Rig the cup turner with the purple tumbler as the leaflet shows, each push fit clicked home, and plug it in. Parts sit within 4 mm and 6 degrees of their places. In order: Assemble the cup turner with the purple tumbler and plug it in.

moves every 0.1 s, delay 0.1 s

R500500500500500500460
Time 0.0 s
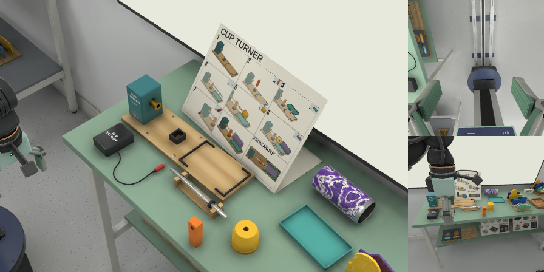C546 R405728435500600500428500431096e387682449

R508502501500496500460
R520506503500490500460
R537512506500482500500
R551516508500476500475
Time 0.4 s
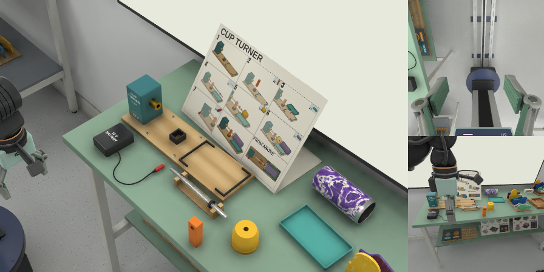C546 R410730436500600500434500425056e391683450

R561520509500471500500
R566521510500468500500
R569522511500466500500
R570522511500466500500
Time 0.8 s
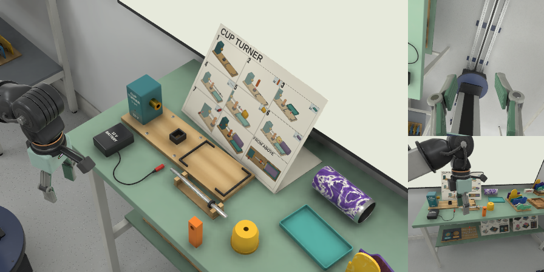C546 R430736438500600500462500407055e410688451

R570522511500466499500
R570522511500466499500
R570522511500466499500
R570522511500466500500
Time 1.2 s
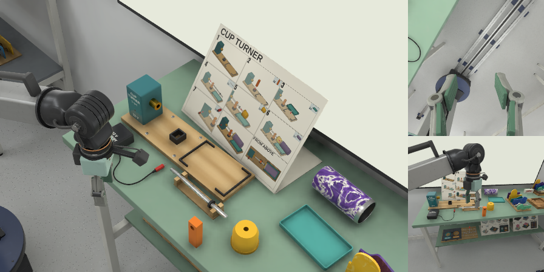C546 R452743441500600500499500400055e431693453

R570522511500466500500
R569522510500467500500
R569522511500466499500
R569522511500466499500
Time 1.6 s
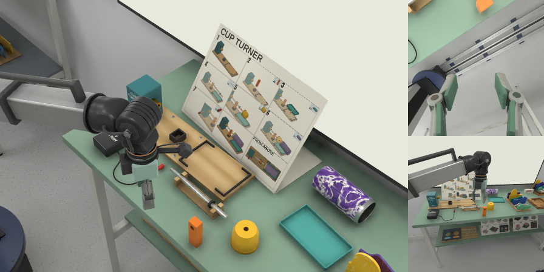C546 R471749444499600500531500405055e447697454

R566527511500468499500
R560534509500471500500
R546538507500478500500
R529538504500486500500
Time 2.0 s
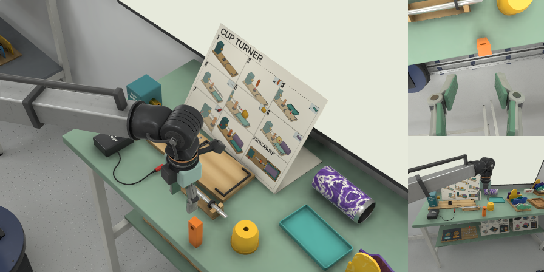C546 R493760447499600500563500423055e471707456

R514529502
R506518501500497499500
hold
hold
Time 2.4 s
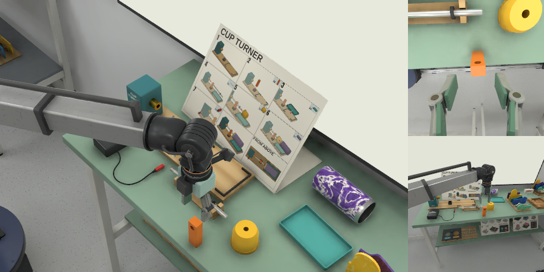C546 R497767447500600500568500427055e474713457

hold
hold
R499502500
R499512497500499500500
R498523494500498500500
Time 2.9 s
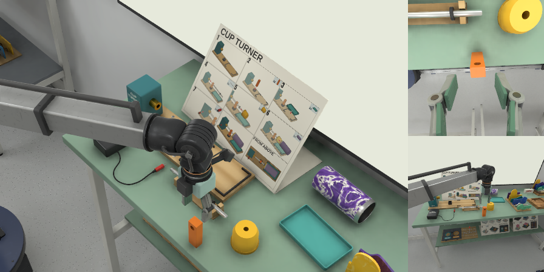C546 R497768447500600500568500427055e474714457

R498534493
R499539496
R499536498500499500500
R500530500
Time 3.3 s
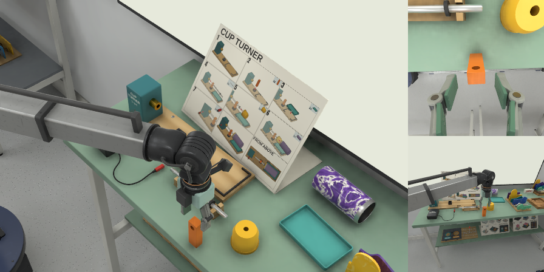C546 R497778446500600500569500428055e474724455

R500518500
R500509500
hold
R500501500500500500460
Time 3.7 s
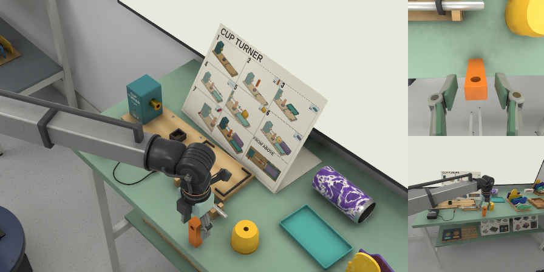C546 R497784446500600500570500429055e473728455

R500501500500500500460
R500500500500500500460
R500500500500500500462
hold
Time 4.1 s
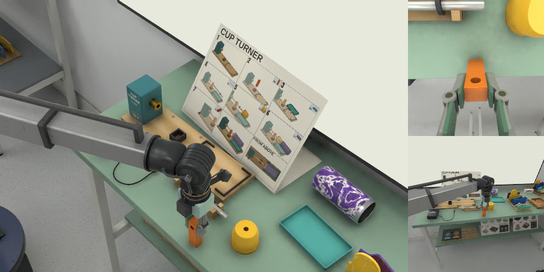C546 R497784446500600500570500429027e473729455

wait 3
R500486501500501500500
R499472505501504500500
R496459521502512500500
R493456539503522501500
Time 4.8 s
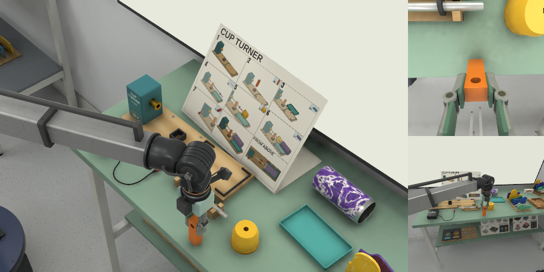C546 R497779447500600500568500427027e473723456

R490459556503531501500
R489466566504537502500
R488473571504540502500
R487479574505541503500
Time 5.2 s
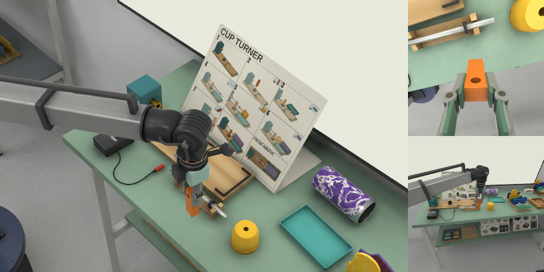C546 R494767464500600504541503409027e470712472

R487484575505541504500
R487488576505540504500
R487493577505539504500
R487496578504539505500
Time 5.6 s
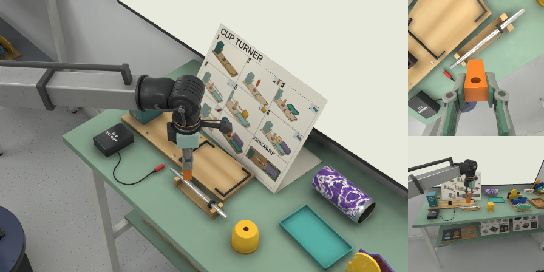C546 R491762484499600508503508400027e467709486

R486499578504538505500
R486501578504538505500
R487506576504538506500
R488511572504537506500
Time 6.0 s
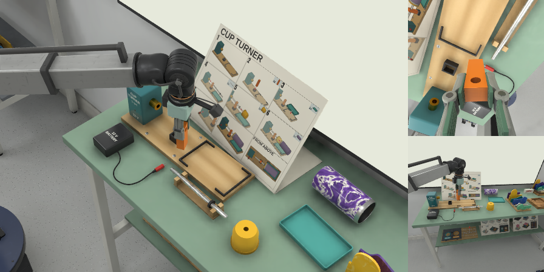C546 R486761512499599513457512411027e462710510

R491519554503530505500
R494525535503522504500
R496521517502514502500
hold
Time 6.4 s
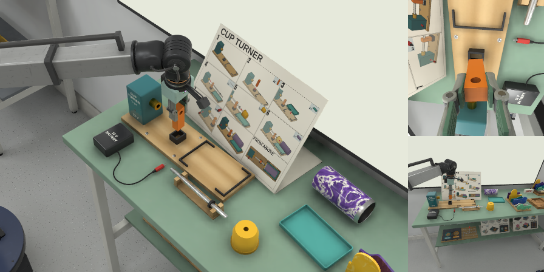C546 R484767529498599517430511429027e460716521

hold
hold
hold
hold
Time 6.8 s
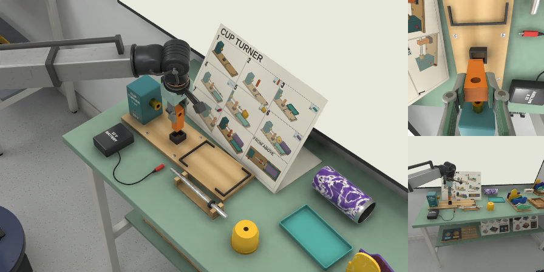C546 R484769530499598518427511432027e460717521

R500500500
R500502500
R500505500500500501500
R500507500
R500508500
R500508500
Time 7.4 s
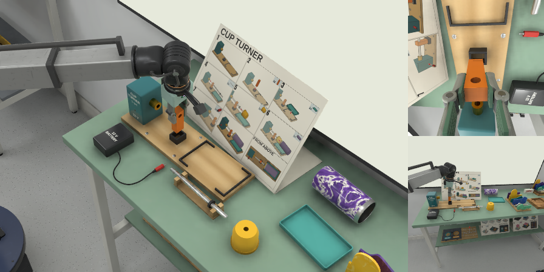C546 R484771530498598518427511432027e460718521

R500507500
R500507500
R500507500
R500506499
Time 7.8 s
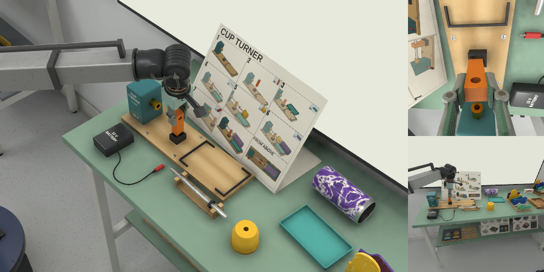C546 R484774530498598518427511432027e460720521

R500504499
R500503497
R500502495
R500502495
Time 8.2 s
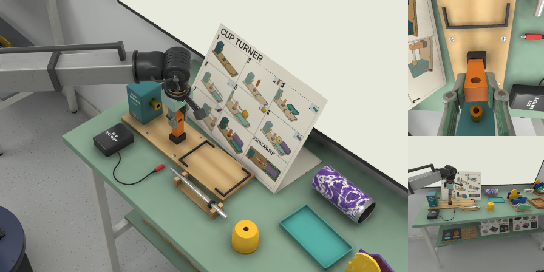C546 R484775529498598518427511432027e460722521

R500503497499500500500
R500505499497500500500
R500506502494500500500
R500505503493500499500
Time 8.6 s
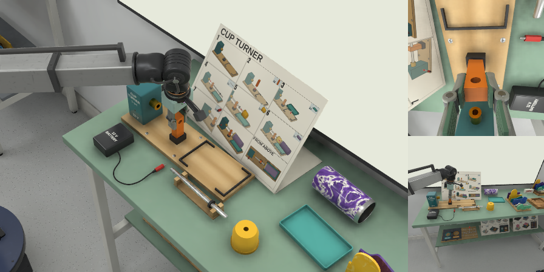C546 R484776529498599517427510432027e460722521

R499505504492500499500
R499505504492500499500
R499505504492500499500
R500505504492500499500
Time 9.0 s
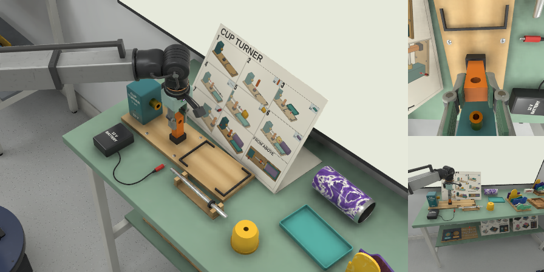C546 R483777531499600509427505431027e459723526

R500505504493500499500
R500506504493500500500
R500506503
R500506502497500500500
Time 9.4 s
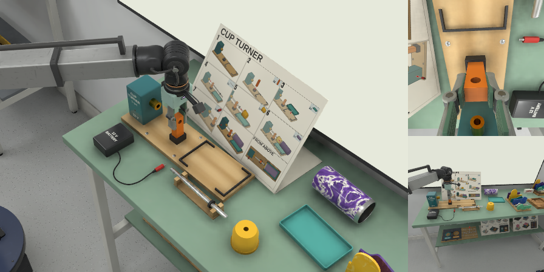C546 R483779532499600501427500431027e459725531

R500505501
hold
hold
R500501500500500500517
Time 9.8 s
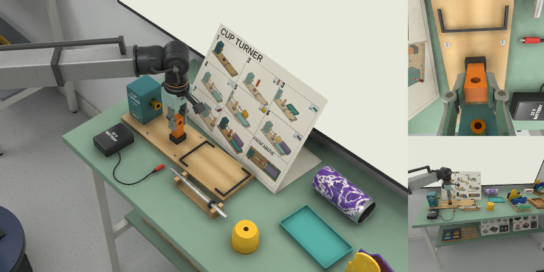C546 R483780532499600500427500431027e459725532

hold
hold
hold
R500499501
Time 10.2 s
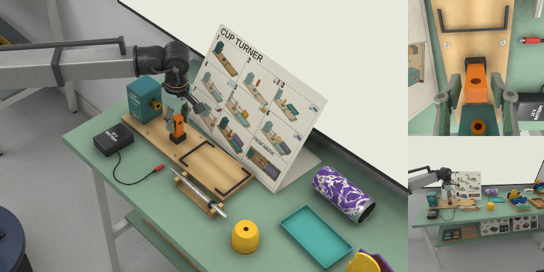C546 R483781532499600500427499431044e459726532

R500490501
R500480500
R500466500
R500458500
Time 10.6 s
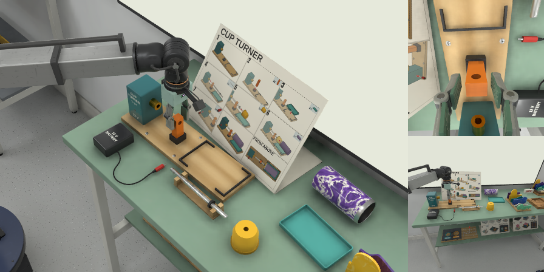C546 R483776532499600500427500431044e459721532

R500459500
R500467500
R500479500
hold
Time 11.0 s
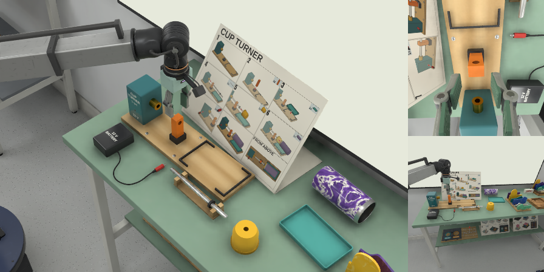C546 R483764532499600500427500431044e459711532

hold
hold
hold
hold
B505500500
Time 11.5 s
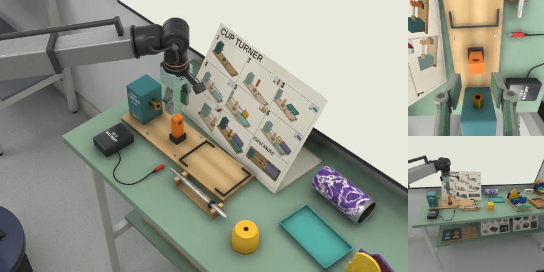C546 R483763532499600500427500431044e459710532

B514500500
B524500499
B534500499
B542500499
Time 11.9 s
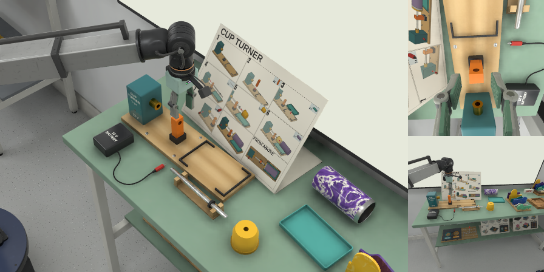C546 R490763525499600500427500431044e466710525

B550500499
B556500499
B561500499
B565501499
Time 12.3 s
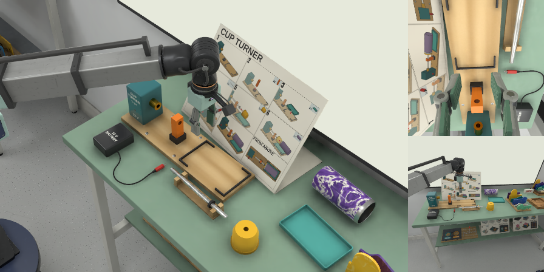C546 R506763507499600500427500432044e482710507

B567501498
B568500498
B567500499
B565501499
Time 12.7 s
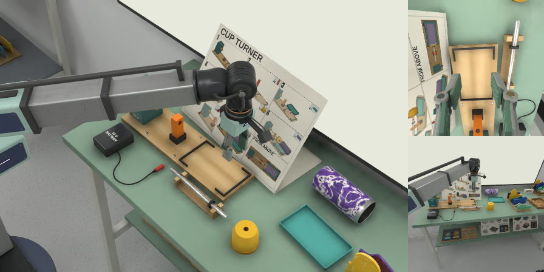C546 R527763485499600500427500432044e502710485

B562501499
B558500499
B551501499
B543501499
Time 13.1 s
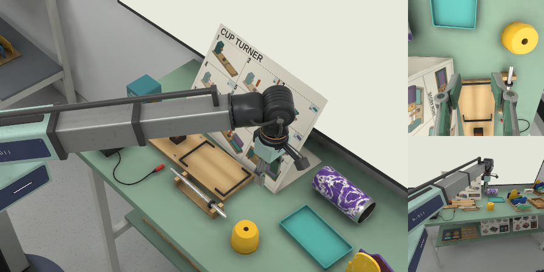C546 R544763465499600500427500432044e520710466

B535500499
B527500499
B517500499
B507501500
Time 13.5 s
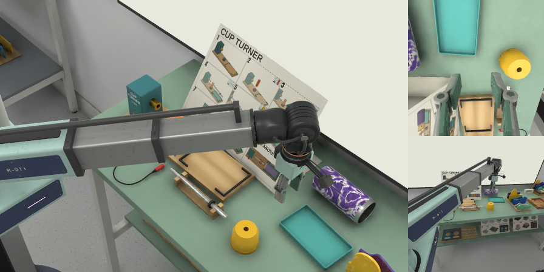C546 R553763456499600500426500432044e528710456

hold
hold
hold
hold
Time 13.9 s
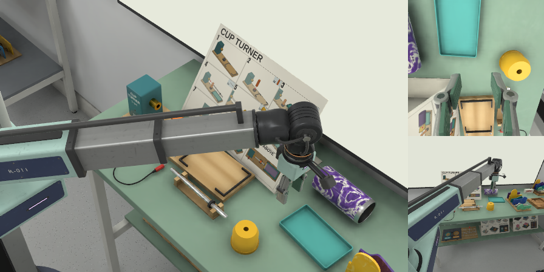C546 R553763456499600500426500432044e529710457

R500500500
hold
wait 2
R505507493500502500482
R511515485500503500500
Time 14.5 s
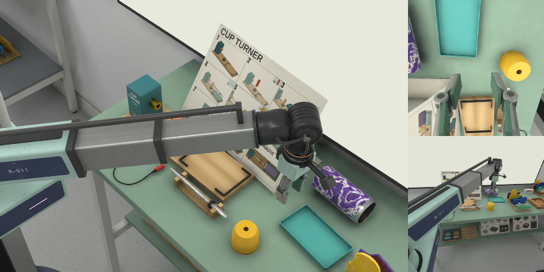C546 R553763456499600500426500432044e529711456

R519526474500506500500
R524535468500507499500
R524543467500508499500
R521548472500506499500
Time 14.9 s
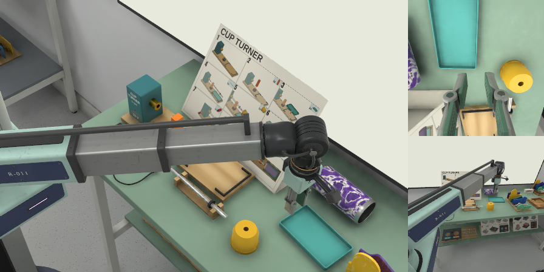C546 R559771448500600500422500437026e535719448

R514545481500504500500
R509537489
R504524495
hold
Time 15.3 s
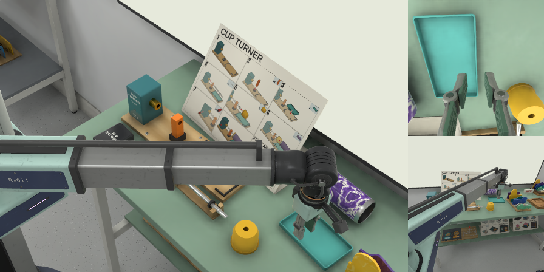C546 R563785442500600500420500440026e538730444

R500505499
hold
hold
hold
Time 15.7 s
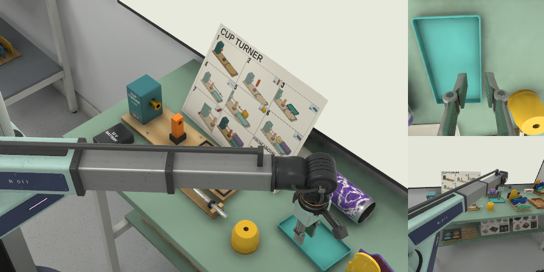C546 R563787442500600500420500441026e538731444

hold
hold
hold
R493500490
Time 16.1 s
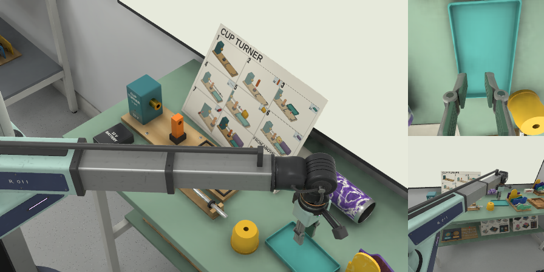C546 R563787442500600500420500441026e538731444

R485499480
R477499468
R473502464
R477513468
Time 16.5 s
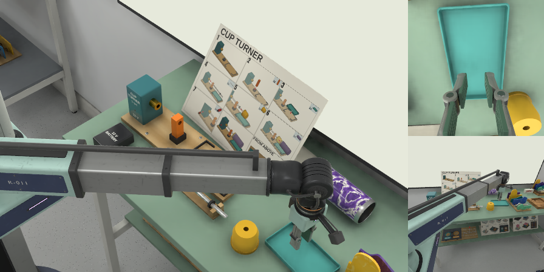C546 R558787436500600500420500441026e533731437

R483524477
R491528487
R496526494
R498517498
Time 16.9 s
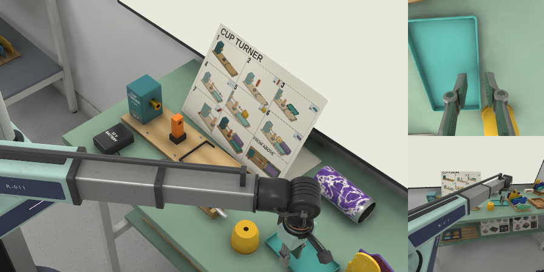C546 R553793429500600500420500441026e528738432

R499509499
hold
R500502500500500499474
hold
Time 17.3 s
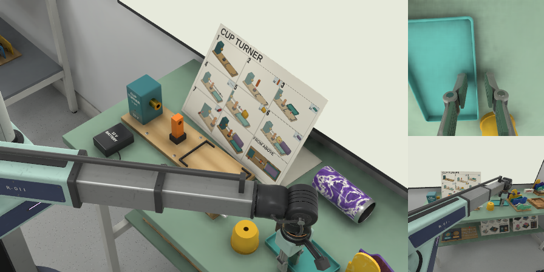C546 R553797428500600500420500441026e528740432

hold
hold
hold
hold
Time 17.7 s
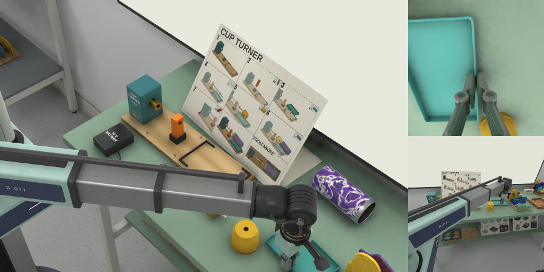C546 R553797428501600500420501440002e528740432

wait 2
R500486500
R499470501
R496451505
R492439511500499500500
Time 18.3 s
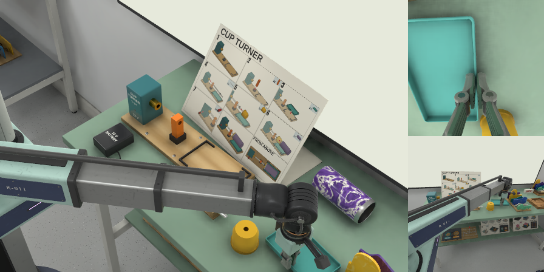C546 R553794428500600500420500440002e528737432

R482440522
R473447534501498500500
R464464546502498500500
R458480554502497500500
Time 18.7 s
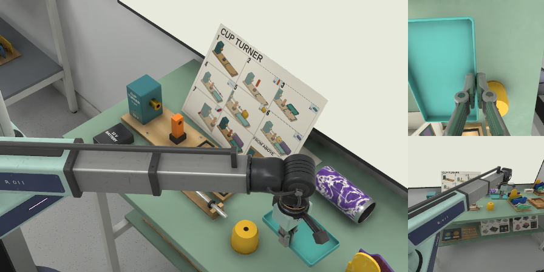C546 R547774436501600500421501439002e521719440

R454495558502497500500
R453503559502497499500
R453508559502497499500
R453510560502497499500
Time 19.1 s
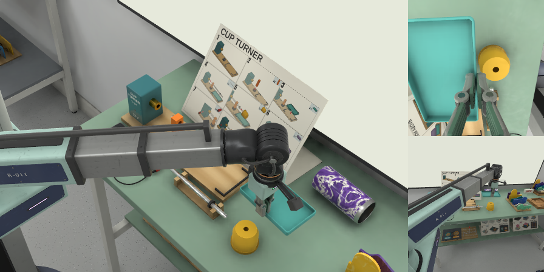C546 R533771454501600502422502437002e506718455

R453511560503497499500
R453511560
R452511560503497500500
R453511560502497500500
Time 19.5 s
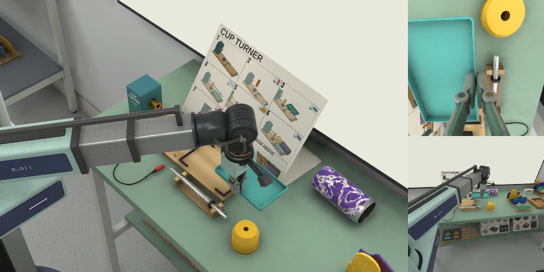C546 R519775473502600504424505435002e491722471

R454515558502497499500
R457519554502497499500
R467525540
R479527525502498500500
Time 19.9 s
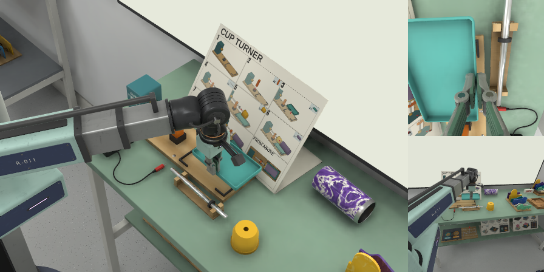C546 R505780492503600506427506432002e478727484

R490521512
R496513505
hold
hold
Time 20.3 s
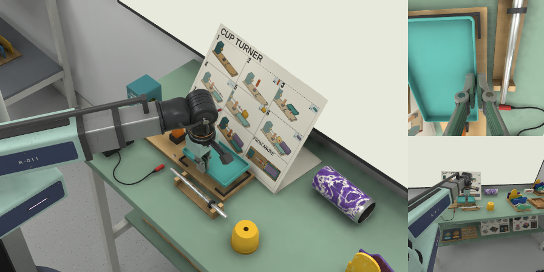C546 R501786496503600507427507432002e475731486

hold
hold
R500506500
R499512500
R499514500
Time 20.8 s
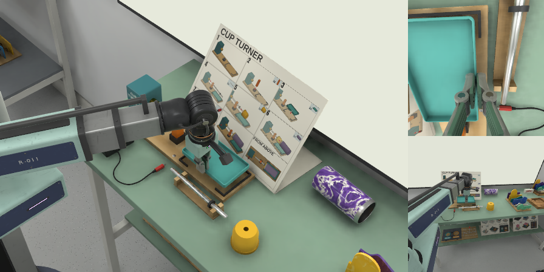C546 R501787496503600507428507431002e475733486

R500512500
R501508499500500499500
R503505498
R502504498499500499500
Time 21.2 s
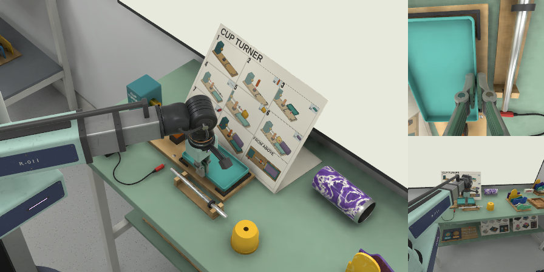C546 R501791496503600507428507431002e475735486

R501503499498500498500
R500503500
R499503500498500498500
R498502499
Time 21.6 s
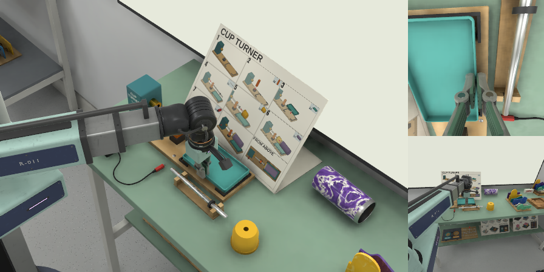C546 R501792496505600506428507431002e474736487

R497501498
R498501499498500501500
R499501500497500503500
R500501501496500504500
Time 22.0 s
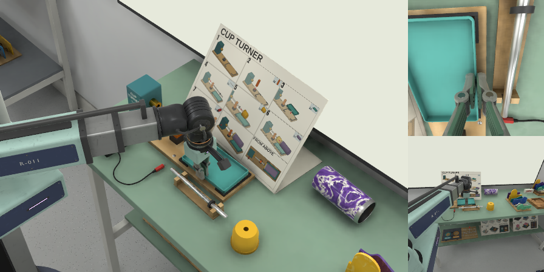C546 R501793496505600504428507431002e474737487

R501501501496500504500
R501501501
hold
hold
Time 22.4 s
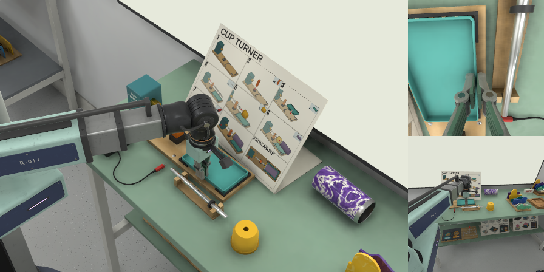C546 R501793496501600500428501431002e477737490

hold
R500501500500500500512
hold
hold
hold
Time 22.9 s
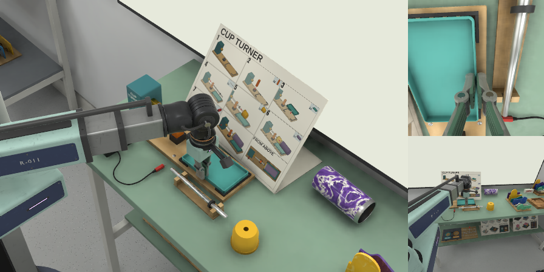C546 R501793496501600500428500431017e477737490

hold
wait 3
R500487500
R500474496500500500518
R502463483500501500500
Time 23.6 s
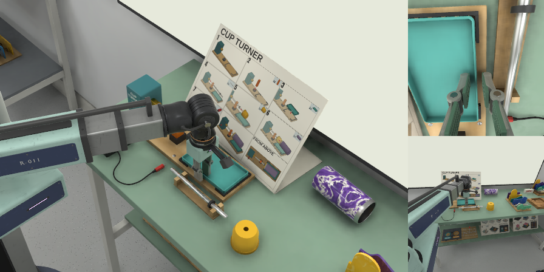C546 R501792496501600500428501431018e477734489

R504461467
R505470451500502500500
R506483444
R504501454499502501500
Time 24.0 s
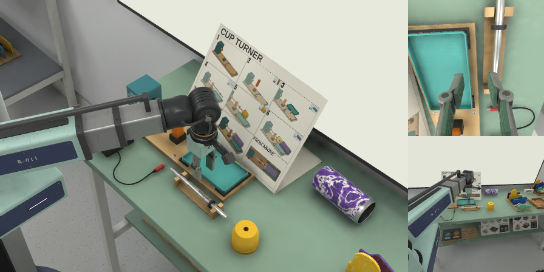C546 R502780486501600500427501432036e477726479

R503513469
R502515485
R501510493
hold
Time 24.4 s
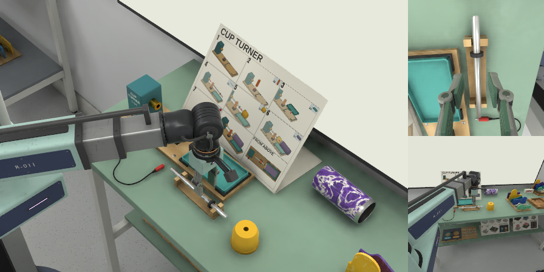C546 R503783476500600500426500433036e478729473

hold
hold
hold
R500509501
R500517501
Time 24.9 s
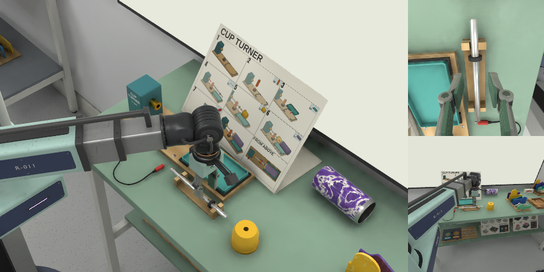C546 R503784475500600500426500433036e478730473

R500524501
R500525500
R500523500
R500519500
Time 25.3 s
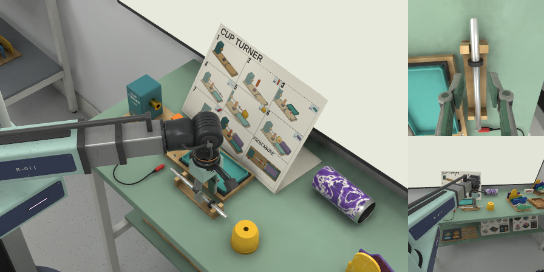C546 R503791476500600499426499433036e478736473

R500513500
hold
hold
R500501500501500500464
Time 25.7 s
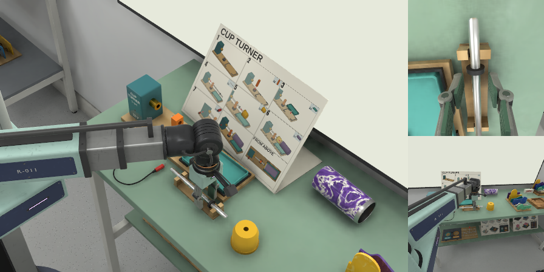C546 R503795476500600499426499433036e478739473

R500500500
hold
hold
hold
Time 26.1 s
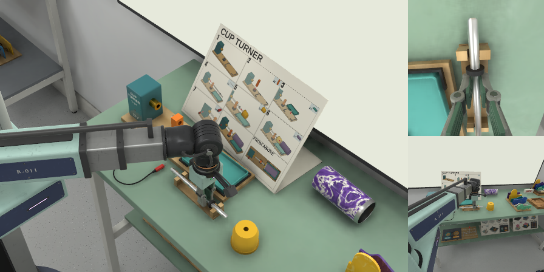C546 R503795476500600500426500433010e478739472

hold
R500489500
R501477502
R506465510
R512460522
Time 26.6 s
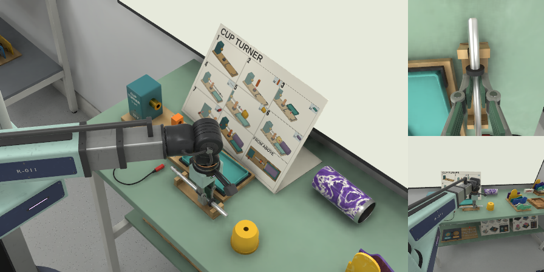C546 R503791476500600500426500433010e479734473

R521466536500499500500
R526477547
R525486554500498500500
R519491556
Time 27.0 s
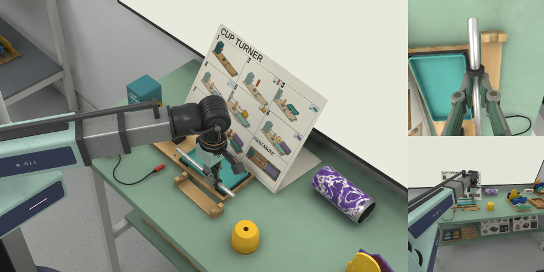C546 R510781487500600500426500432010e486726484

R507494548
R496496537
R493498522501499500500
hold
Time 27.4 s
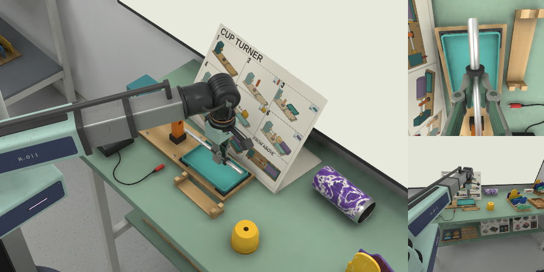C546 R512779501500600500427500432010e488725495

hold
hold
hold
R497500503
R494500507
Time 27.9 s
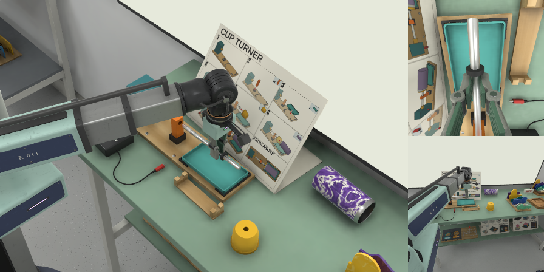C546 R511779503500600501428500431010e487725496

R491500509
R489499511
R486499514
R482500518
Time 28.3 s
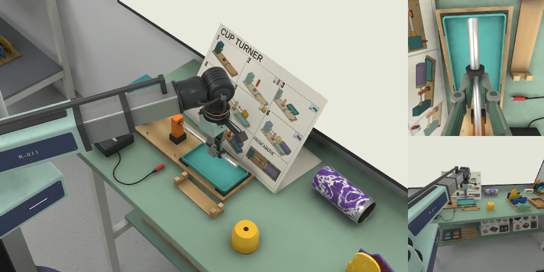C546 R509779506500600500428500431010e484725499

R478500523
R475500525
R472500528
R472500528
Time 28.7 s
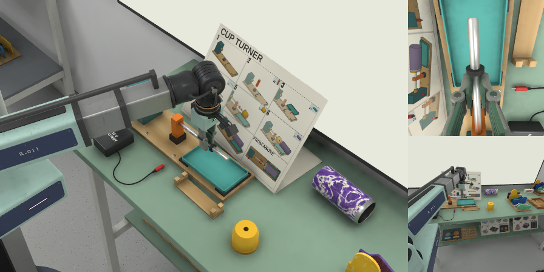C546 R502779513500600500428500431010e478725505

R475500525
R479500521
R483500517
R486500514
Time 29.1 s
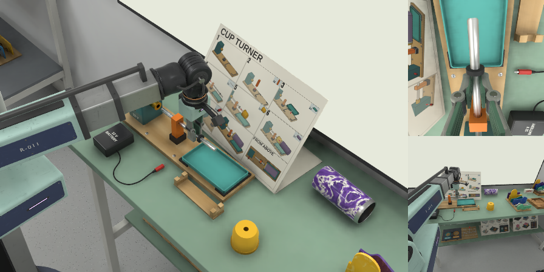C546 R494779521500600500428500431010e471725511

R488499513
R489499512
R489500511
R489500511
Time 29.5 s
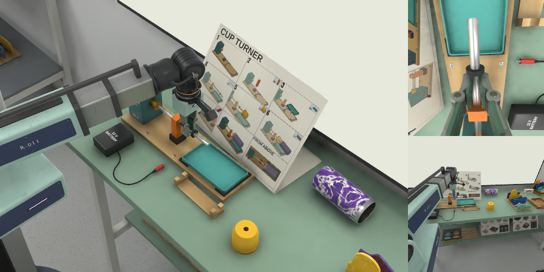C546 R490779525500600500428500431010e468725514

R490500510
R491500509
hold
hold
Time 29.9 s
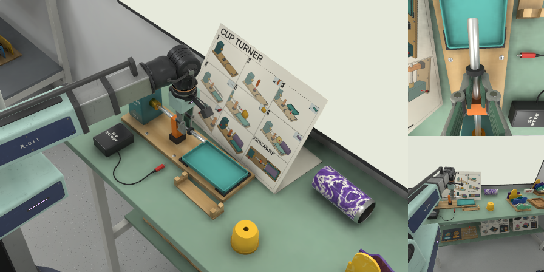C546 R489779527501600500427500431010e466725516

R496500504
R498500502
R500500500
R502500498
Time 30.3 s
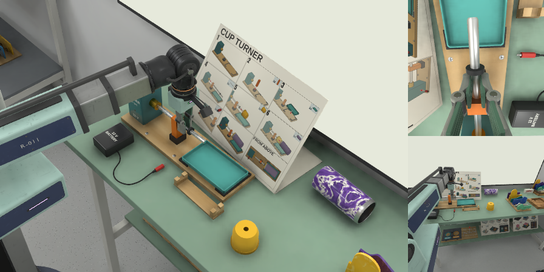C546 R489779527501600499428500431010e466725516

R502500498
hold
hold
R502500499500500500524
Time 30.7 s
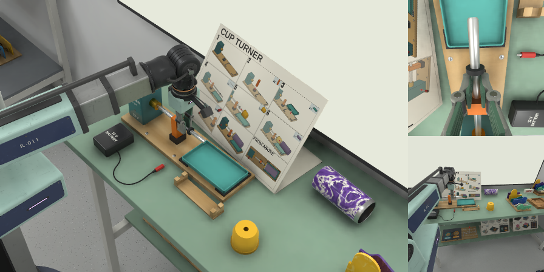C546 R489779527500600500428500431010e466725515

hold
hold
hold
hold
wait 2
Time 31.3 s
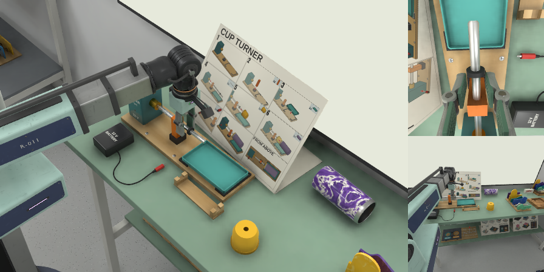C546 R489779526500600500428500431034e467725515

hold
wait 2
R500486500
R501472497500500500540
R505460485499498497540
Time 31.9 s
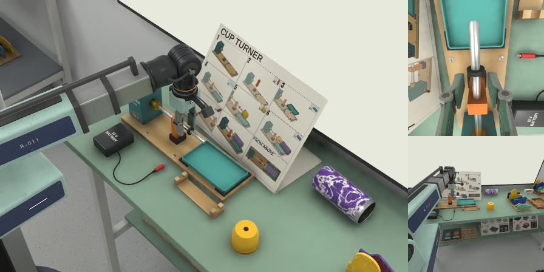C546 R489776526500600500428500431034e467722515

R510456471497495493540
R515464453495492489540
R519474441493490486519
R522486432492489484500
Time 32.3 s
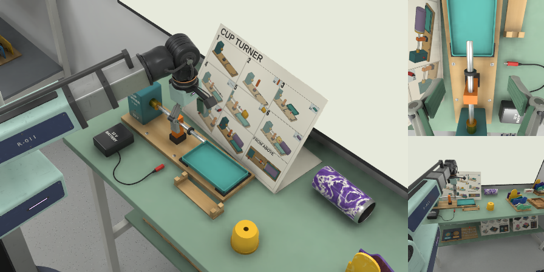C546 R493764514510599496433504426090e465713506

R523494428491489484500
R524501427490489484500
R524506427490489484500
R524511428489490484500
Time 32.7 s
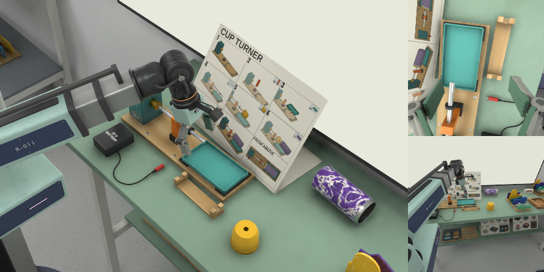C546 R499763494525596490442507419090e462713494

R524515428489490485500
R523518429488490485500
R524520429488491486500
R524523432488491486500
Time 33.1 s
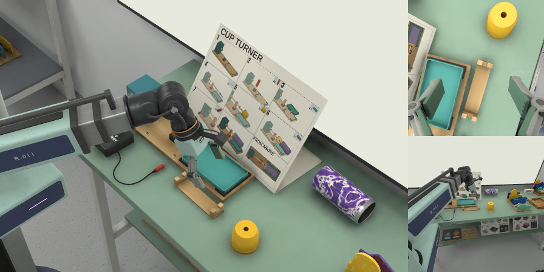C546 R507768469543588482454505412090e458722475

R526526438489492487500
R525527452491493489500
R522526468493495492500
R515519483
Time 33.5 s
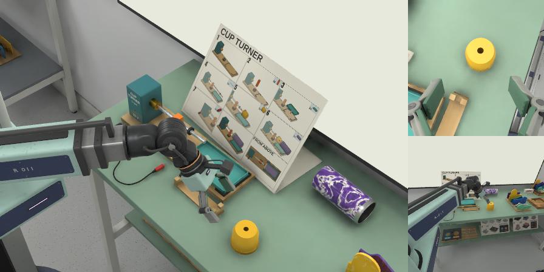C546 R515776452555580478461501408090e459732463

hold
hold
R501501499
hold
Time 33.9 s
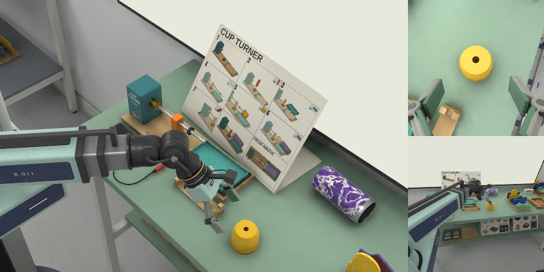C546 R517779450557579477462500407090e460735462

hold
R506508498
R512517495
R519526492
R523531491
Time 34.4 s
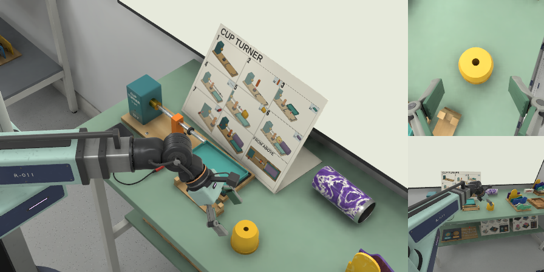C546 R520783449557579476462500407090e463739461

R523532491
R522531491
R518525493
R514519495
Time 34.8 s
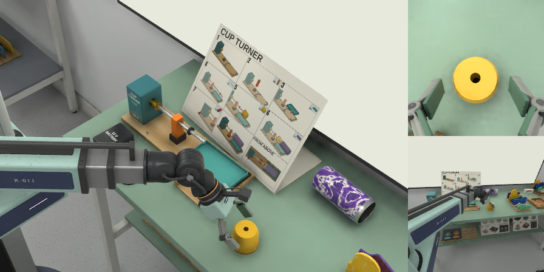C546 R527793446557579476462500407090e470746459

R509512497
hold
hold
R500500499500500500460
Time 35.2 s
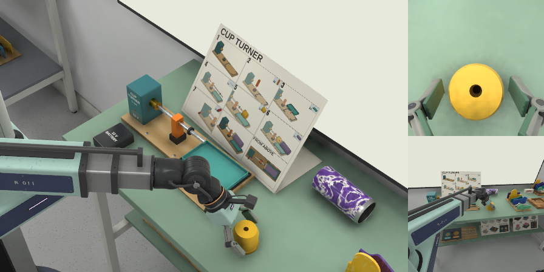C546 R529796445557579476462500407090e472749458

R500500500500500500460
R500500500500500500460
hold
R500500500500500500460
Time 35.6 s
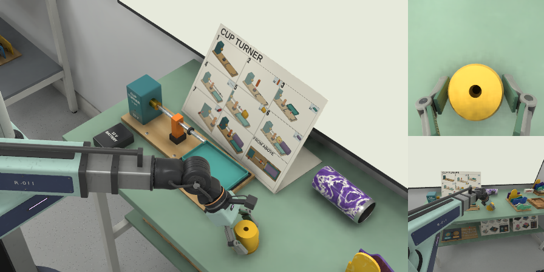C546 R529796445557579476462500407064e472749458

R500500500500500500490
R500500500500500500490
R500500500500500500490
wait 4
R500488500501500500500
R499476503502500502500
R496464514509499507500
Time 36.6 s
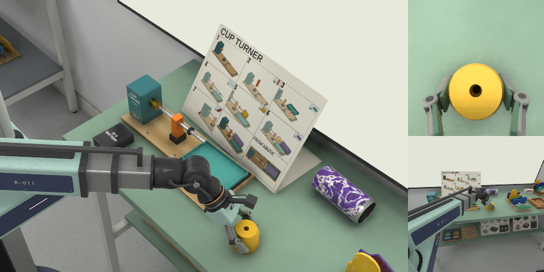C546 R529793445557579477462500407064e472746458

R492460529518499515500
R489464543526498522500
R486471554532497527500
R485478560536497530500
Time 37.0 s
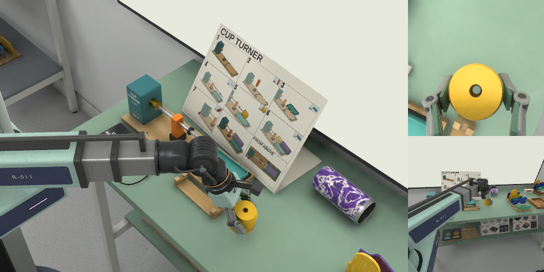C546 R526782456541591497462515409064e478731458

R484482563537497531500
R483486563538496532500
R482490563538496533500
R483497563538496533500
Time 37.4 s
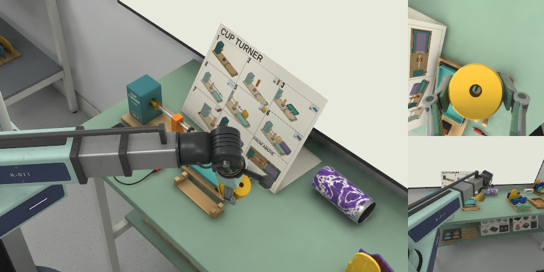C546 R521777476509593536456536418064e491727456

R482503563537496533500
R480509562535496532500
R478512559533497530500
R477510550526497524500
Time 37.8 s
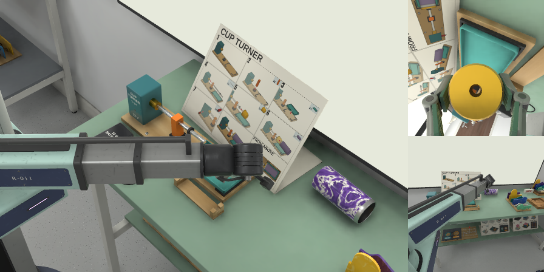C546 R516779496479570568444549433064e502739457

R478507538519498518500
R484503523
hold
hold
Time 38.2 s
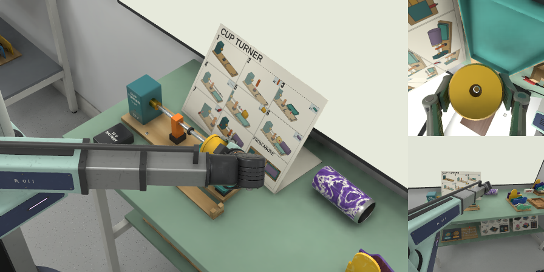C546 R510781505469554578438550440064e503748460

hold
hold
hold
R496501503
R493500507
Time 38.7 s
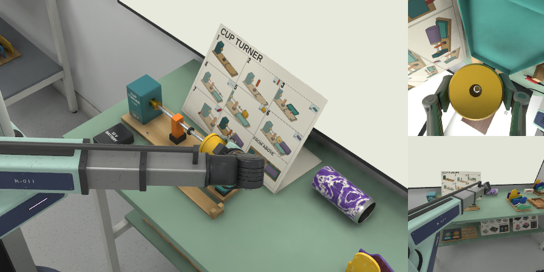C546 R510781506468554578437550440064e503749461

R490500510
R489500511
R486500514
R484500516
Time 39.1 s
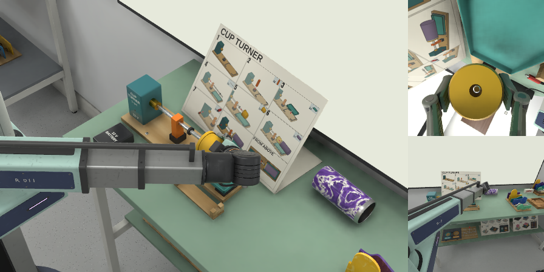C546 R507781509468554578437550440064e500749464

R481500519
R480500520
R482500518
R485500515
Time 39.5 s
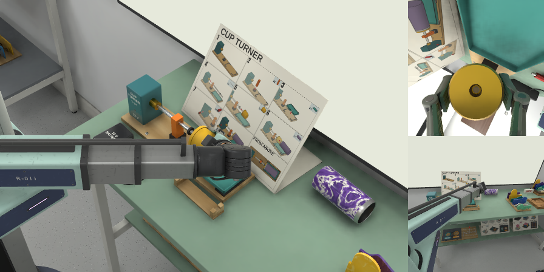C546 R501781515468554578437550440064e494749469

R487500513
R489500511
hold
hold
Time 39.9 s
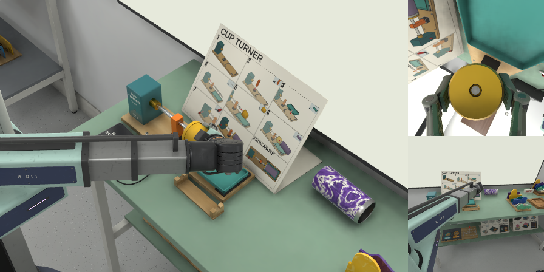C546 R498781518468554578437550440064e491749471

R496499503
R499500501
R500500499
R502500498
R502500498
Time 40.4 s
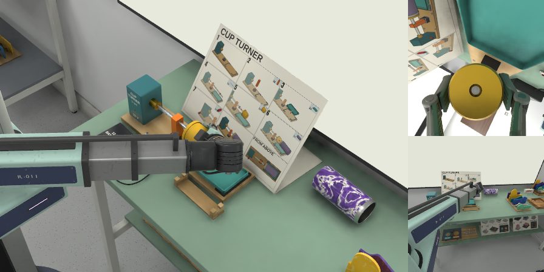C546 R498781518468554578437550440064e491749471

hold
hold
R502500498500500500526
hold
hold
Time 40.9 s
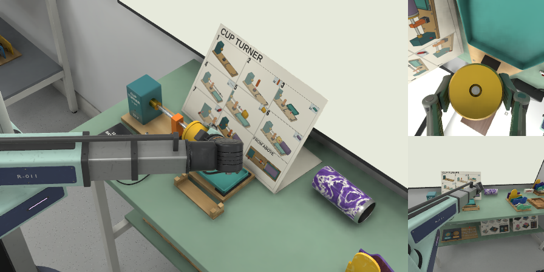C546 R498781518468554578438550440064e492749471

hold
hold
hold
hold
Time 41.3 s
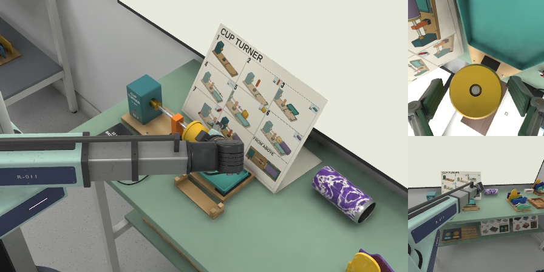C546 R499781517468554578437550440090e492749470

hold
R502488494
R507479488500500500503
R519481478499500500500
R533491471497500500500
R545497465492500498500
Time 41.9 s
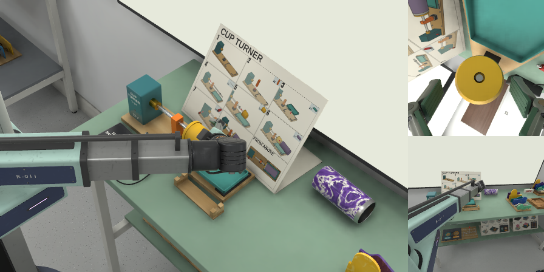C546 R502776513468554578437550440093e497744466

R553498460486501497500
R556495458481502496500
R558492455478503496500
R558491455476503496500
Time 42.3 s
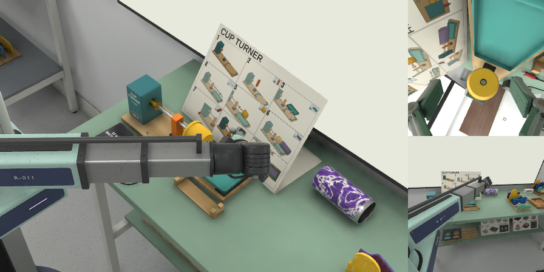C546 R518775500471566569438542434093e512737460

R559491454476503496500
R559492454476504497500
R559493455477505498500
R562495460478505499500
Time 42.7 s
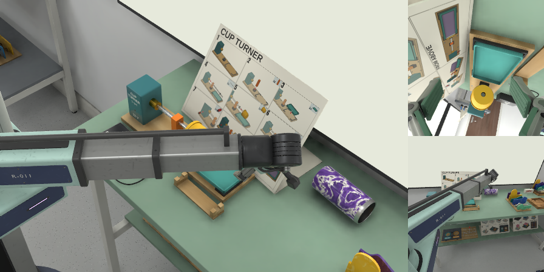C546 R536772485476582551437526427093e527726456

R565496467478506500500
R569498476479506502500
R571500484480506502500
R572502493482506501500
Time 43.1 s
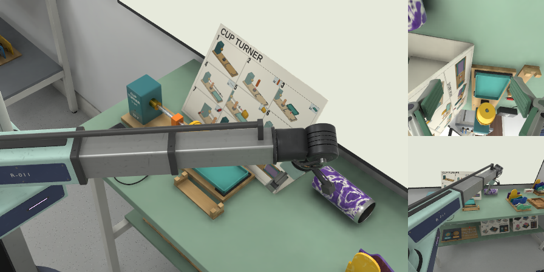C546 R557771475477592532432508427093e548721457

R573504500482506498500
R572508506482507491500
R569511511481507485500
R558511513483507482500
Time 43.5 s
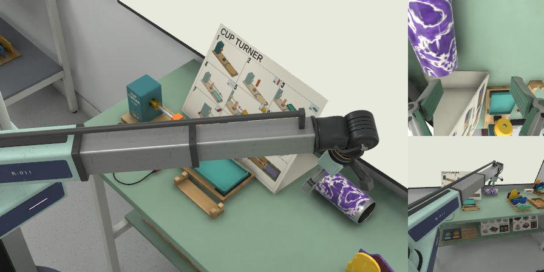C546 R580773474482597515427497432093e567720466

R545509511486505483500
R528506508491503487500
hold
hold
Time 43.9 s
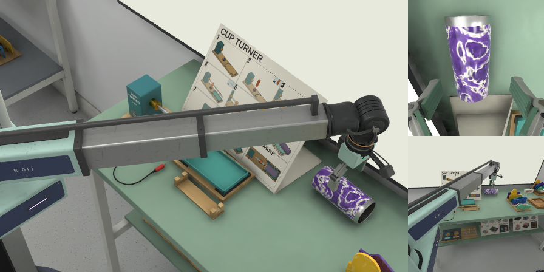C546 R593775477497600502423499436093e570721474

hold
hold
hold
R500514501
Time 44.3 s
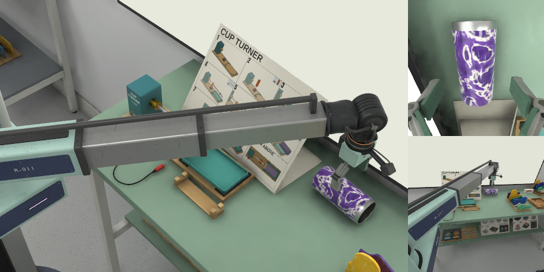C546 R594776477500600500423500437093e570721475

R500528501
R500541501
R500545500
R500541500
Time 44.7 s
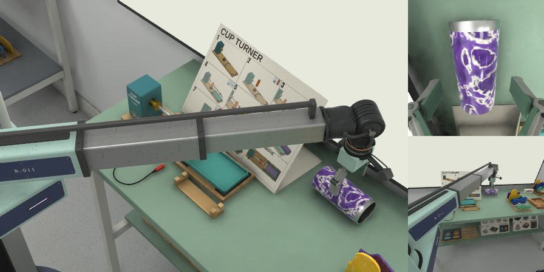C546 R594784478500600500423500437093e570730475

R500533500
R500521500
hold
hold
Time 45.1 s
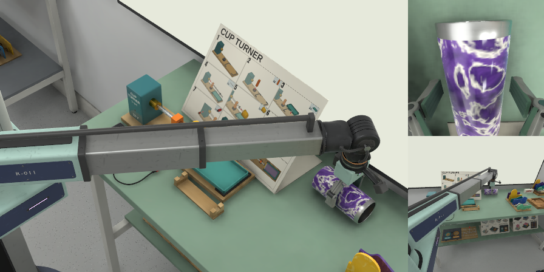C546 R594794477500600500423500437093e569738475

R500501500500501500460
R500500500500501500460
R500500500500500500460
R500500500500500500460
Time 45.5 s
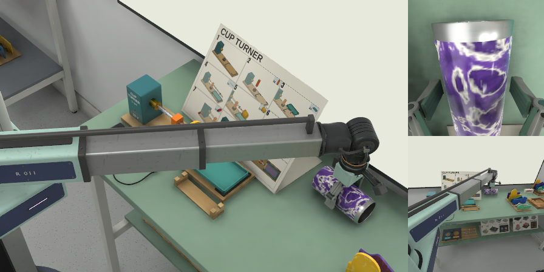C546 R594795477500600500422500437083e569738475

R500500500500500500460
R500500500500500500490
R500500500500500500490
R500500500500500500490
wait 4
R500487499500498500500
R498475496500494500500
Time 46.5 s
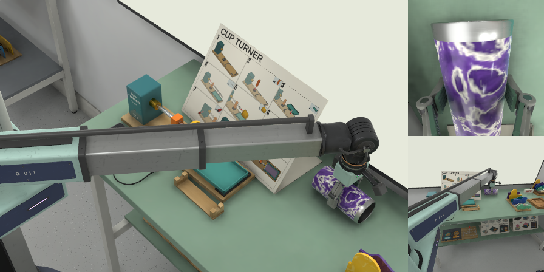C546 R594794477500600500423500437072e569738475

R490470488500481500500
R482474478501468500500
R475483472501457500500
R471487470501452499500
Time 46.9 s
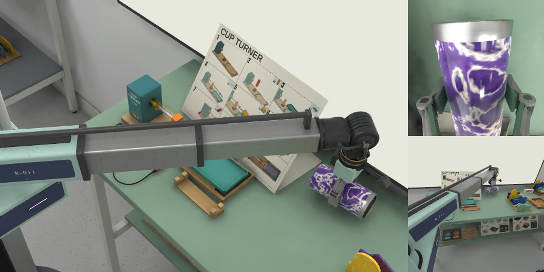C546 R590786472500600501443501418072e565730470

R468490471500451499500
R466491474500450499500
R464492477499450499500
R462493479499449500500
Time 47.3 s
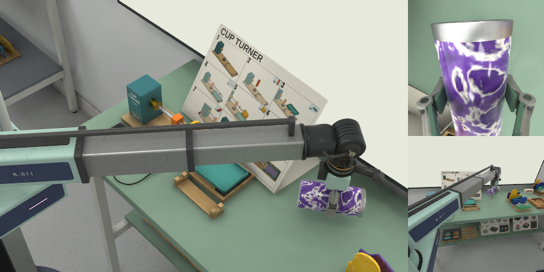C546 R580783464501600501494501400072e554728462

R459493483499449500500
R457494487500449500500
R455494491500449500500
R452494495500449499500
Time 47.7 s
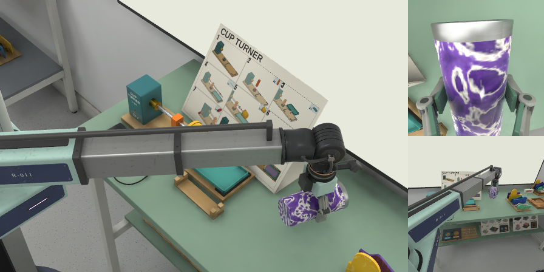C546 R566781459501600501548501412072e541726458

R449495500499449499500
R445496505499450499500
R443496511499450500500
R443497517499449500500
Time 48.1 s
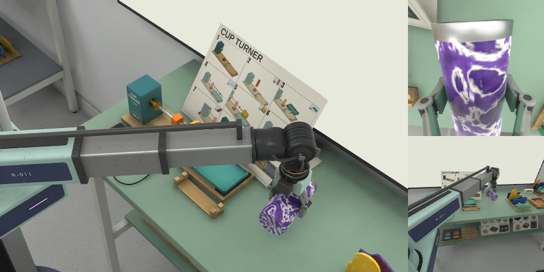C546 R550780461501600501587499451072e524725460

R445498525499449501500
R449499533499449501500
R455500543499449501500
R461502551500449501500
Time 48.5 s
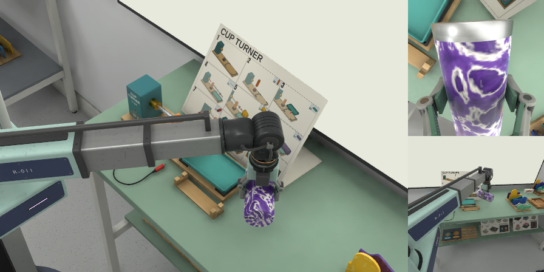C546 R533780470500600500600500505072e508725468

R465503557500450501500
R467504558500452500500
R472503551500459500500
R478503540500467500500
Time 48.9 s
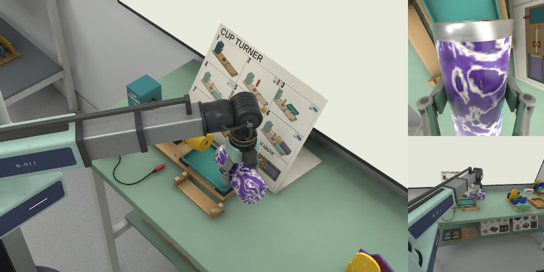C546 R523781488500600500584500554072e498726484

R486501525500479500500
hold
hold
hold
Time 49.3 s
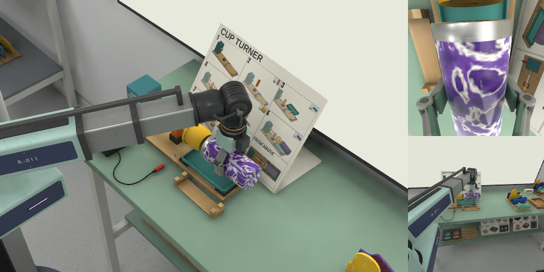C546 R519781494500600500573500569072e495727489

hold
R500500500
R499500501
R496500504
R492499508
R489499511
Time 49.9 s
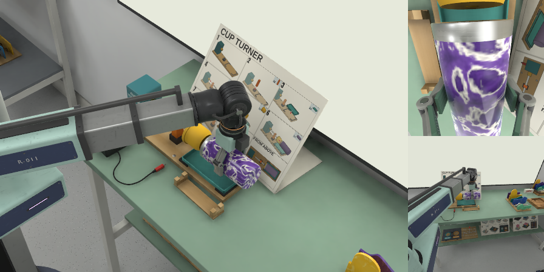C546 R519781495500600500573500569072e494727490

R487499513
R486499514
R485499515501500500500
R485499516
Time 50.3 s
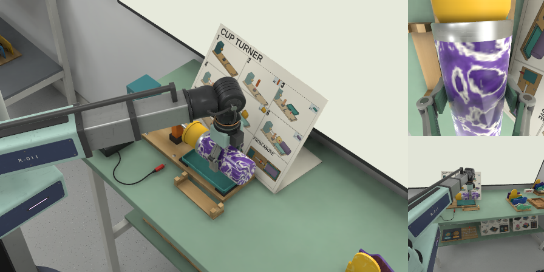C546 R515781499500600500573500569072e490727493

R484500516
R485500516
R486500514
R488499511
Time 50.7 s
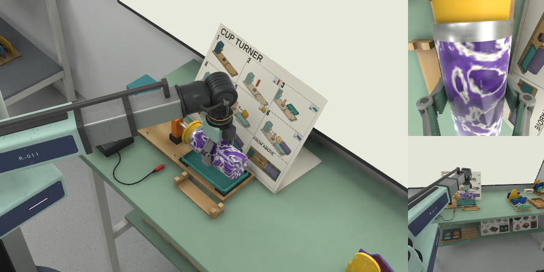C546 R510781504500600500573500569072e486727497

R490499510
R491499509
R490499510
R490499510
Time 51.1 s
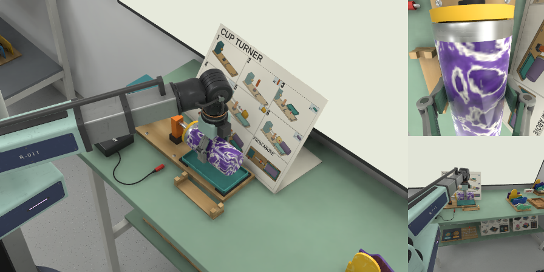C546 R508781506500600500573500569072e484727499

hold
R494499505
R498499502
R500499499
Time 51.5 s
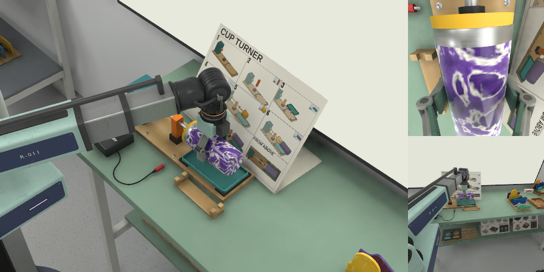C546 R508781507501600500573500569073e484727499

R502499497
R502499497
hold
hold
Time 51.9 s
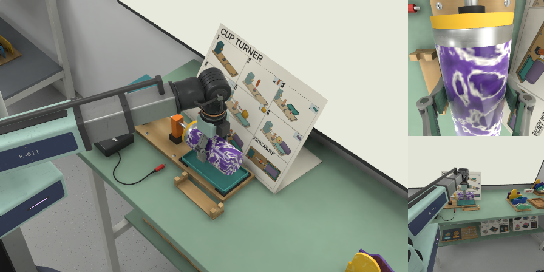C546 R508781507500600500572500569072e484727499

R500499500500500500500 B500500500
hold
hold
hold
R500500500500500500519
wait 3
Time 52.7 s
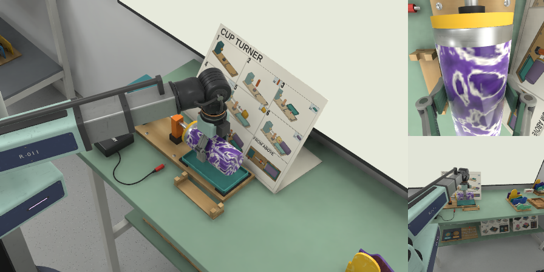C546 R508781507501600500572500569089e484727499

hold
hold
R501486498500500501500
R501470497500501501460
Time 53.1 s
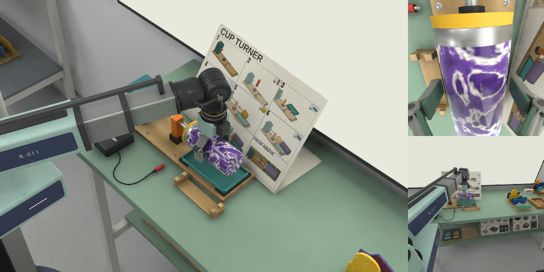C546 R508781507501600500572500569092e484727499

R496452497500506501460
R487444498500514500460
R472454499500527500500
R459470500500539500460
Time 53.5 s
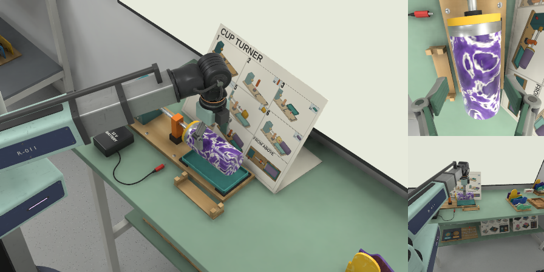C546 R505765506500600500581500559055e482713498

R451486500500547500476
R448497499500551500500
R448505499500552500500
R449512499500553501500
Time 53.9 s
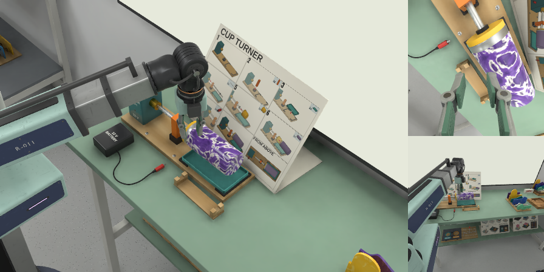C546 R489763506500600500599500510031e466711498

R451523499500554501500
R455534499500553501500
R463548500500551500500
R472558500500547500500
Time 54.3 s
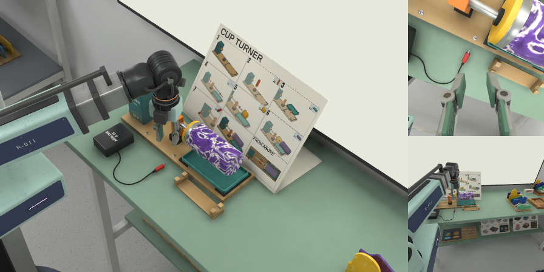C546 R475772506500600500589500454031e452720497

R483556500500538500500
R490547500501528500500
R495530500501517500500
R498516500
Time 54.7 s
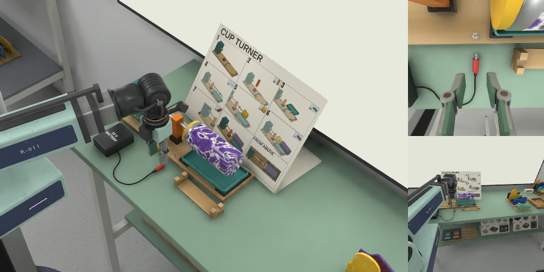C546 R470788506500600500567500426031e447733496

hold
hold
hold
hold
R500510500
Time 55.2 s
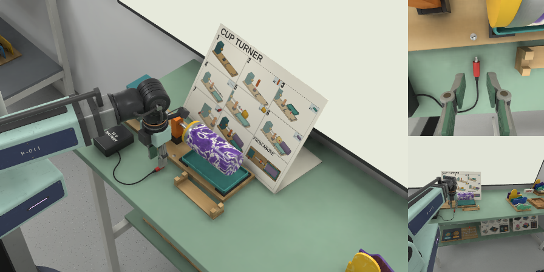C546 R470789506500600501565500424031e447734496

R501520500499501500500
R501526500
R501524500
R500516500500500500500
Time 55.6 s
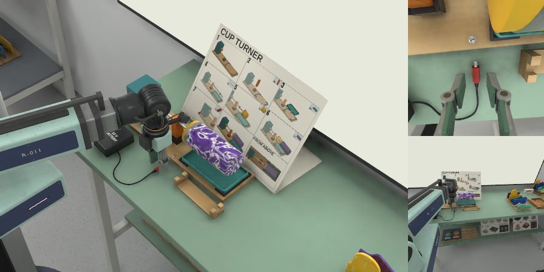C546 R470796506500600500565500424031e447739496

hold
hold
R500501500500500500468
hold
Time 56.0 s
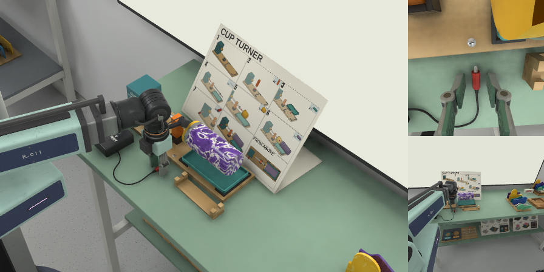C546 R470798506500600500565500424031e447741496

hold
hold
hold
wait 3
R499488500
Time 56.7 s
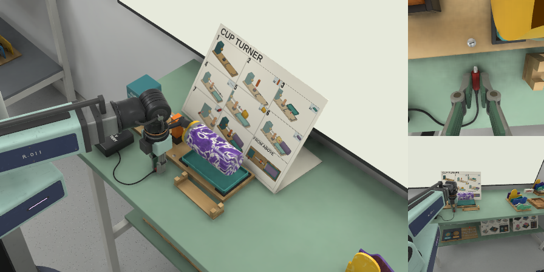C546 R470798506500600500565500424011e447741496

R498476501
R491464508
R483460518500499500500
R471466530
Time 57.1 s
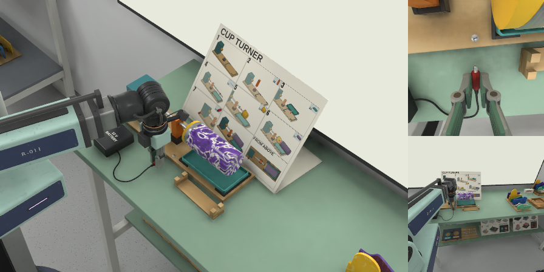C546 R468789508500600500565500424010e445734498

R463475539500498500500
R457483544
R455487547501498501500
R454489548501498501500
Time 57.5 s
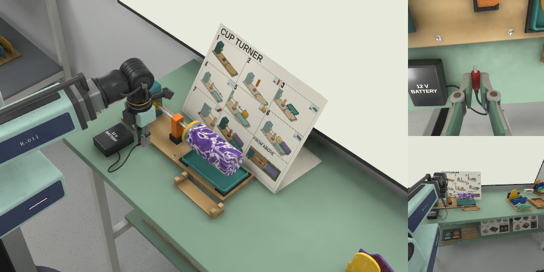C546 R456782521501600499566499425010e435728508

R455491549501497501500
R462498550
R473506550500498500500
R487514542
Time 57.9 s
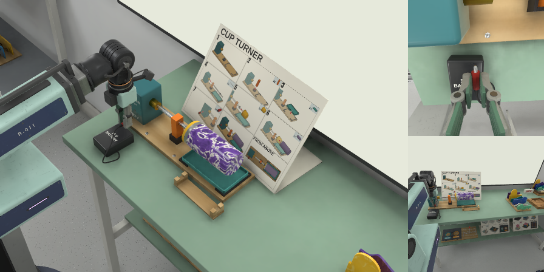C546 R444781537500600500568499427011e425727521

R499517532
R504514518501499501500
hold
hold
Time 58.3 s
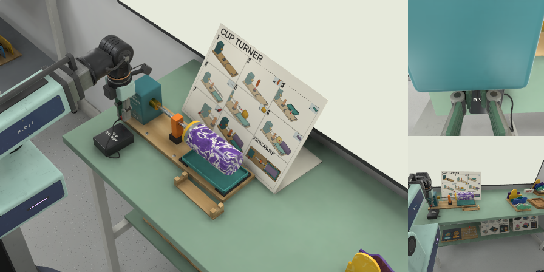C546 R444785545500600500569500428010e426730528

R500501501
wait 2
R503500503500500499500
R506500506
R508500508
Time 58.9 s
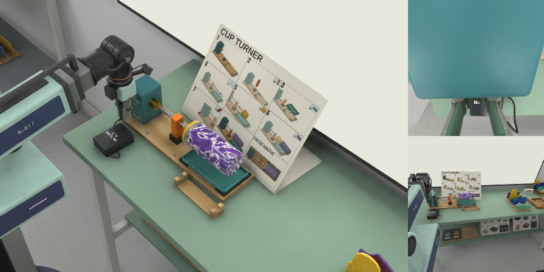C546 R444785546500600500569500428010e427731528

R508500508
R508500508
R508500508
R508500508
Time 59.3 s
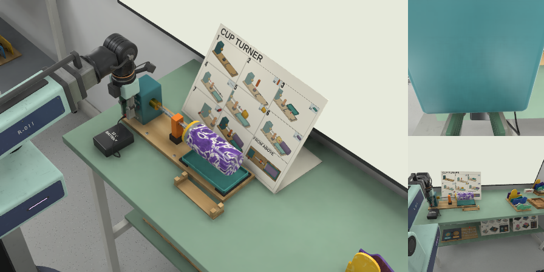C546 R447785548500600500569500428010e429731531

R509500509
R508500508
hold
R502500502
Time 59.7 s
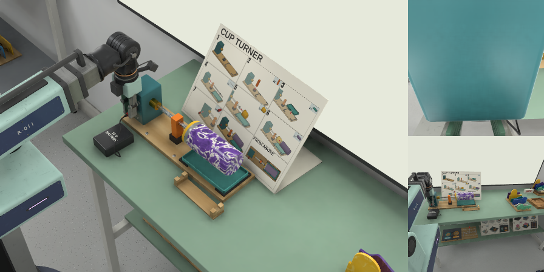C546 R448785549499600499569500428010e431731532

R499500499
hold
hold
R498500499501500500519
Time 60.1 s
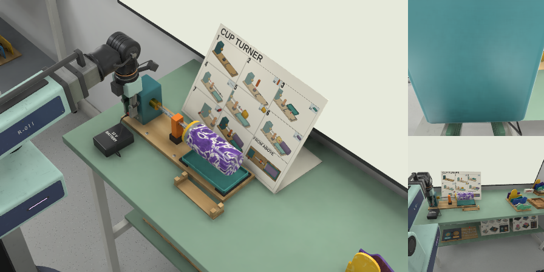C546 R448785549501600500569500428010e430731531

hold
hold
hold
hold
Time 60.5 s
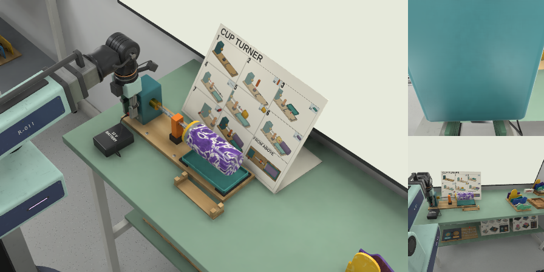C546 R448785549501600501569500428026e430731531

hold
R500493500
R500482500
R499467498500500500540
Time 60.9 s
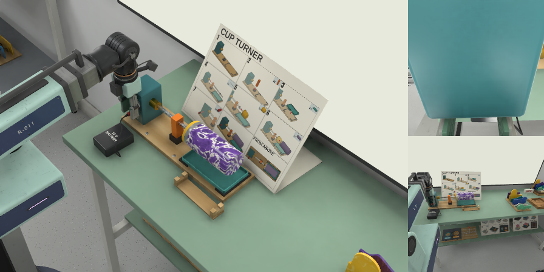C546 R448783549500600501569500428030e430729531

R495452495500500500540
R490444490499500500540
R484441484499500500540
R482447482499500500523
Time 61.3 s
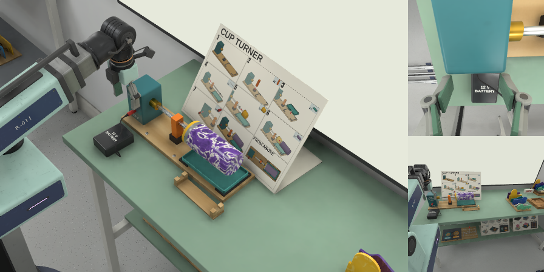C546 R445767546501600501569500428083e428716529

R483456483
R488470488
R493483493
hold
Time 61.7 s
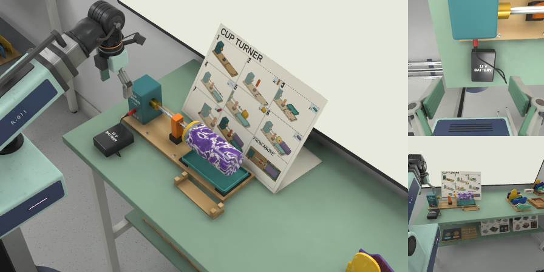C546 R441756542501600500569500428090e424707525

R499497499500500501500
hold
hold
hold
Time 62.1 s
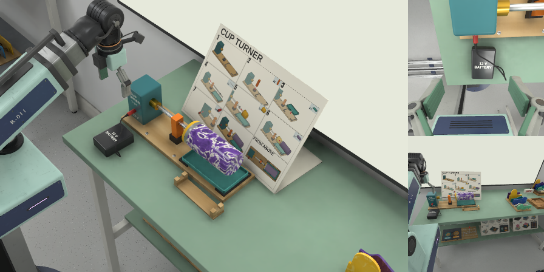C546 R441755542500600500569500428090e424706525

hold
hold
hold
hold
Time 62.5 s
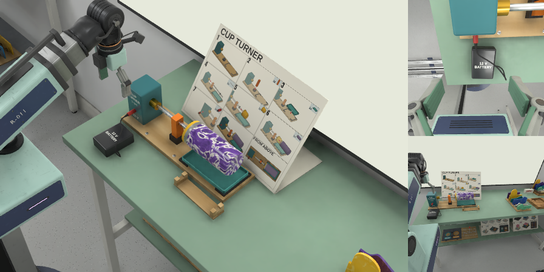C546 R440755542500600500569500428090e424706525

hold
hold
hold
hold
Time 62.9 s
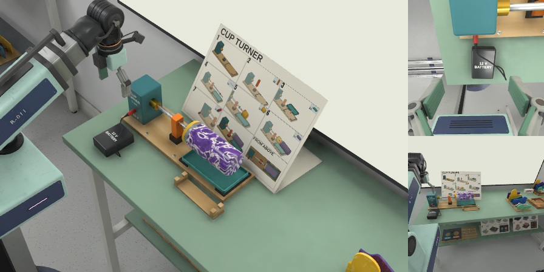C546 R440755542500600500569500428090e424706525

done
